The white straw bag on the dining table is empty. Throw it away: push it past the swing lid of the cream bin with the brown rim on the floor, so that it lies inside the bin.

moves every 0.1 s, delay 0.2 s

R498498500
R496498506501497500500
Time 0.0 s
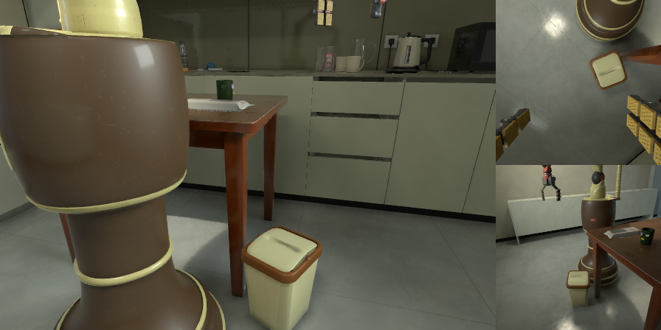C520 R552480425500600499449500586132e467349427

R492499515503491500500
R488500525505486500500
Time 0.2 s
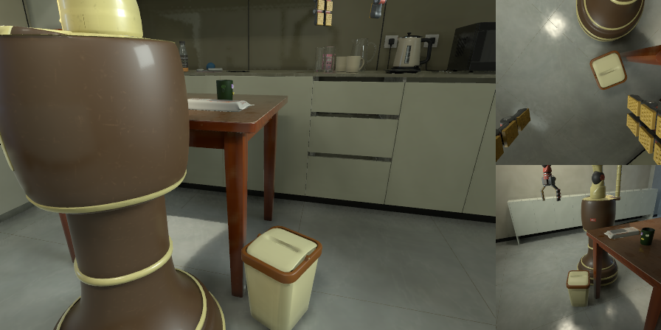C520 R552480426500600500448500586132e467349427

R486501530506483500500
R485501532506482500500
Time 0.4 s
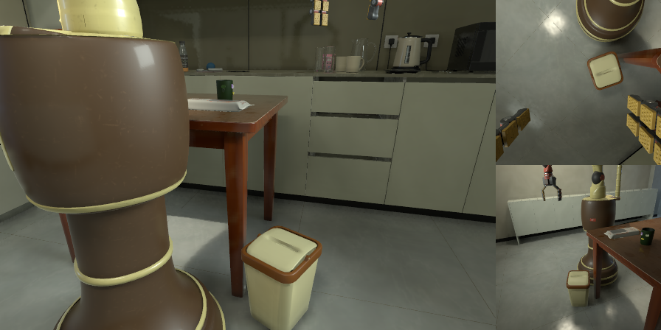C520 R550481430499600503440497580132e466349428

R485502532507481501500
R484504533507481501500
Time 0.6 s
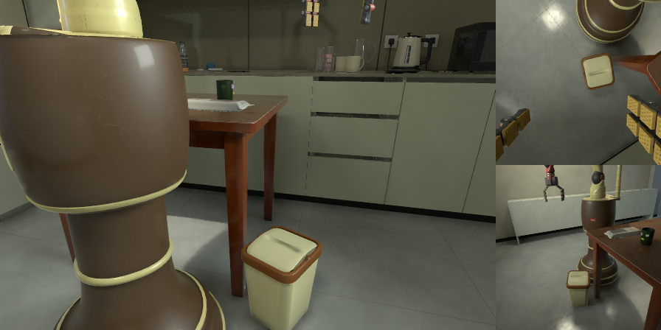C520 R547481437499600507431494572132e464348429

R485506533507481501500
R484507533507481500500
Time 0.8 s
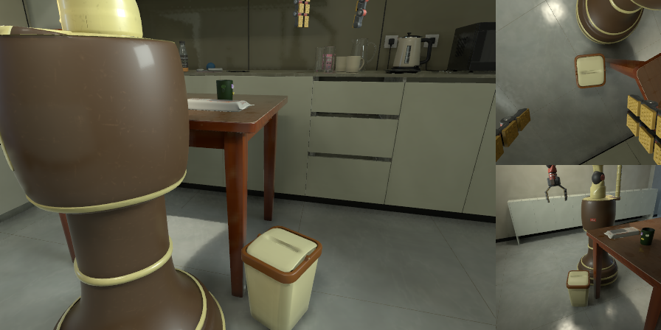C520 R544482443497599511422491561132e464348431

R484507532507481500500
R484507532507481501500
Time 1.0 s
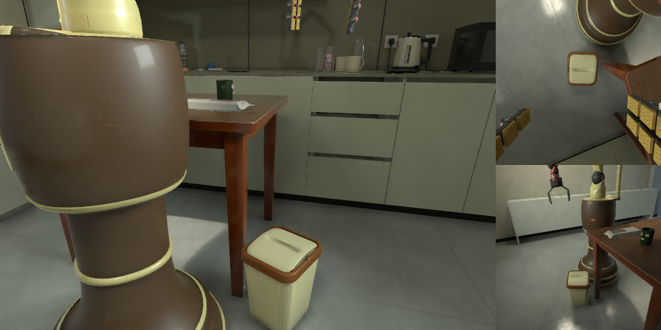C520 R541484450495599514414488550132e464349432

R484508533507481501500
R485509533508481501500
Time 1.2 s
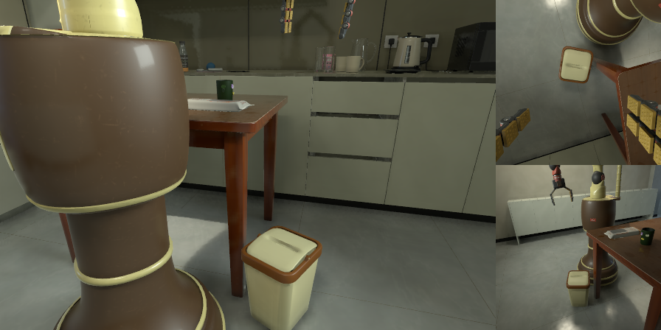C520 R538485456492598518408486537132e465349434

R484510533508481501500
R484510532507482501500
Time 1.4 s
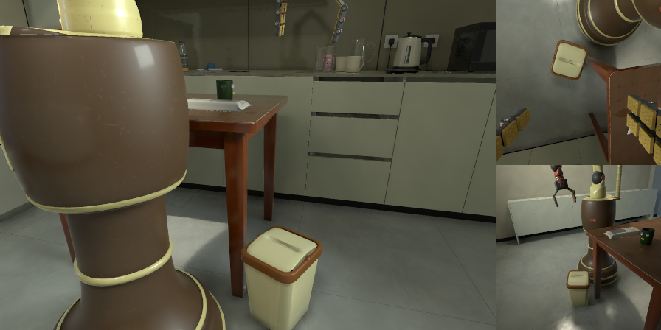C520 R535488463489597521404484524132e466351436

R484510533507482500500
R484510533507481500500
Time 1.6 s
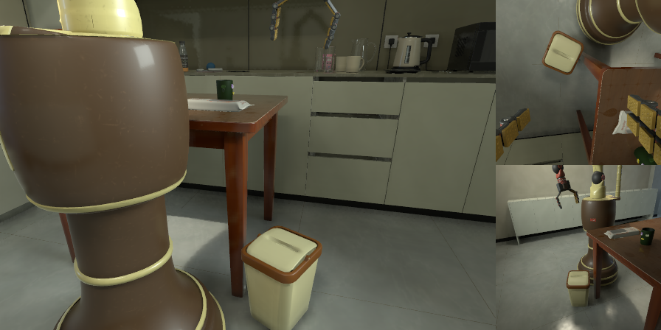C520 R532490470485596524402482510132e467352438

R484511533508481501500
R484512533507481501500
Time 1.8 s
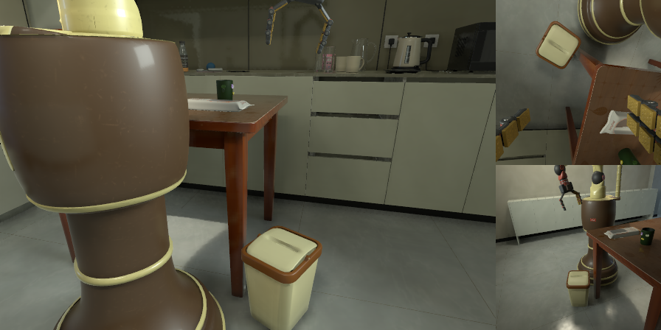C520 R529492477481595526402482496132e469354441

R485512532507482501500
R484511532507482500500
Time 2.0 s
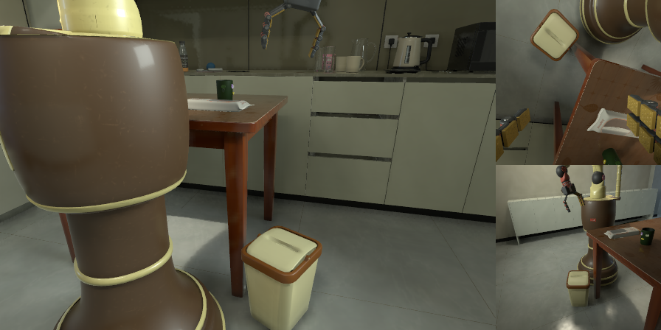C520 R526495483477593527403481482132e471356444

R484512532508481501500
R484511533508481501500
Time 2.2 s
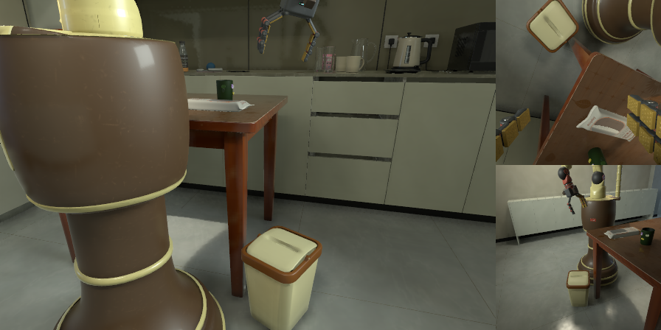C520 R523498490473592528407482469132e473358447

R484512532507481501500
R485512532507482500500
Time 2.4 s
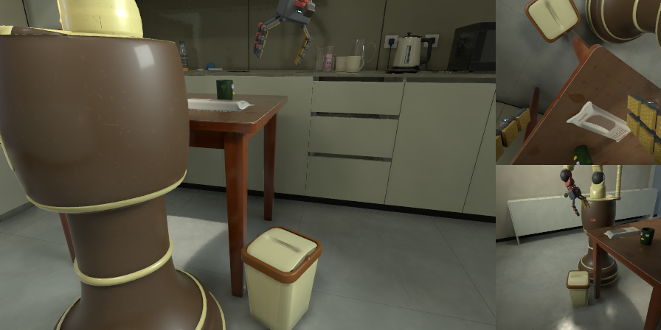C520 R520500497468590528412483455132e475361451

R484512532507482500500
R484511532507482501500
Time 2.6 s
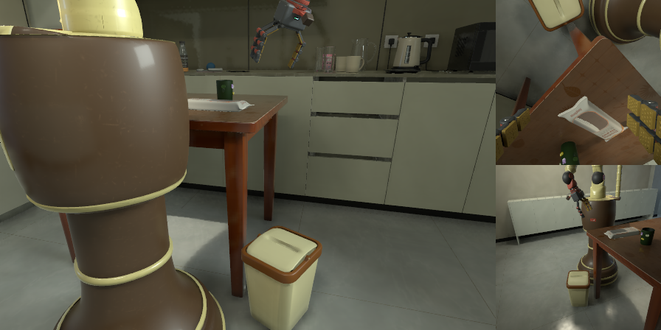C520 R517503504464589528419485444132e477364455

R484510532507481501500
R484510531508481501500
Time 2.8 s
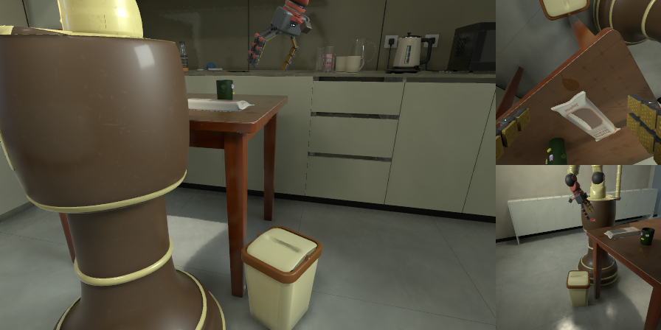C520 R514506510460588526427487433132e479367459

R484510531508482500500
R485510531507482500500
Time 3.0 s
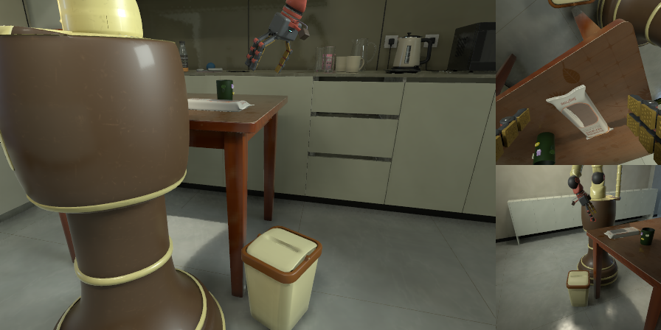C520 R511508517456586525437490423132e480371464

R485509531507482500500
R487507528507484501500
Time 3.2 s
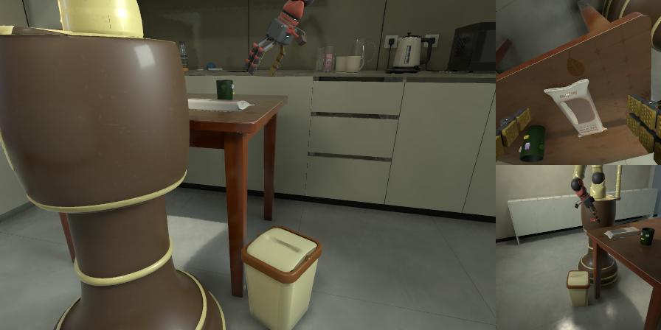C520 R508510524453585523448494415132e481374469

R488505522506487501500
R493502513504492501500
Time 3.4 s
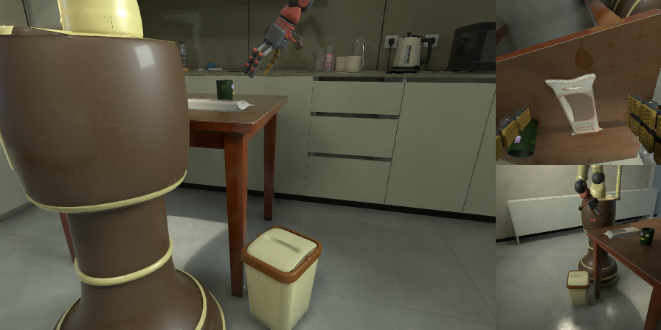C520 R505512530449584520459497409132e481377473

R496500505502496500500
hold
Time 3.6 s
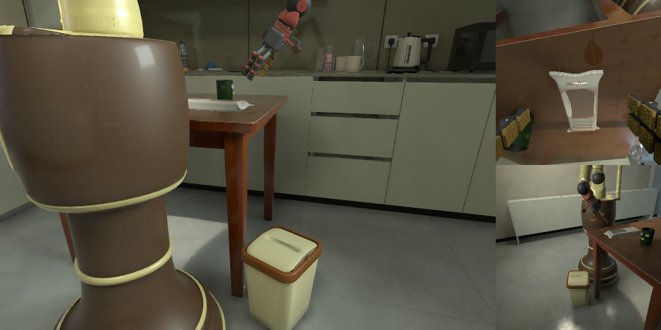C520 R503513533447583519465499406132e482379476

hold
R500498498500501500500
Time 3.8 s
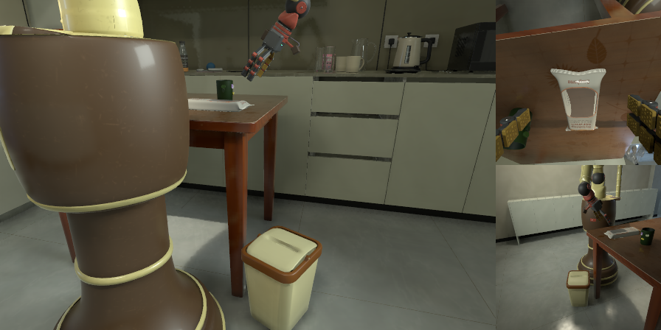C520 R503514534447583519467500406132e482380476

hold
R499500499
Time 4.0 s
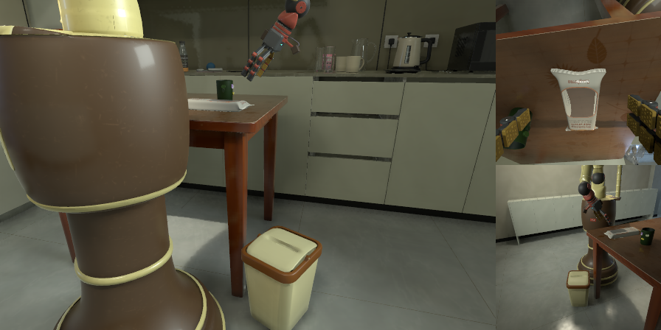C520 R503513534448583519466500406132e482380476

R494506500501500503500
R487514501502501507495
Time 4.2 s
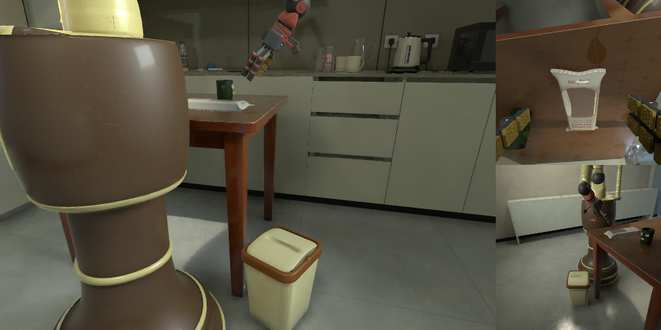C520 R503514534448583519466500406132e482380476

R479524502502501511500
R475529503503502513494
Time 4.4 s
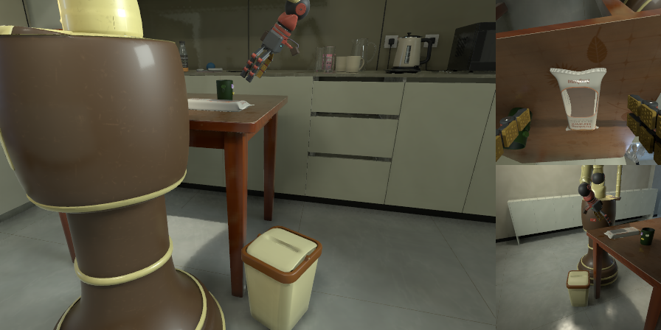C520 R501516534444581520466499406132e483382477

R475530503503502512500
R480527503503502509500
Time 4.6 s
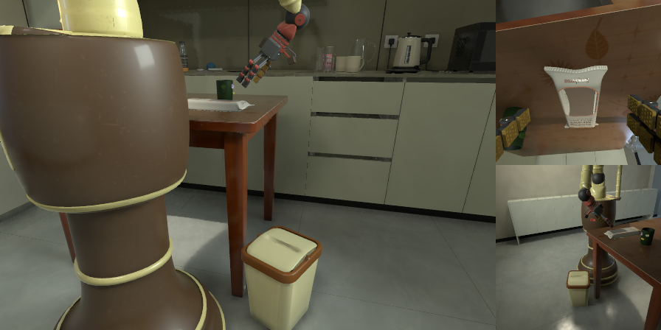C520 R496523535437575521465497406130e486389480

R484524502502501505500
R488523502
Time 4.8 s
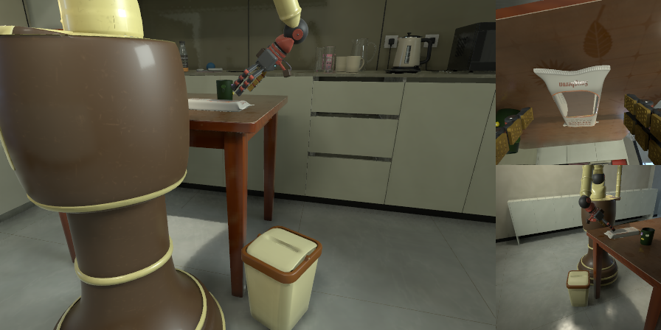C520 R492528536433570523464496407126e489395482

R491520502501500501500
R494515501
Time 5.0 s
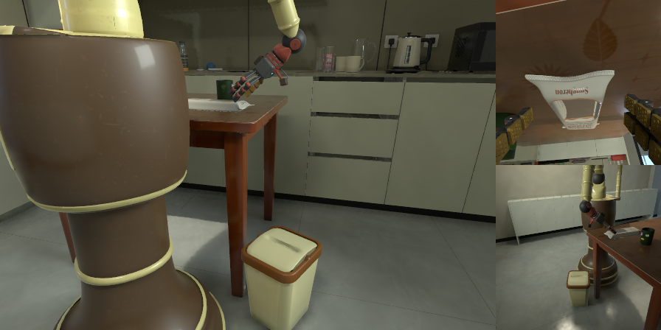C520 R489534536431569524464496407126e489399483

R497508500
hold
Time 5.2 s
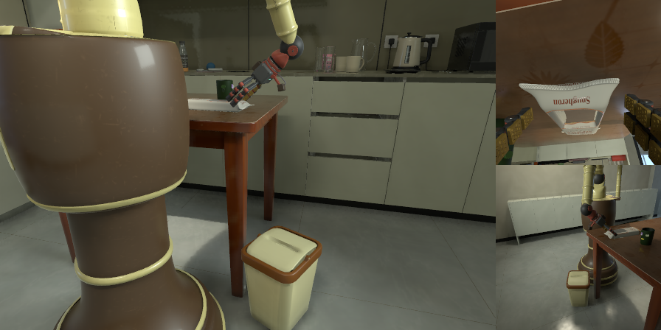C520 R488537537430568524464496407126e490402485

hold
hold
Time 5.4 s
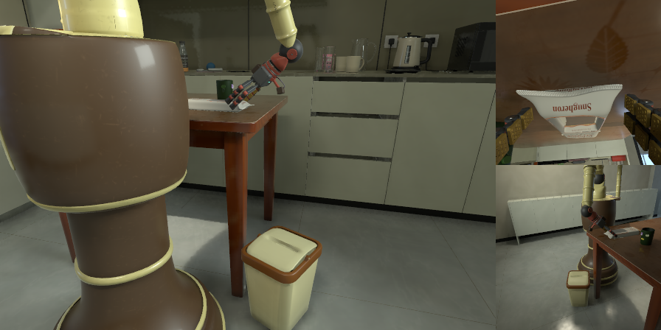C520 R488538537431568524464496407126e490403485

hold
hold
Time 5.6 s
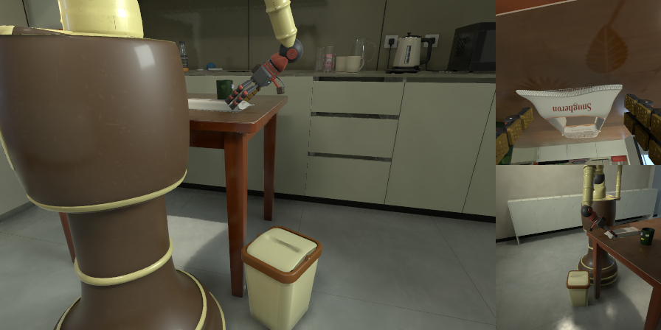C520 R488538537431568524464496407126e490403485

R499497498
hold
R499497498
hold
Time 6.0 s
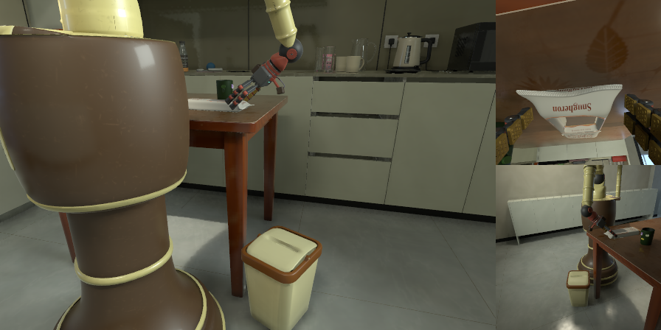C520 R488538537431568524464496407126e490402484

hold
R500499499500500500460
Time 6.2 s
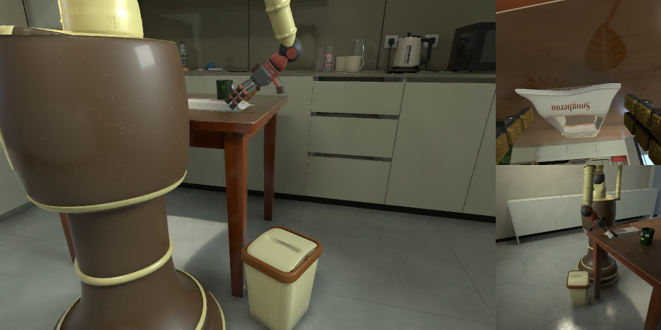C520 R488538537431568524464496407126e490402484

R500501499500500500460
R500501499500500500460
hold
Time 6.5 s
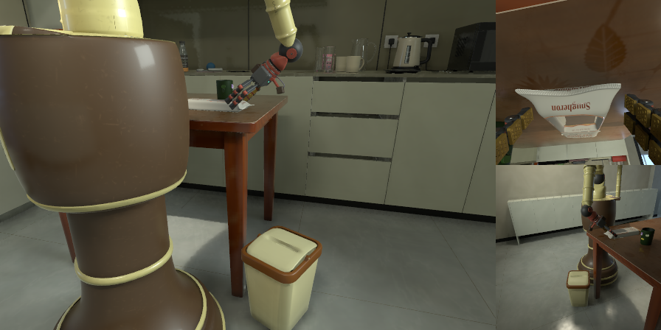C520 R488538537431568524464496407126e490403485

hold
R499498498500500500460
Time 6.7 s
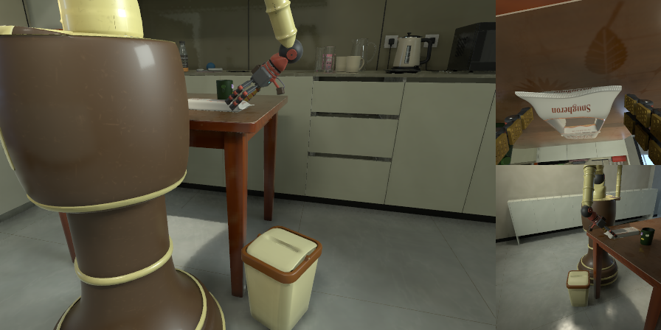C520 R488539537431568524464496407122e490403485

R499498498500500500460
R499498499500500500460
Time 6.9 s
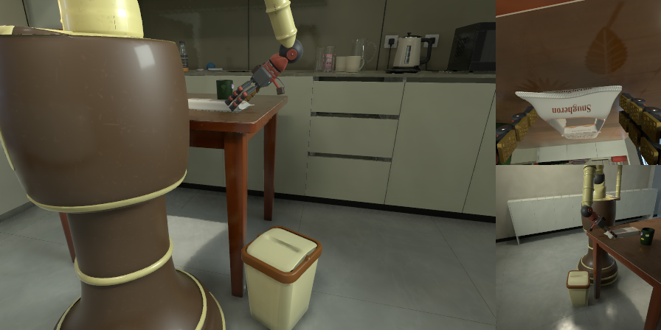C520 R488539537431568524464496407107e490403485

R500498499500500500490
R500498499500500500490
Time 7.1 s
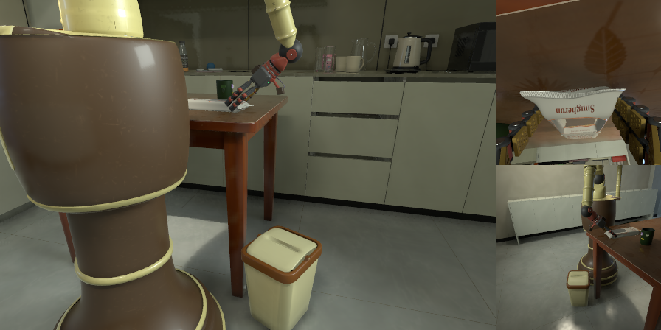C520 R488538537431568524464496407090e490403485

R500498499500500500490
R499498499501500500490
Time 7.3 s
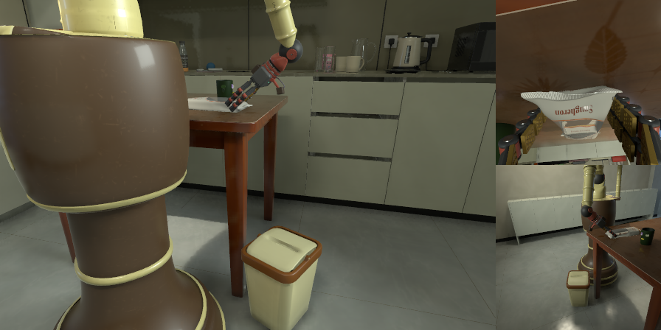C520 R488538537431568524464496407086e490403485

R499499499501500500490
R499499498500500500490
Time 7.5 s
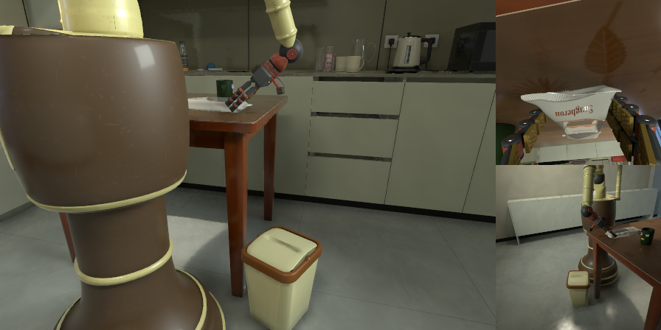C520 R488538537431568524464496407082e490403485

R500498499500500500490
R500499499500500500490
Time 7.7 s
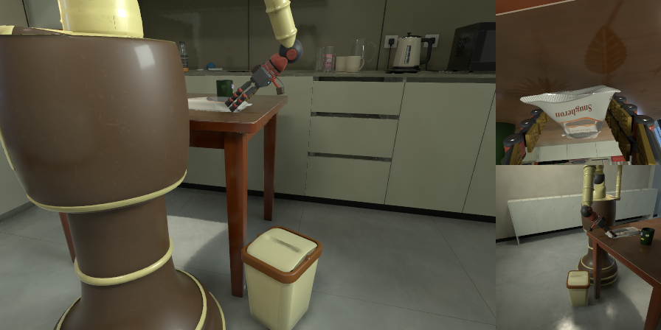C520 R488538537431568524464496407074e490403485

R500499499500500500490
R500499499500501499490
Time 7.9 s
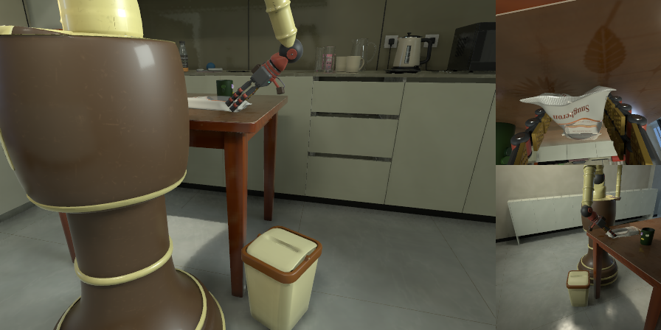C520 R488538537431568524464496407067e490403485

R500499500501501499490
R499500500501500499490
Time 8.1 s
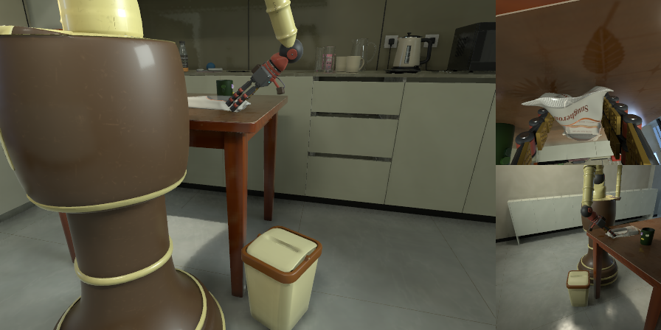C520 R488538536431568524464495407059e490403485

R499500501501500500490
R499500502501500500490
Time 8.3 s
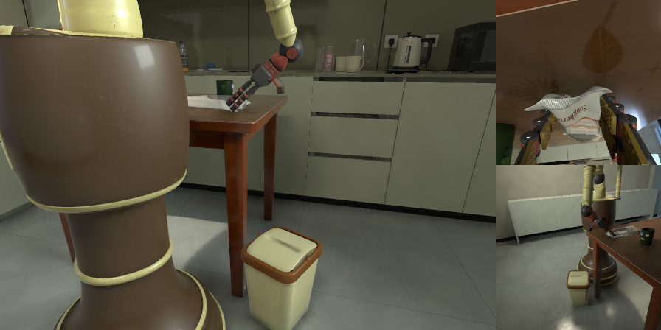C520 R488538536431568523464495407050e490403485

R499500501501500499490
R499500501502500499490
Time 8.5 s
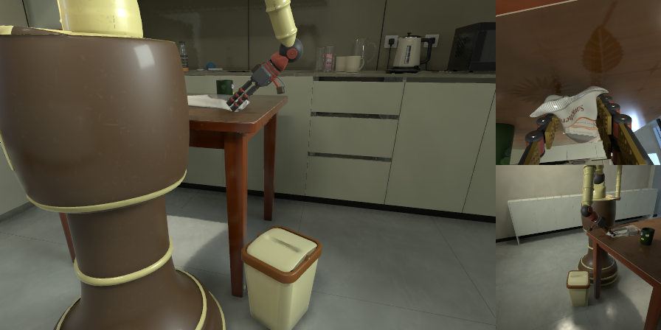C520 R488538536430568523464495407042e490403485

R499501501502501499490
R499501500501501500490
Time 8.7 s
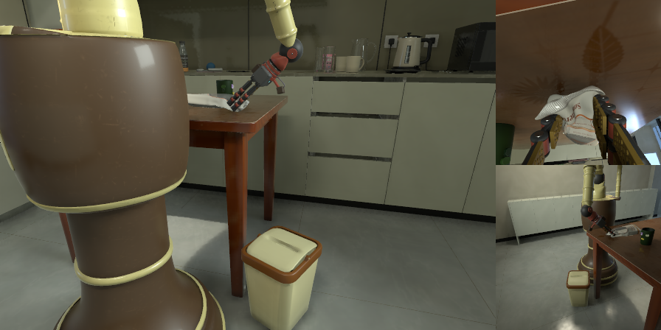C520 R488538536431568523464495407035e490403485

hold
hold
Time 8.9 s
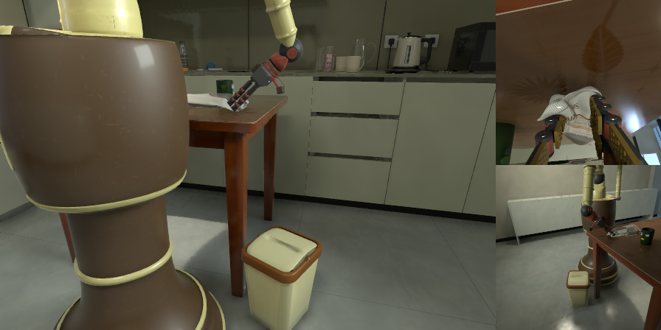C520 R488538536431568523464495407027e490403485

R502493495499503499500
R504484488497506498500
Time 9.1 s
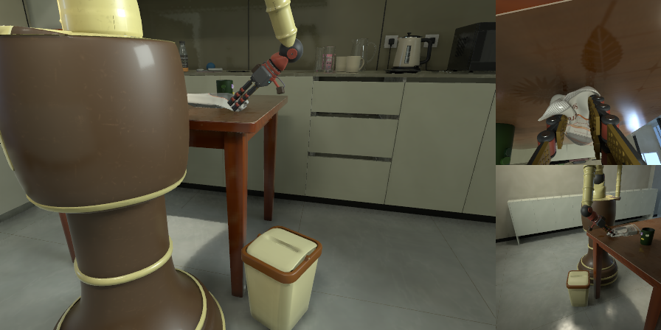C520 R488538536430568523464495407027e490403485

R507471477493509498500
R508462468490511498500
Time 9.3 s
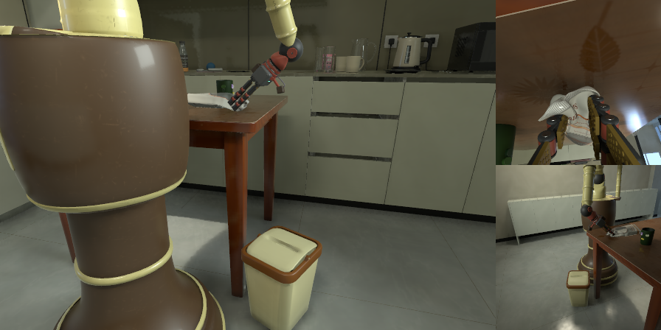C520 R488536535432569524460493409026e490400483

R510458462488512497500
R511458459487512498500
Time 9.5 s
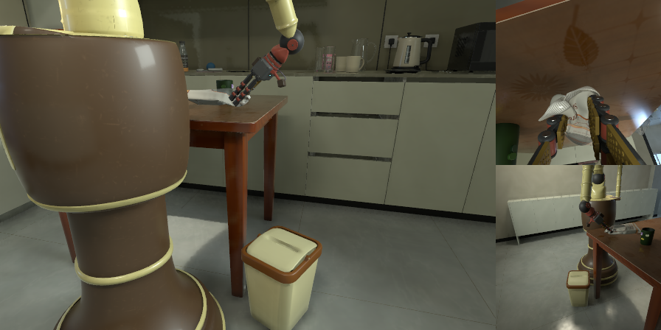C520 R490529529435572525453488412026e488391478

R512460457487512498500
R512462455487511499500
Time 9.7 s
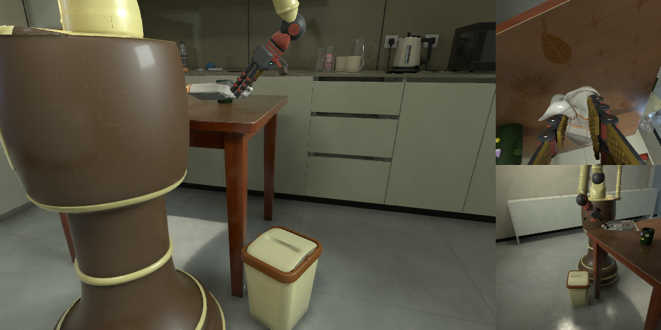C520 R492521521439575525445482418026e485382471

R512464453487511499500
R513465451487511499500
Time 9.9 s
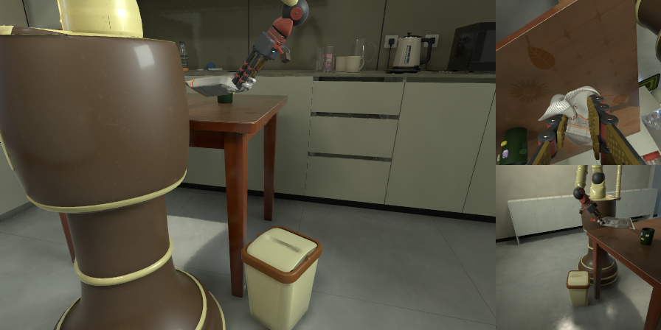C520 R495513512442578523438476425026e482374465

R513467450487511498500
R512469449487511498500
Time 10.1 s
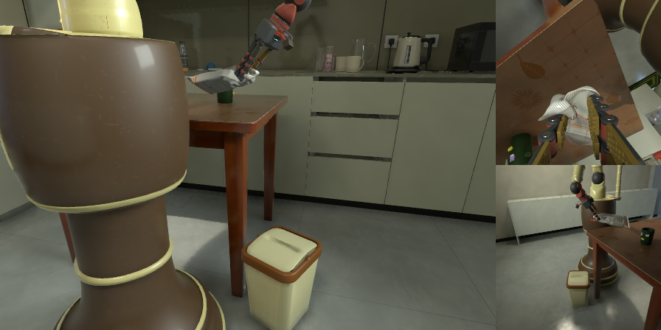C520 R498507503445581521432471433026e478368459

R512472448487511499500
R513475446487510499500
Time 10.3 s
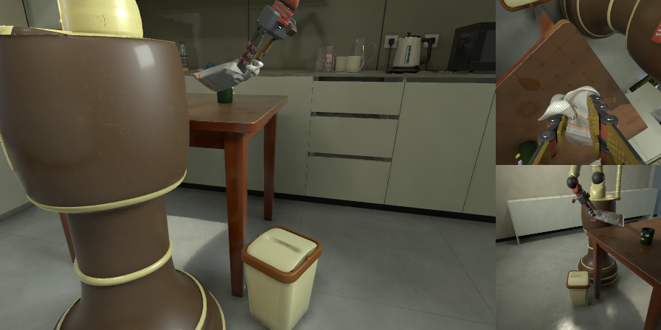C520 R500501493448583519426467441026e475362453

R514479444487511499500
R513482443486511498500
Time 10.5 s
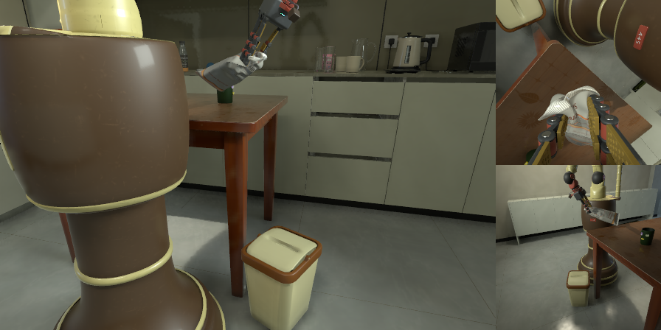C520 R503496483450585516421464450026e472358448

R514486443485512498500
R513491443485513498500
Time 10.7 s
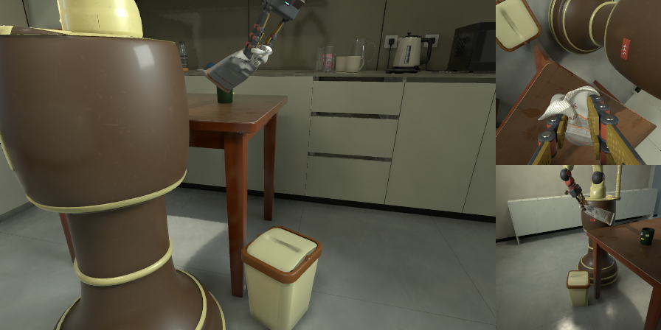C520 R505492471453587513417461460026e470355443

R513498445484513498500
R513505449484513498500
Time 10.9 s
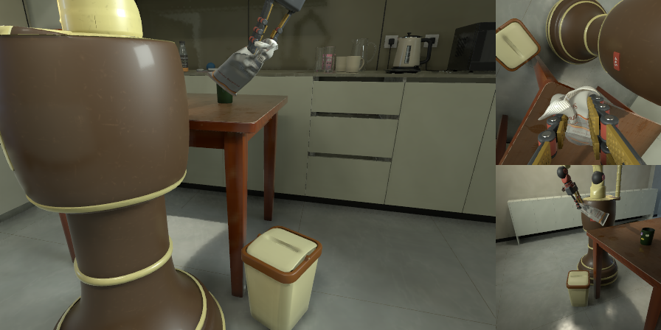C520 R508490460455589509413459472026e468353439

R513512454484513498500
R512519460484514498500
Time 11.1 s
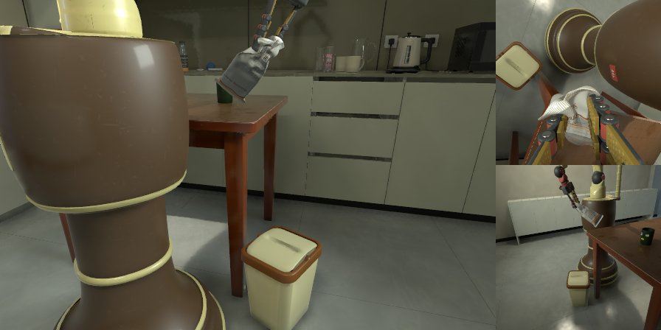C520 R511491450457590504411458484026e469353436

R510527467485514497500
R508534473485514497500
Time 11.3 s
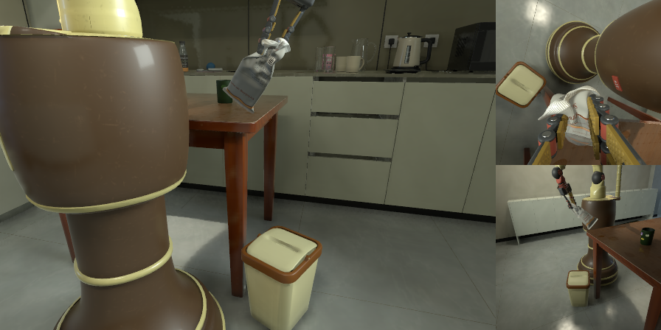C520 R513495442458591499409458498026e472355434

R506542480485514497500
R506547487485514497500
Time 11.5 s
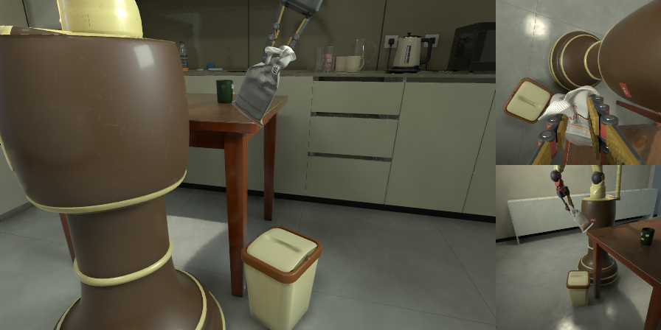C520 R515502436459591494409460510025e476358434

R505552495485514496500
R503556501486514496500
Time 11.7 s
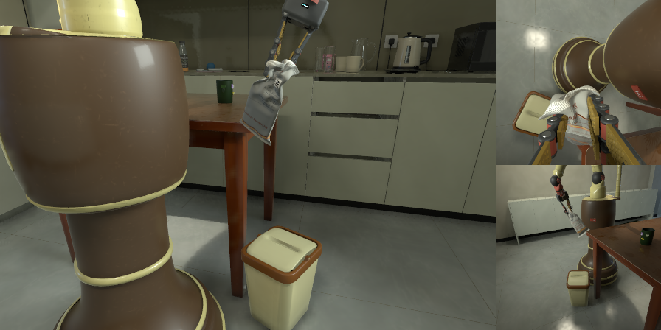C520 R517511433460591489410463523025e482364434

R501557507487513496500
R500557511488512497500
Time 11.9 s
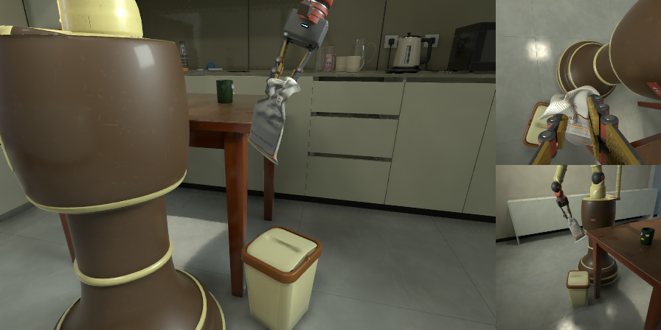C520 R518522433460591485412468535025e489371437

R500556515489511496500
R499555517490510496500
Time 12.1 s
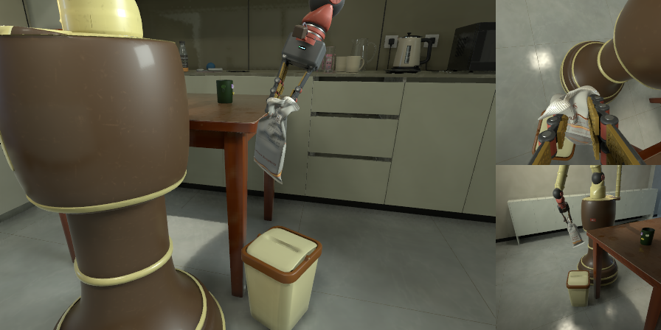C520 R518534435460590480415472545025e495380441

R499551518491509496500
R498545518493508497500
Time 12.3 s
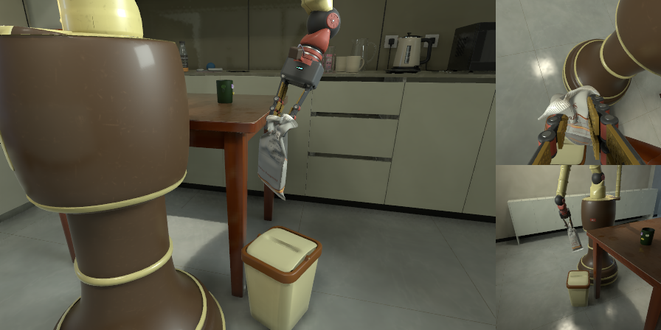C520 R518545438461589477418478553025e500389445

R498535514495507498500
R499523509497505498500
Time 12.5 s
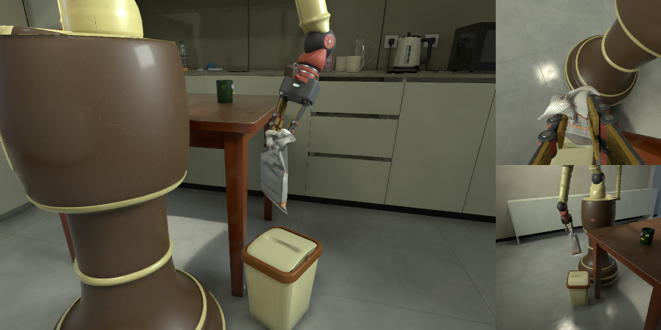C520 R518555442460588474421482559025e503398450

R500511504
R499503502
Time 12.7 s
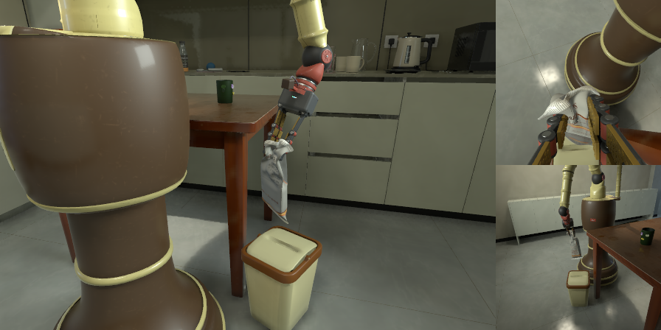C520 R518560444460588473424484563025e505403452

R499499500500500499500
hold
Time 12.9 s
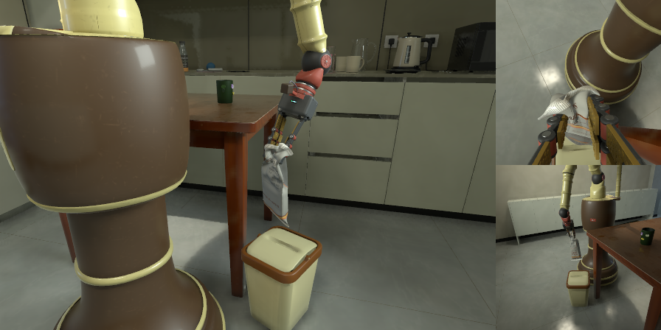C520 R518561445460588473424485563025e505404452

hold
R499499500
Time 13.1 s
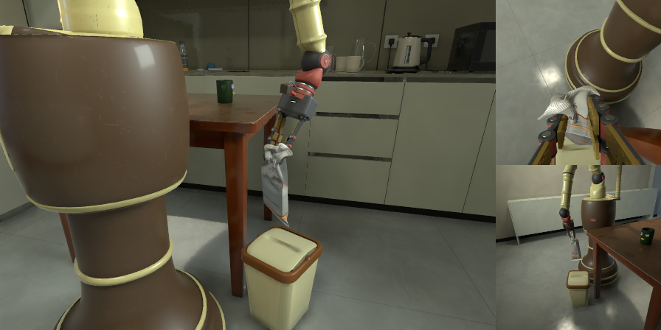C520 R518561445461588473424486563025e505404452

R499501500
R499507500e501512501
R499515500e500520501
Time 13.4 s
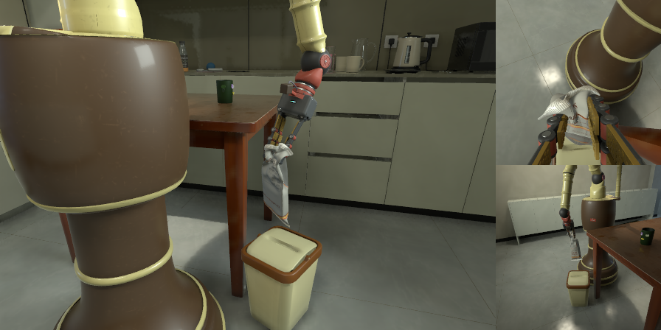C520 R518562445461588473424486563025e505404452

R499523500e501528501
R499526500e502530501
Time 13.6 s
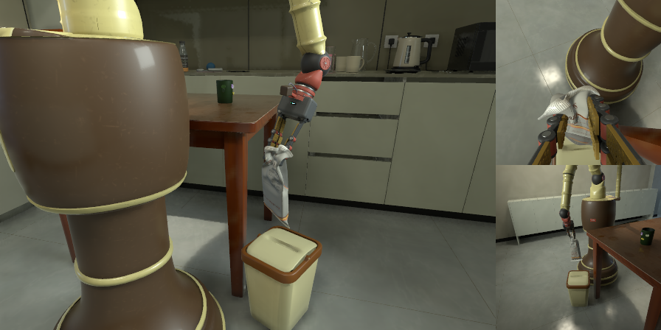C520 R518565445461588473424486563025e505408452

R499529500e503532502
R499526500e502530501
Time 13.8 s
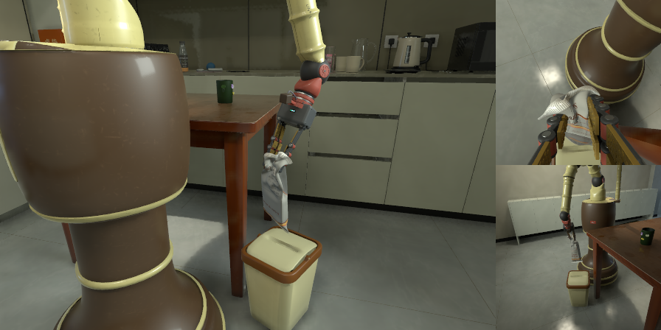C520 R518570445461588473424485563025e505413452

R500522500e501527501
R500516500e500521500
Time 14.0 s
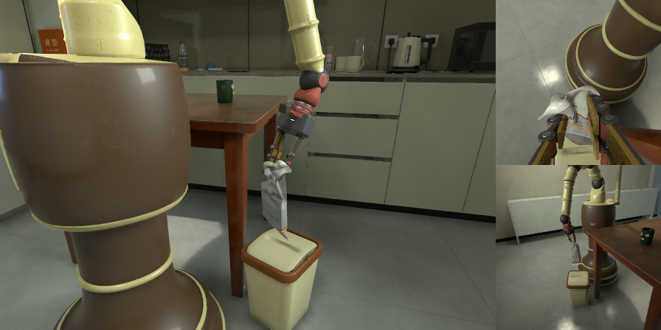C520 R518577445461588473424485563025e506419453

R499509499e500515500
hold
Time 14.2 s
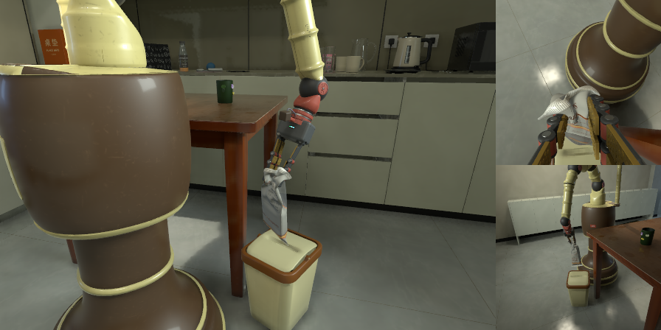C520 R518580445461588473424485563025e505423453

hold
R499499500
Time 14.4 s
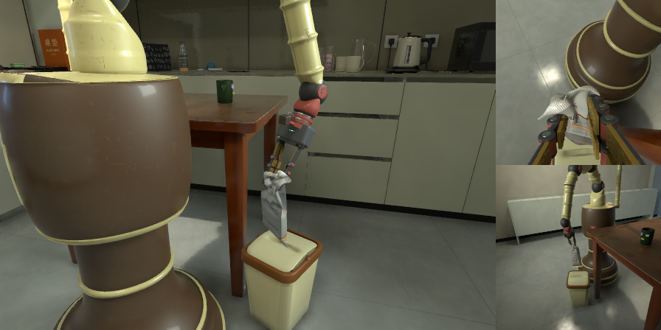C520 R518581445461588473424486563025e505424452

hold
hold
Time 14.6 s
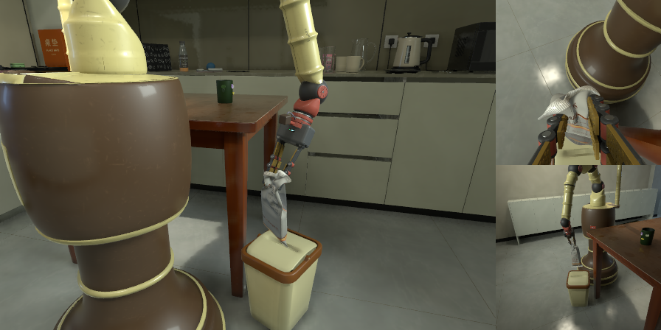C520 R518581445461588473424486563025e505424452

R497509500498500501500
R495519500497500502500
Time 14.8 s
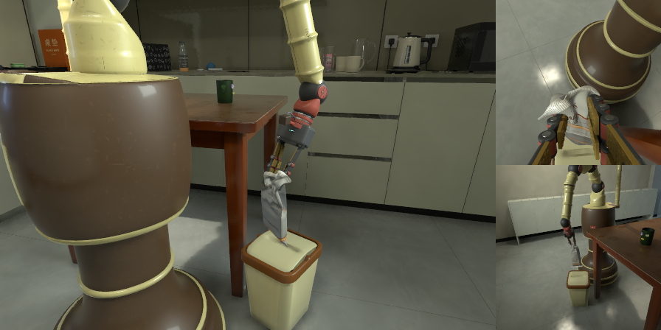C520 R518581445461588473424486563025e505424452

R493533501496499503500
R496540504497499502500
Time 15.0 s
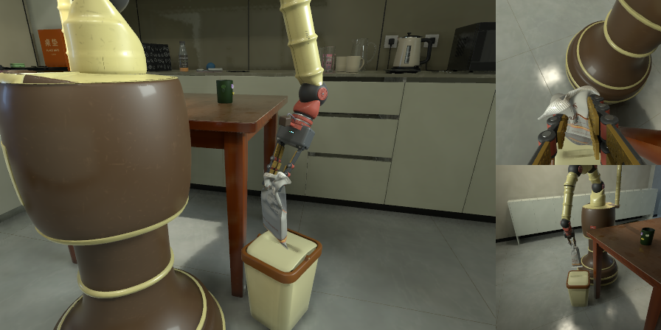C520 R517585445459587471424486563025e506428454

R496545507498499502500
R498544510499500500500
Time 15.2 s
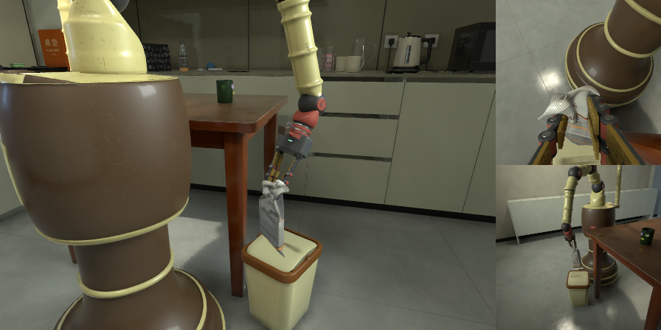C520 R516593445458585468424486563025e509437456

R499544511
R499544512
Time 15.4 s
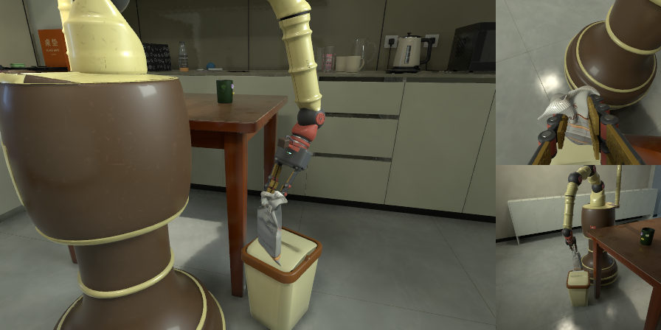C520 R516602447457584467424485563025e510446458

R501543512
R502543513
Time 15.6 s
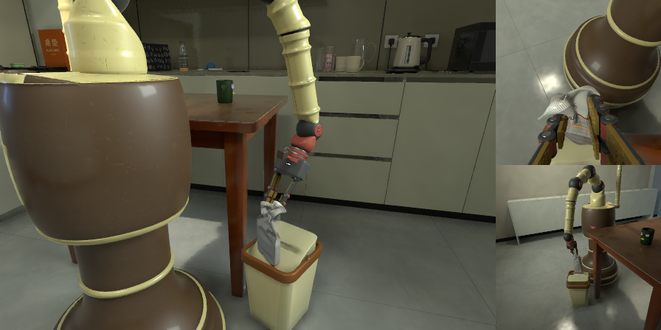C520 R516612450457584467424486564025e511455461

R504542512
R505540512
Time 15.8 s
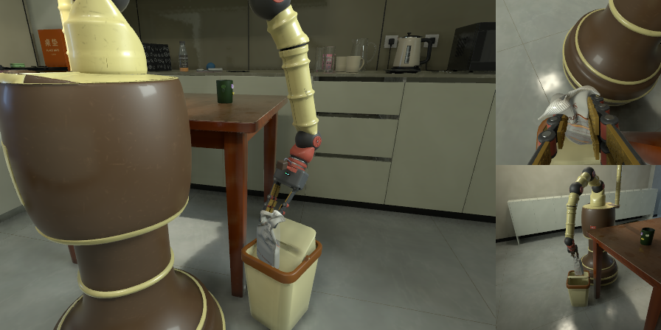C520 R517621452457584467424486564025e511464462

R507538512
R507538512
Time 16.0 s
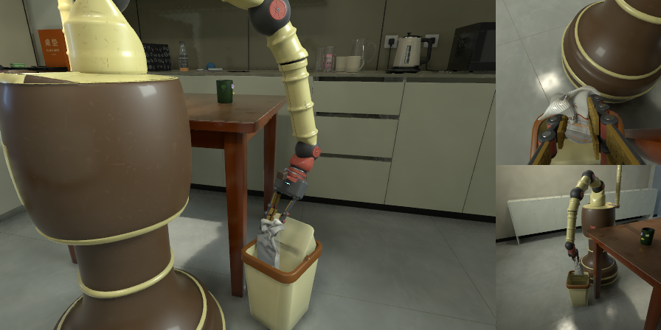C520 R518629455457584467424486564025e511473464

R508538512
R508538512
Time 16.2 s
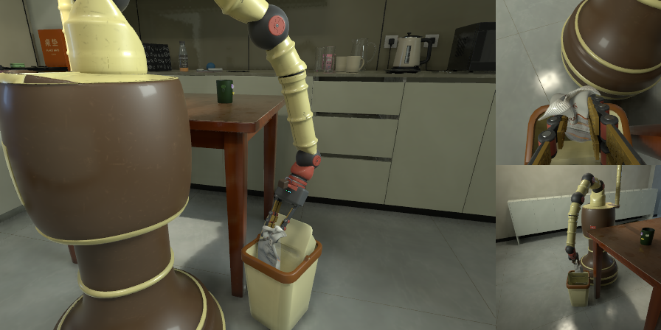C520 R519637457457584467424486564025e511482465

R507538511502500498500
R505538509504500496500
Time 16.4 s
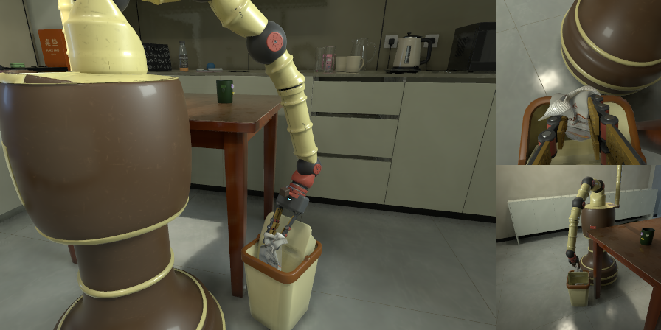C520 R521645460457584467424486564025e509492466

R501536506508501493500
R498534504511502490500
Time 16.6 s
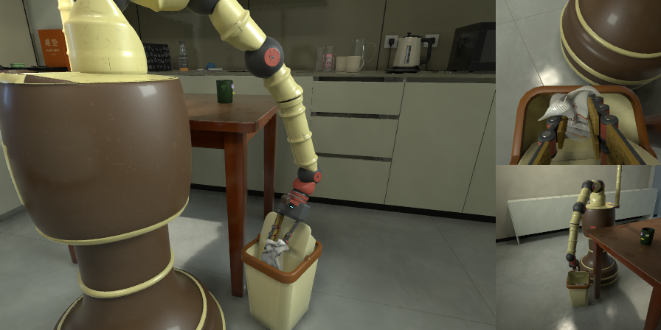C520 R522653462458585469424486563025e507500465

R496533502513503489500
R496533501513502488500
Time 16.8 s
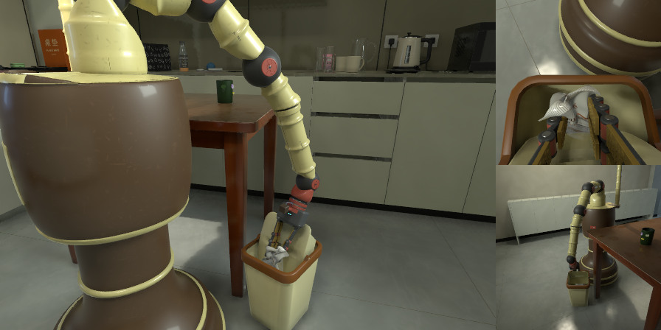C520 R521661463462589475424486563025e506503464

R496532501513502488500
R495532502513502489500
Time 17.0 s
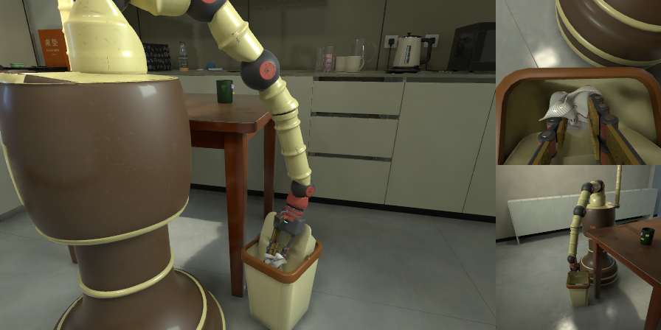C520 R521668463469594484424486564025e505506461

R496531502513503489500
R495530501513503489500
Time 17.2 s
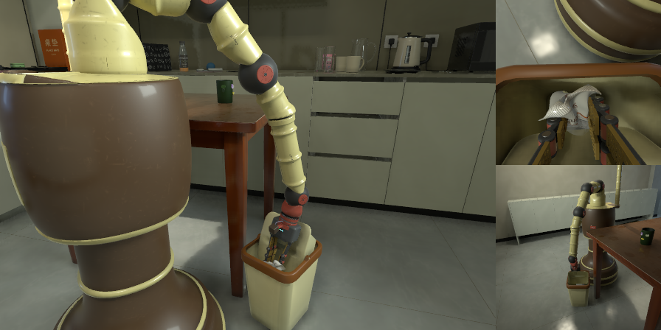C520 R520674464476597492424486563025e504509458

R498525501511502490500
R498520500509501492500
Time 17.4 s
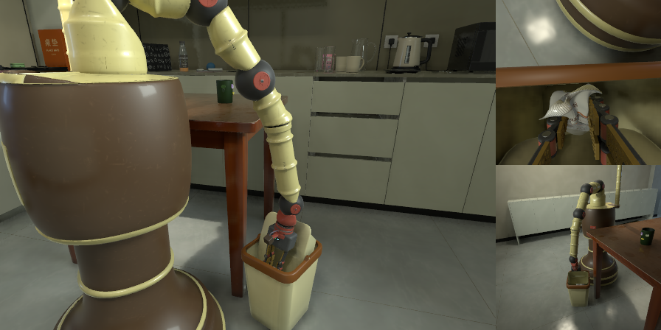C520 R519681464482598501424486564026e501513454

R500510500
R498503499
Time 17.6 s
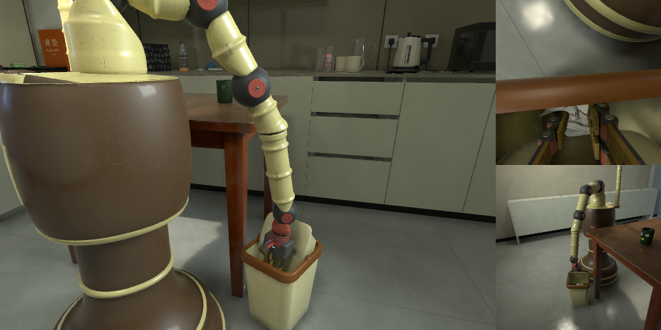C520 R519686464488599507424486563026e498517451

R501498500501500499500
hold
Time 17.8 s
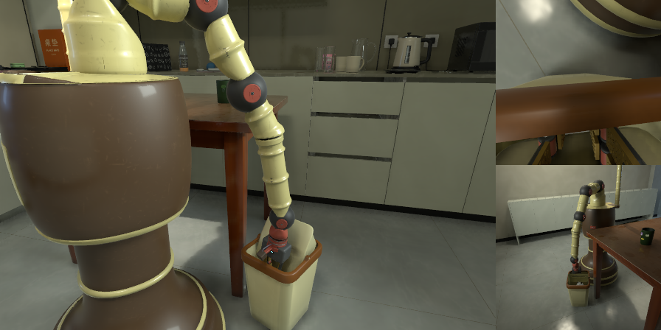C520 R518687464489599509424486563025e497518450

R500498500
hold
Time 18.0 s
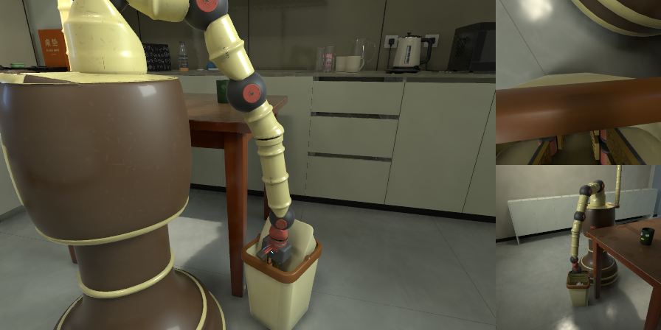C520 R518687464489599509424486563025e497518450

hold
hold
R499498501
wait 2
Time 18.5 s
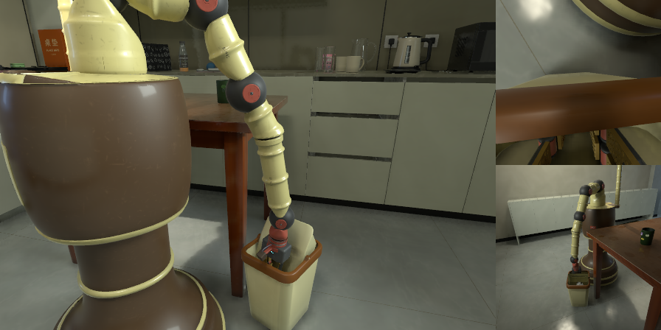C520 R518687464489599509424486563025e497518450

R500499500
hold
hold
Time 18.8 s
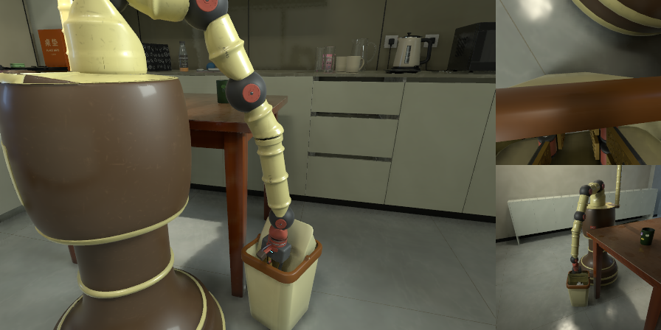C520 R518687465489599509424486563025e497518450

hold
R500498500500500500540
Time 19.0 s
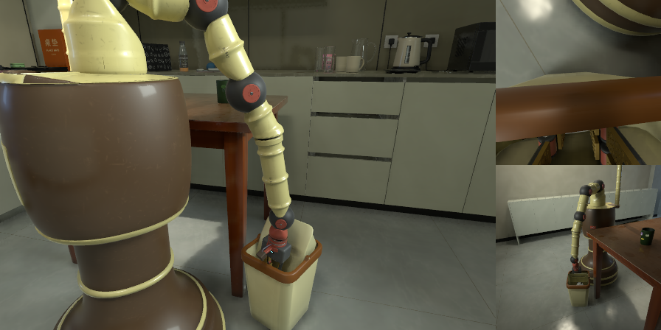C520 R518687465489599509424486563025e497518450

R500498500500500500540
R500498500500500500540
R499498500500500499540
R499498500500500499540
R499499500500500500540
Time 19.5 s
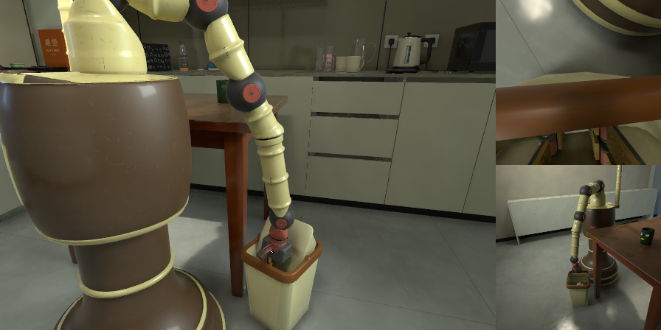C520 R518687465490599509424486563028e497518450

R500499500500500500540
R499499499500500500536
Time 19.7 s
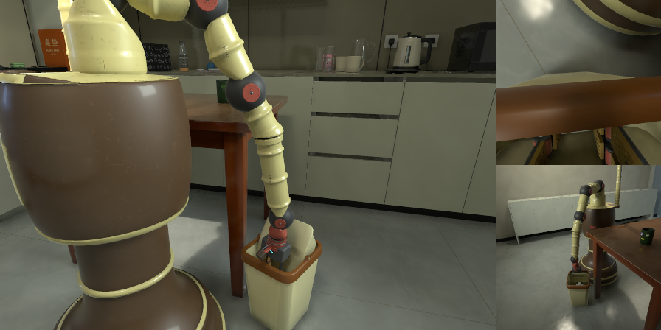C520 R518687465490599509424487563042e496518450

hold
R500498500
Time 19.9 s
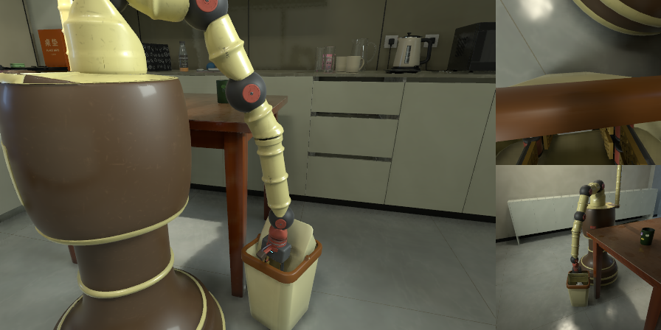C520 R518687465490599509424487563060e496518450

hold
hold
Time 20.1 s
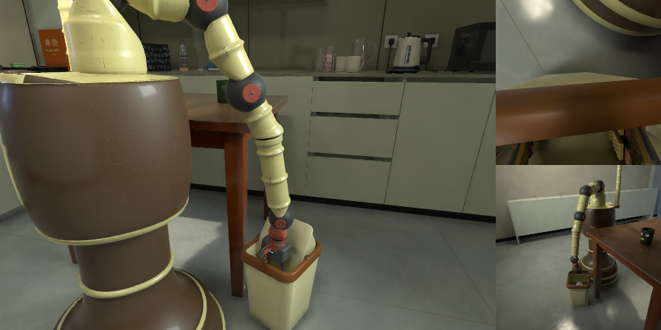C520 R518687464490599509424487563077e496518450

R500493500501501500500
R501484499
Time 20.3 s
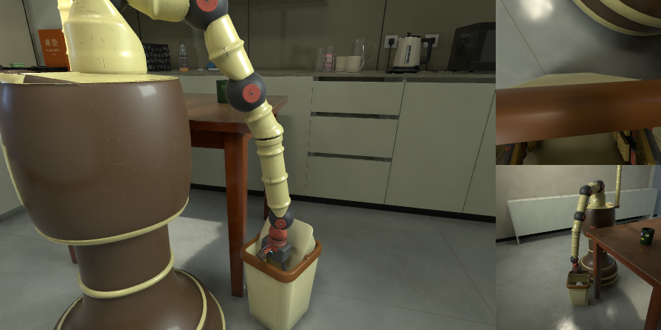C520 R518687465490599509424487563078e497518450

R502477499
R503476499
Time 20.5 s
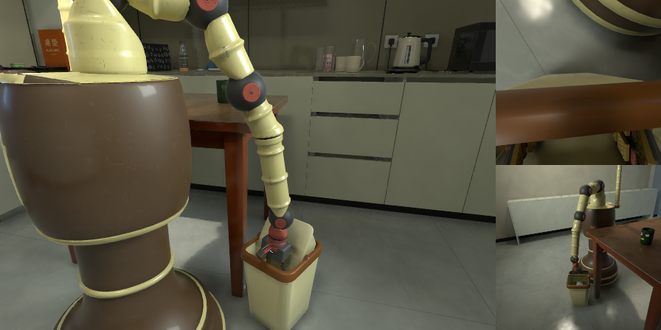C520 R518685464490599509424486564078e497516450

R501482500
R501490500
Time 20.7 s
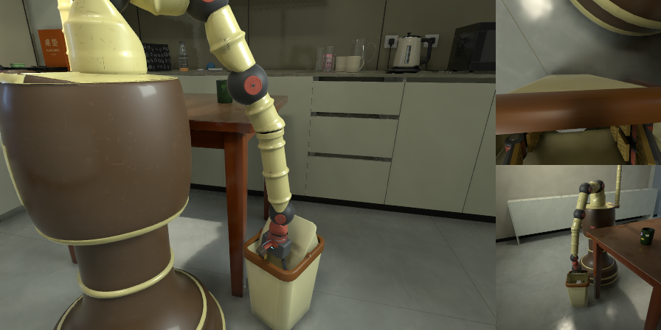C520 R519680464490599510424486564078e498511450

hold
R500498500
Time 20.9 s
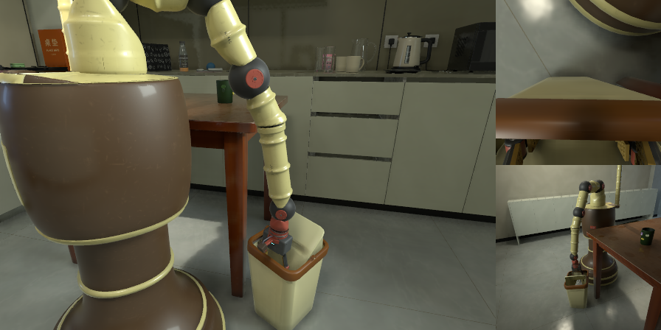C520 R519678464490599510424486564078e499509450

hold
hold
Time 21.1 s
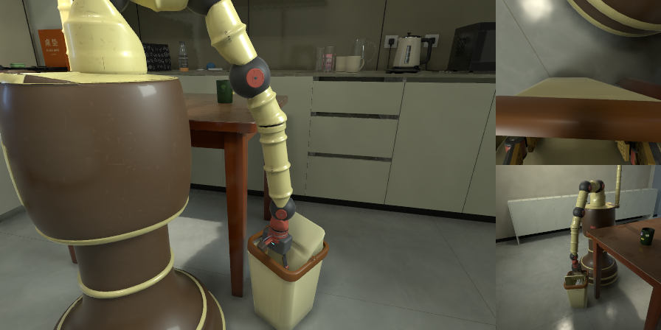C520 R519678464490599509424486564078e499509450

hold
R502506499
R505513499501499499500
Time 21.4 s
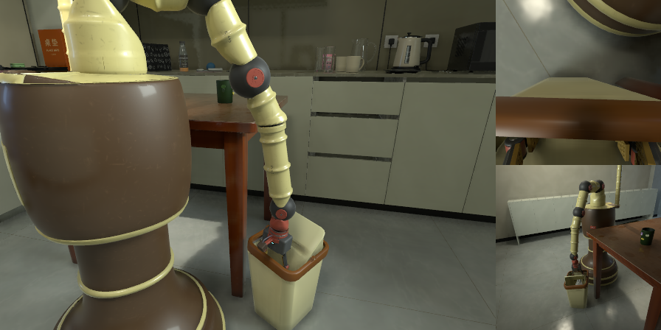C520 R519678464490599510424486564078e499509450

R506518500501497499500
R506517502501495500500
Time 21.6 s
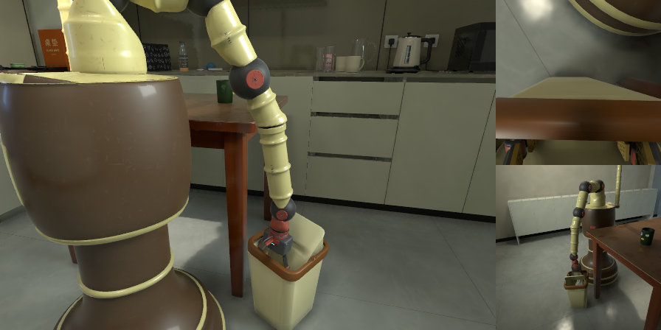C520 R520681464490599510424486563078e498512450

R506514505501492500500
R506510507501491500500
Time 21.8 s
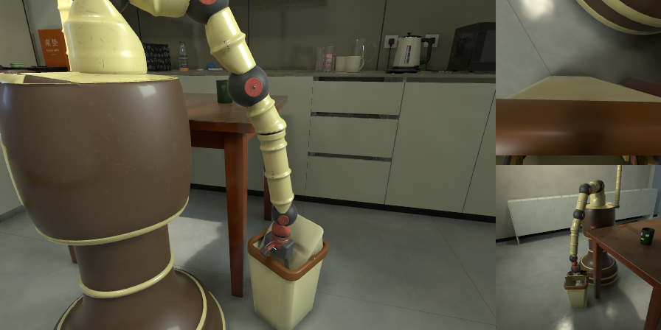C520 R521685465490599510422486561078e498517449

R504504505501493500500
hold
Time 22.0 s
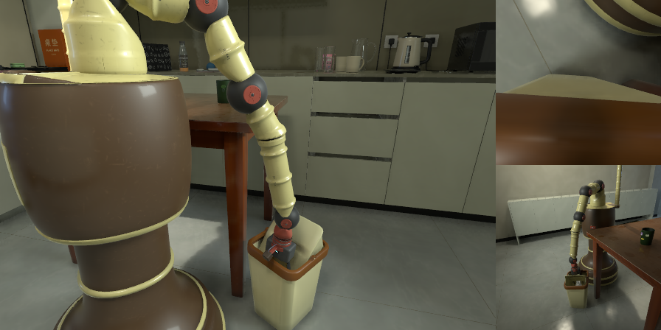C520 R523687466489599510418485555078e497520450

hold
hold
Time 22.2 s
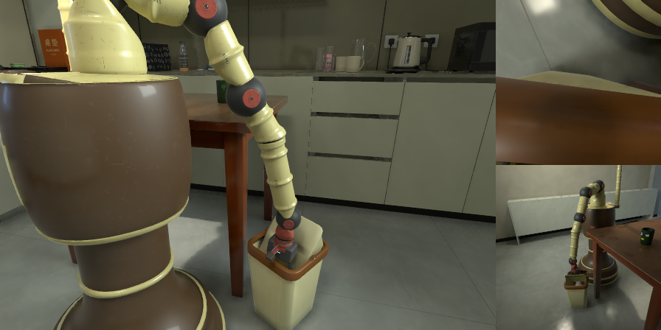C520 R523688466488599510417484553078e497521450

R499498500501506501500
R498498500502511503500
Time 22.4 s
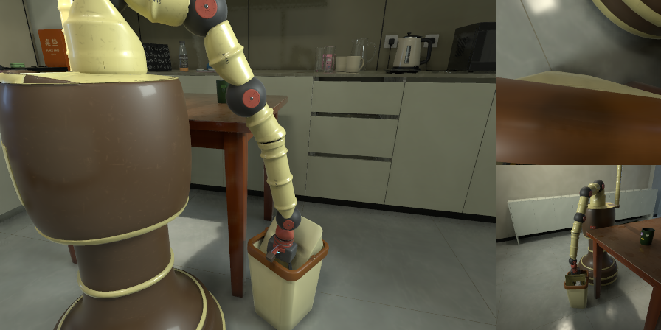C520 R523688466488599510417484553078e497521450

R497498500502513502500
R498497501501512501500
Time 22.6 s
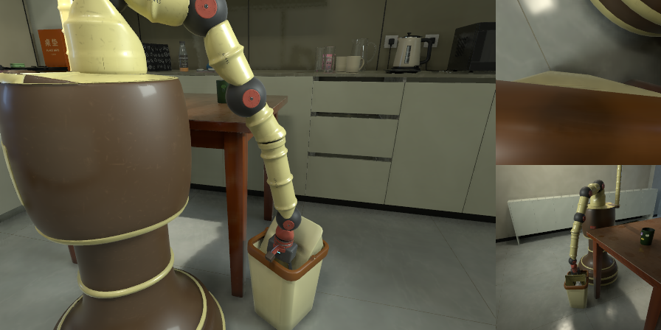C520 R523688466487598512421482559078e497521449

R498492501501508500500
R499488500501502500500
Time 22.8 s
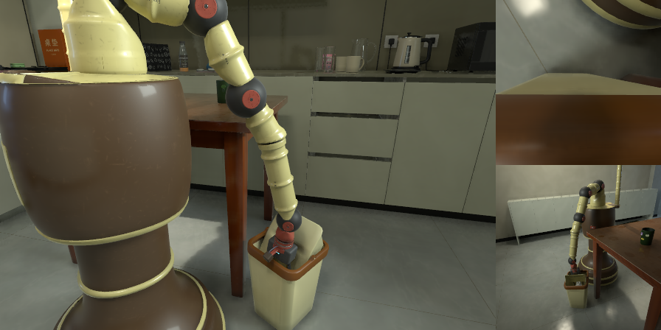C520 R522688467487598514426481565078e497521448

R499490500501495501500
R500494501501491502500
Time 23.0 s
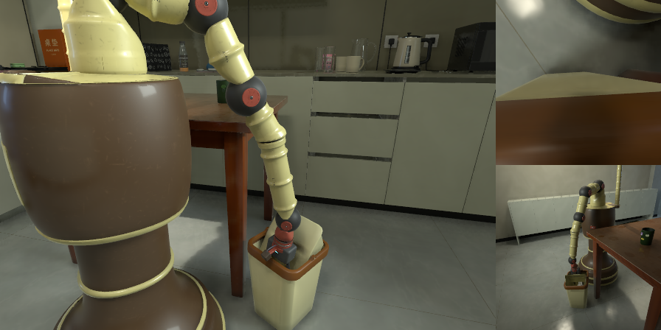C520 R522686467488598515428481567078e497519448

R499497502501488502500
R499496502502488502500
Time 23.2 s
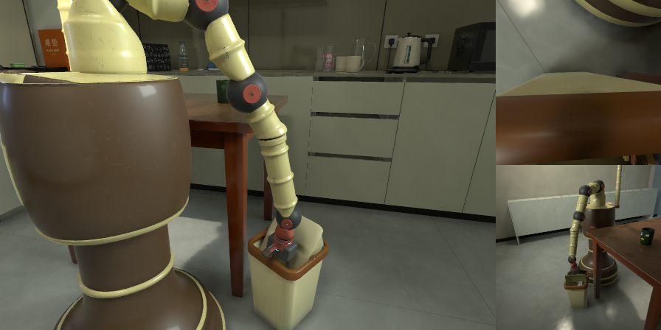C520 R522685467486598515425480562078e498518448

R497492502503492504500
R498488502503498505500
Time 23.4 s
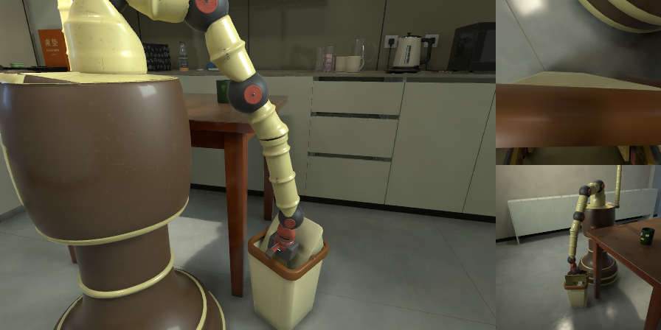C520 R522684467483598514420478555078e498519448

R499489501502505503500
R499494500501509501500
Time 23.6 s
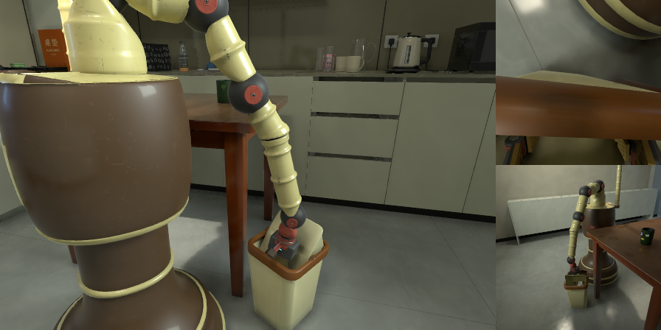C520 R522682468480597516419474553078e499518448

R498497499500512500500
R499496499499512499500
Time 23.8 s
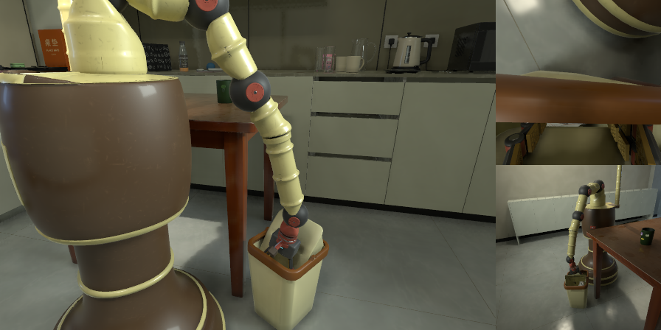C520 R521681468480596518423473557078e499517447

R499490499497508497500
R500484499496504495500
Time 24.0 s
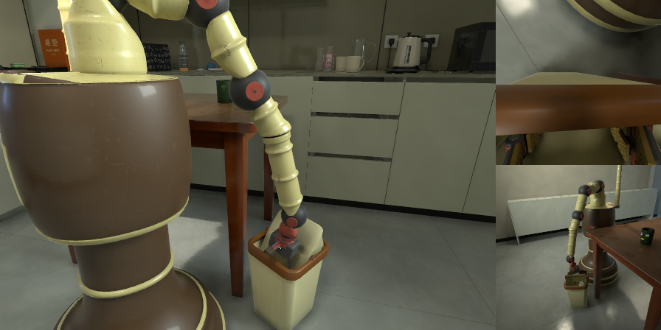C520 R521681468482596519428474564078e499516447

R501486500
R499493500
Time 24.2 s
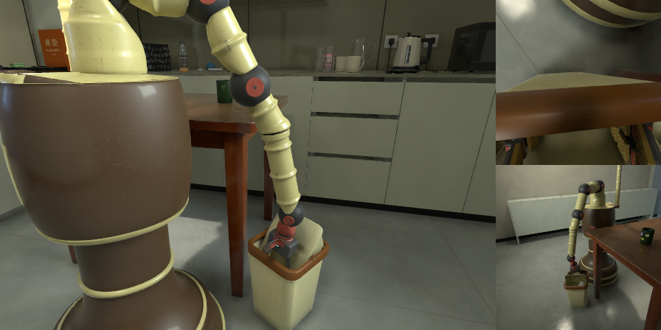C520 R521678467486597517429478567078e499511448

hold
hold
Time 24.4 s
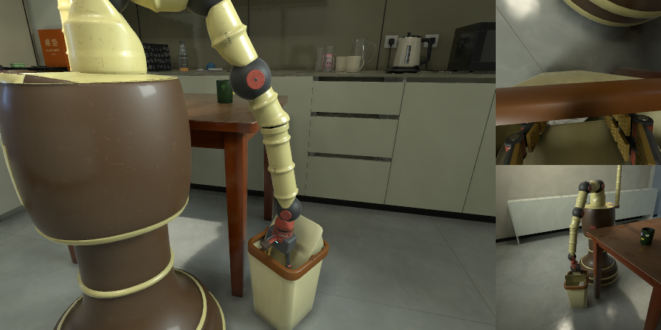C520 R521677467487598516429479567078e499509448

R499490501
R498481501
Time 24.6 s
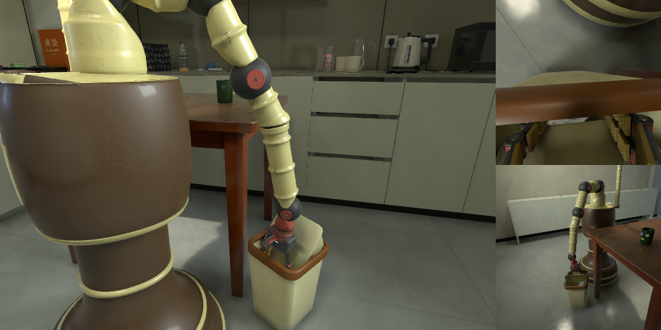C520 R521677467486598516429479567078e500509449

R498470502500501500500
R496465503
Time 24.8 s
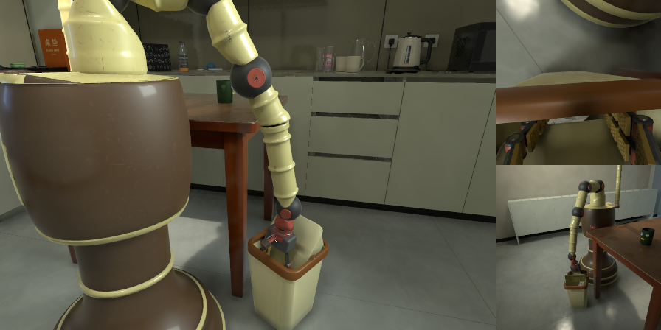C520 R521674468487598516429479567078e500506449

R493464507
R490470510
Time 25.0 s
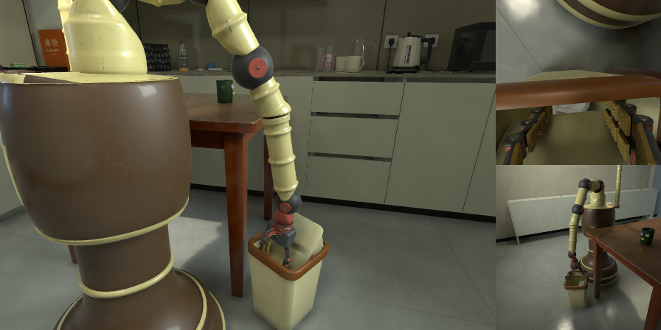C520 R520667468487598516430479568078e501499450

R486482512499501501500
R486492513
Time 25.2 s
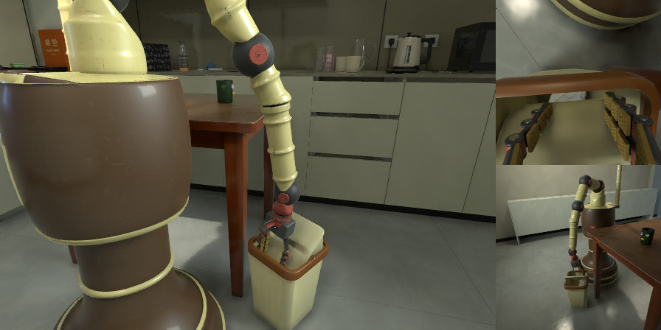C520 R519661470487598516430479568078e500492451

R487497512
R490498510
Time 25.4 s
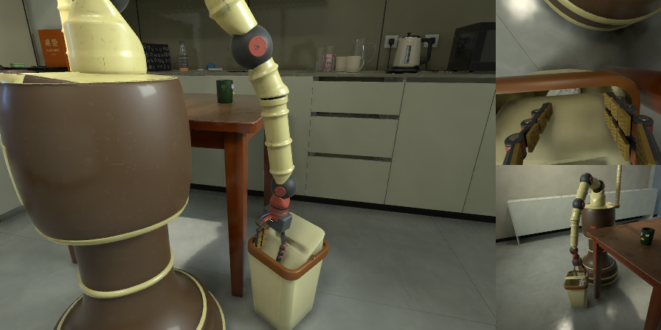C520 R516659473487598515431480569078e500490454

R492498508
R492499506
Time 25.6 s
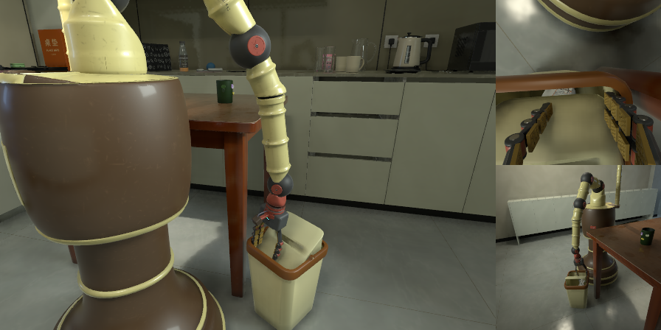C520 R514659475487598515430480569078e498490456

R495498504
hold
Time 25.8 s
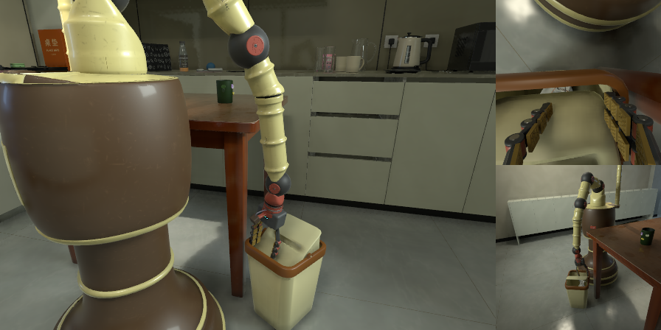C520 R512659476486598515431480569078e498490457

hold
hold
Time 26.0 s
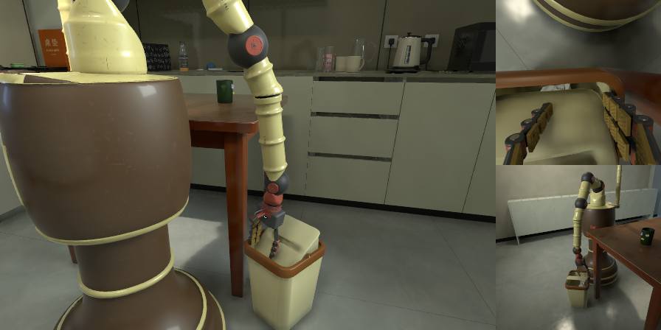C520 R512659477486598515430480569078e497490457

R505497494501499500500
R510493489
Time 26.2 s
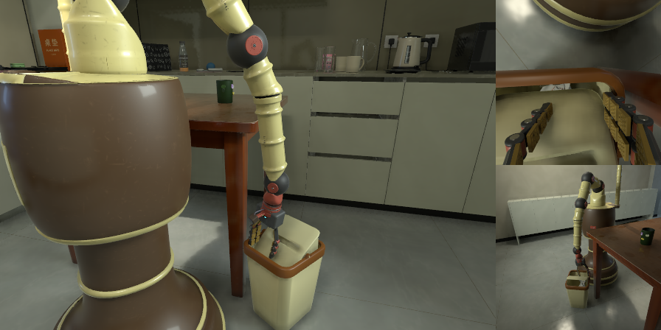C520 R512659477486598515430480569078e497490457

R512481487
R509469488500500500518
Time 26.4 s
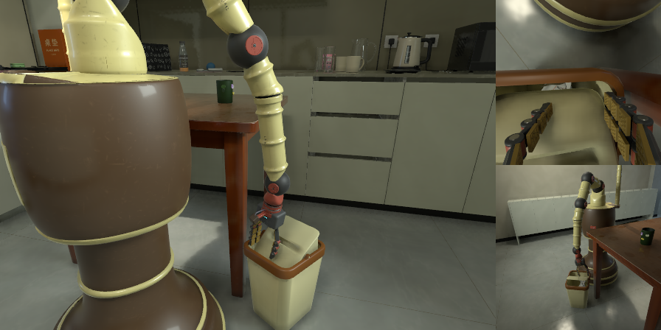C520 R514658475486598516430479568078e498489455

R508457489
R507452489500500500540
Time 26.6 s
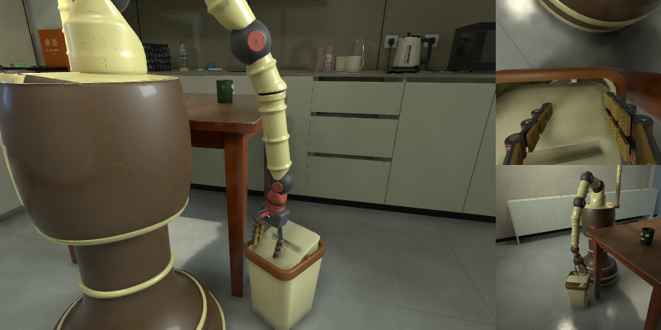C520 R516653472486598516430479568078e499484453

R507452490500500500540
R505457490500500501540
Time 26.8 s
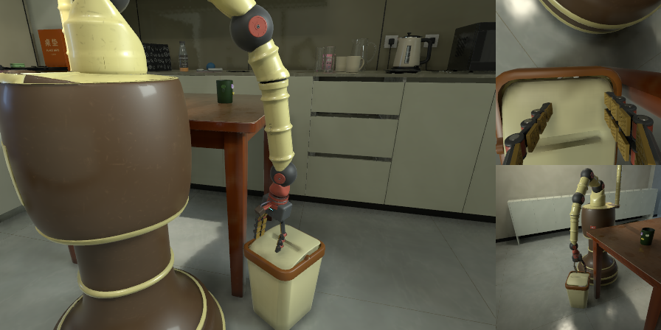C520 R518643470487598516430479568080e500475451

R503466493500500501540
R502476495500500501539
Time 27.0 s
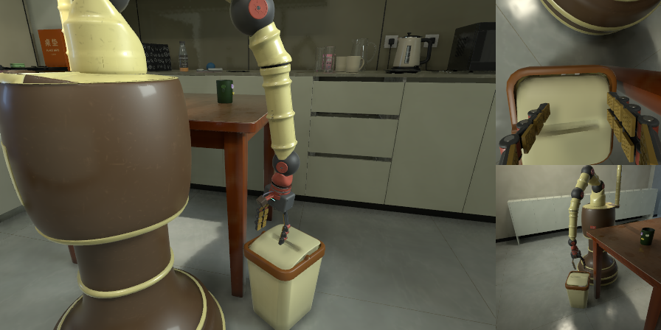C520 R519635468487598517430479568093e501466449

R500487498
hold
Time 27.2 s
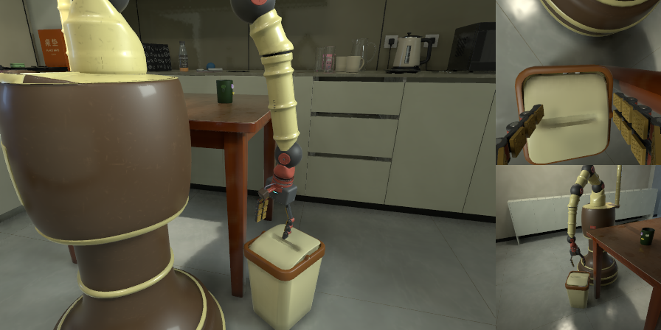C520 R519630467487598517430479568110e501461448

hold
hold
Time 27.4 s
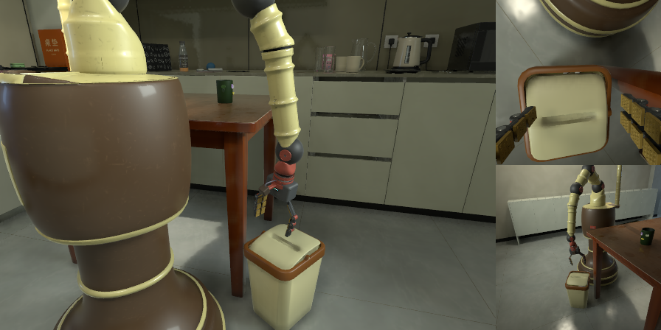C520 R519629467486598517430478568127e501461448

hold
hold
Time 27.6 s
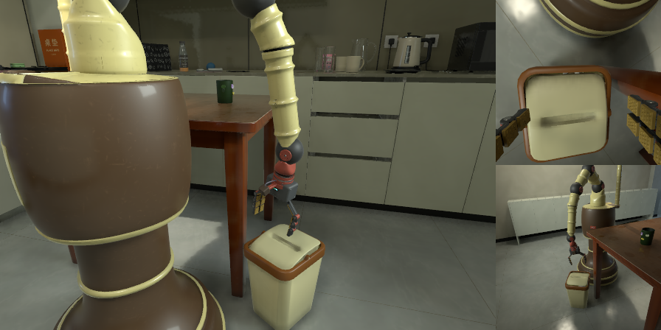C520 R519629467486598517430479568132e501461448

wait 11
R505501507
R512505515
R520509525500500499500
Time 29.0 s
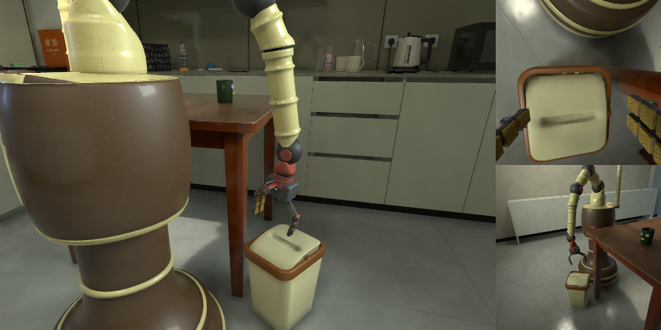C520 R520629467486598517430478568132e501461449

R524512531
R529514537501501499500
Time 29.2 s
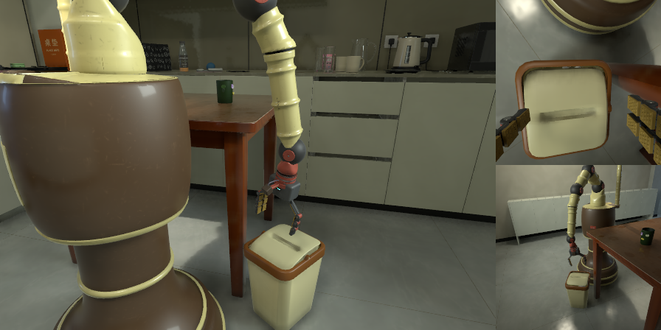C520 R524631472486598516430479568132e503464452

R531515539
R530516538
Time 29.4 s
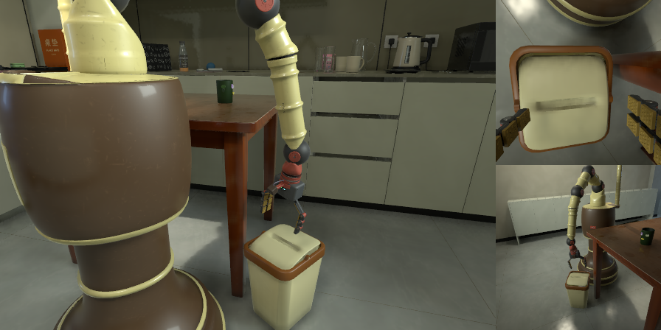C520 R530634479487598516430479568132e505468457

R528517534501500498500
R521519526
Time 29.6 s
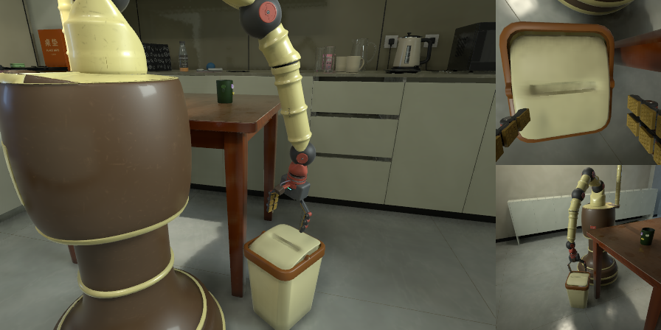C520 R536638487487598517430479569132e506474461

R515520519
R509522511
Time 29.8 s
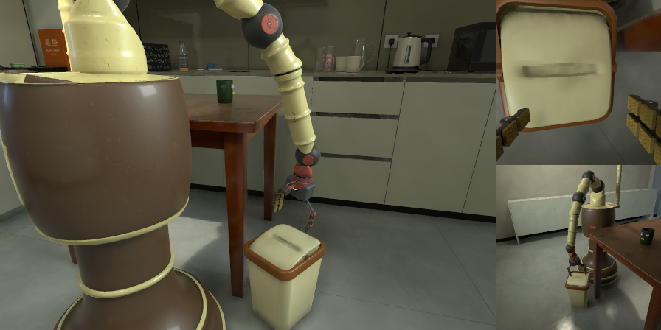C520 R541642493488598517430479569132e507480464

R506524506
R502523502
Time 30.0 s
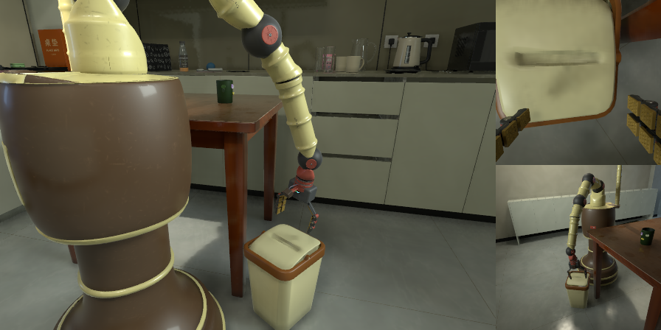C520 R543647496488598517430479569132e506486465

R501519501
R500510500
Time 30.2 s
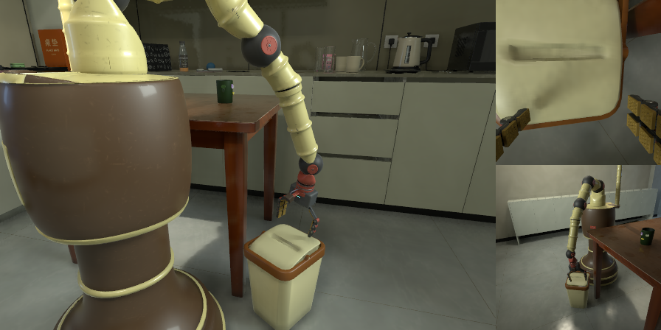C520 R544652497488598517430479569132e506492465

hold
hold
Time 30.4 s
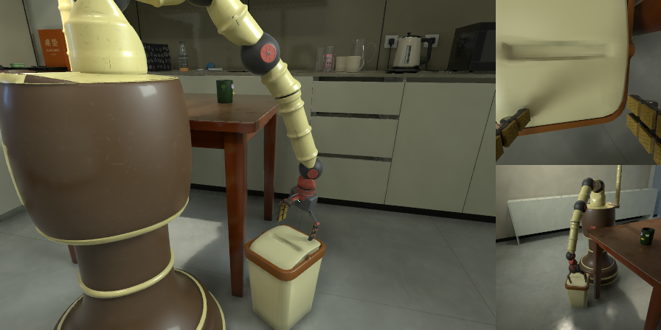C520 R544655497488598517430479568132e505495465

hold
hold
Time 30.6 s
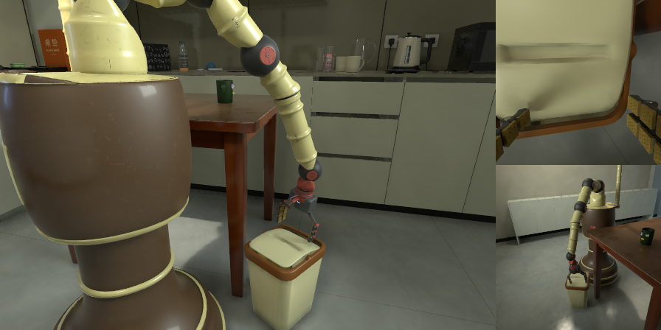C520 R544655497488598517430480569132e505495465

hold
hold
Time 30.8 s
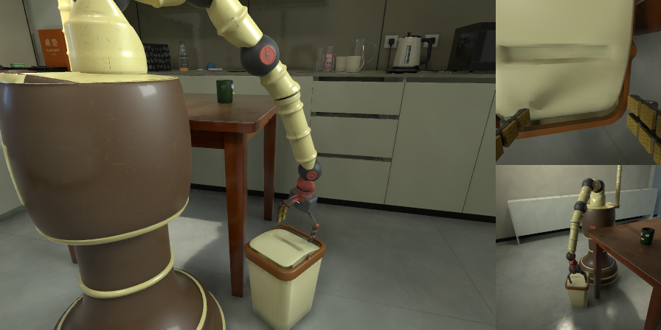C520 R544655497488598517430480569132e505495465

hold
hold
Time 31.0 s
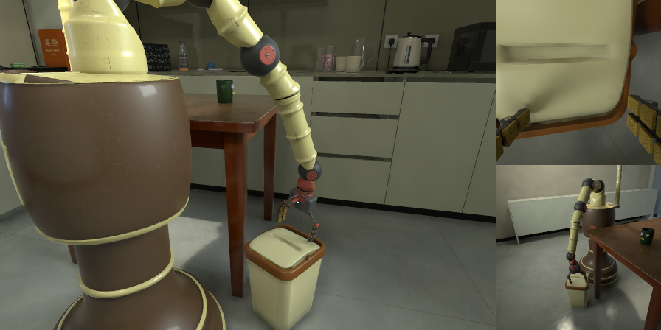C520 R544655497488598517430480569132e505495465

hold
R499488497
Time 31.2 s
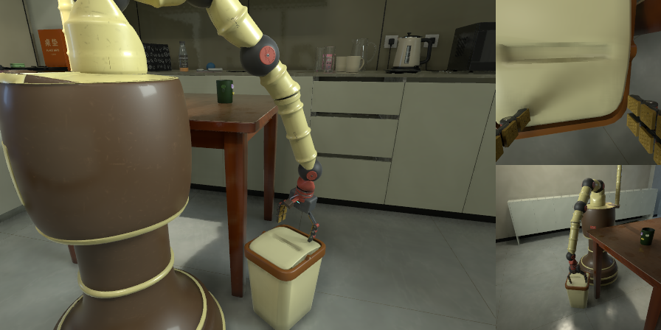C520 R544655497489598517430480569132e505495465

R498476495501500500500
R497460492
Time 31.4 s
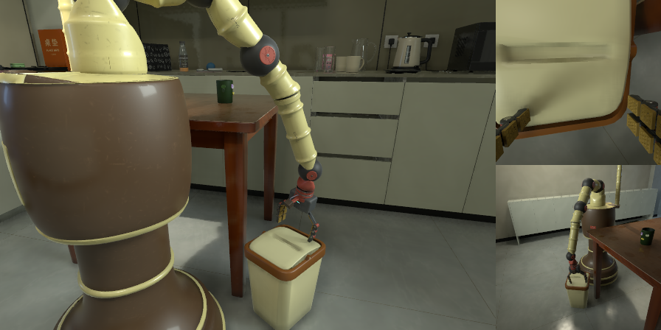C520 R543654496488598517430479569132e506494465

R494452490
R495447489500500500500
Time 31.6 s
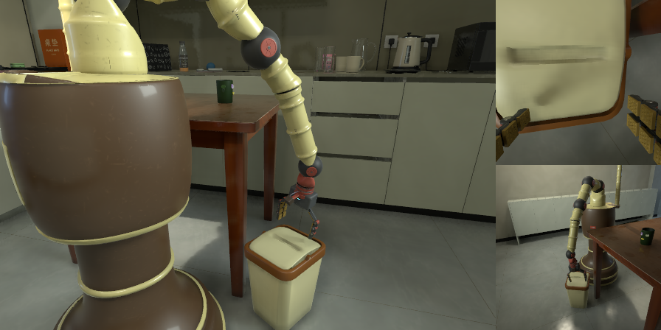C520 R543647495489598518430479568132e506486464

R495450490500500500500
R495460491
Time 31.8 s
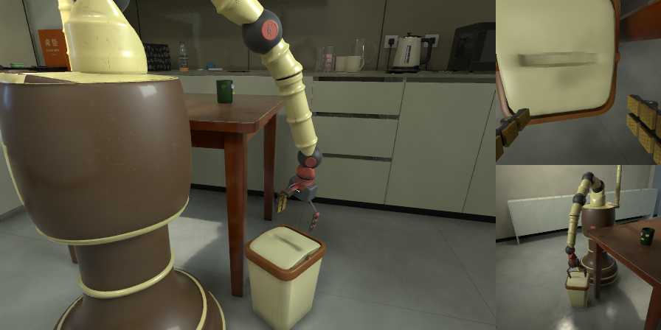C520 R542637493490598519430479568132e506475463

R496472494500500501500
R498485497
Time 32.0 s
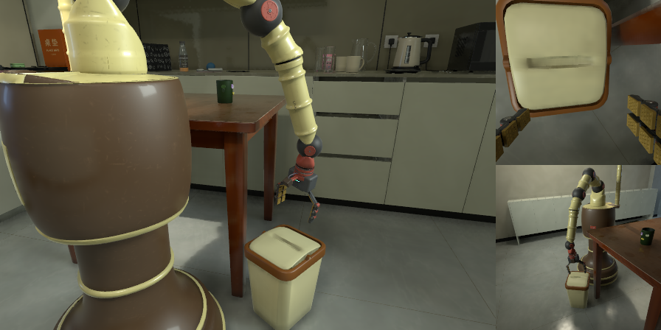C520 R541628491490598519430480568132e506466462

R499494499
hold
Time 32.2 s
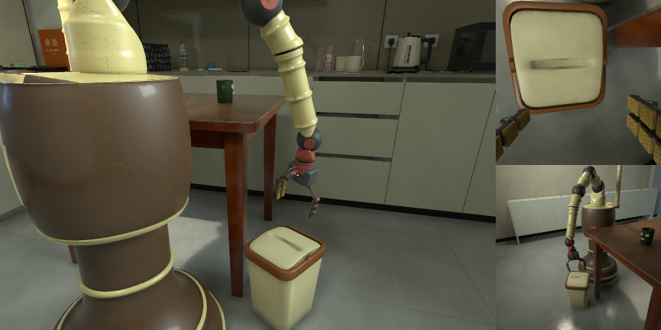C520 R541625490490598519430479568132e506462461

hold
hold
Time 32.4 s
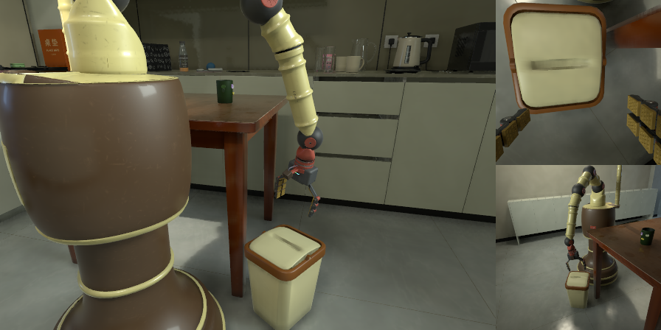C520 R541625490489598519430479568132e506462462

hold
hold
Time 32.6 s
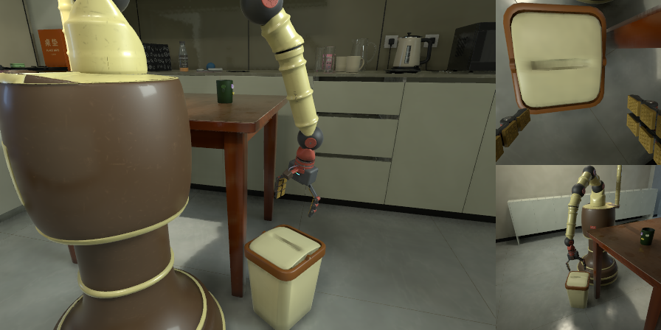C520 R541625490489598519430479568132e506462462

hold
hold
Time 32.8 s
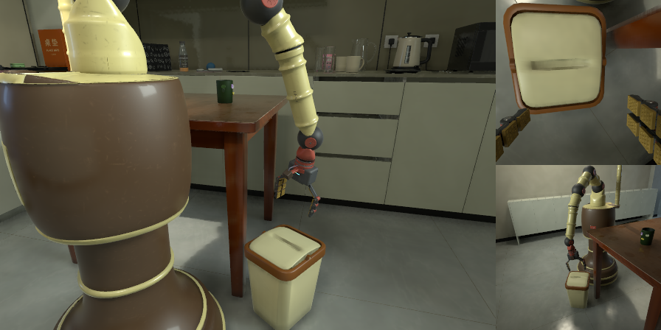C520 R541625490489598519430479568132e506462462

hold
hold
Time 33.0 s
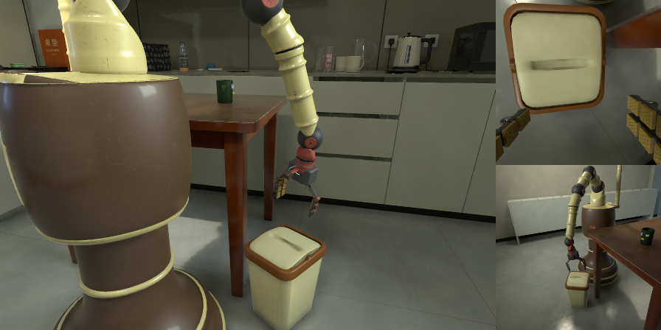C520 R541625490489598519430479568132e506462462

hold
hold
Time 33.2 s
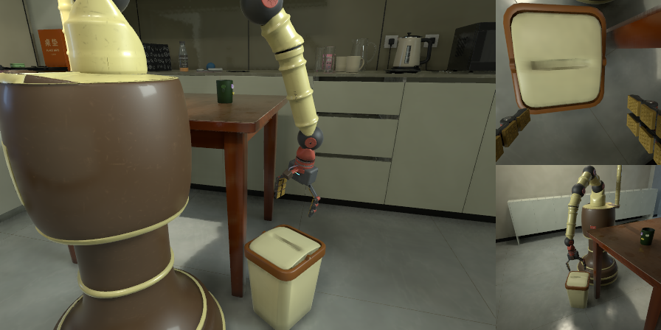C520 R541625490489598519430479568132e506462462

done
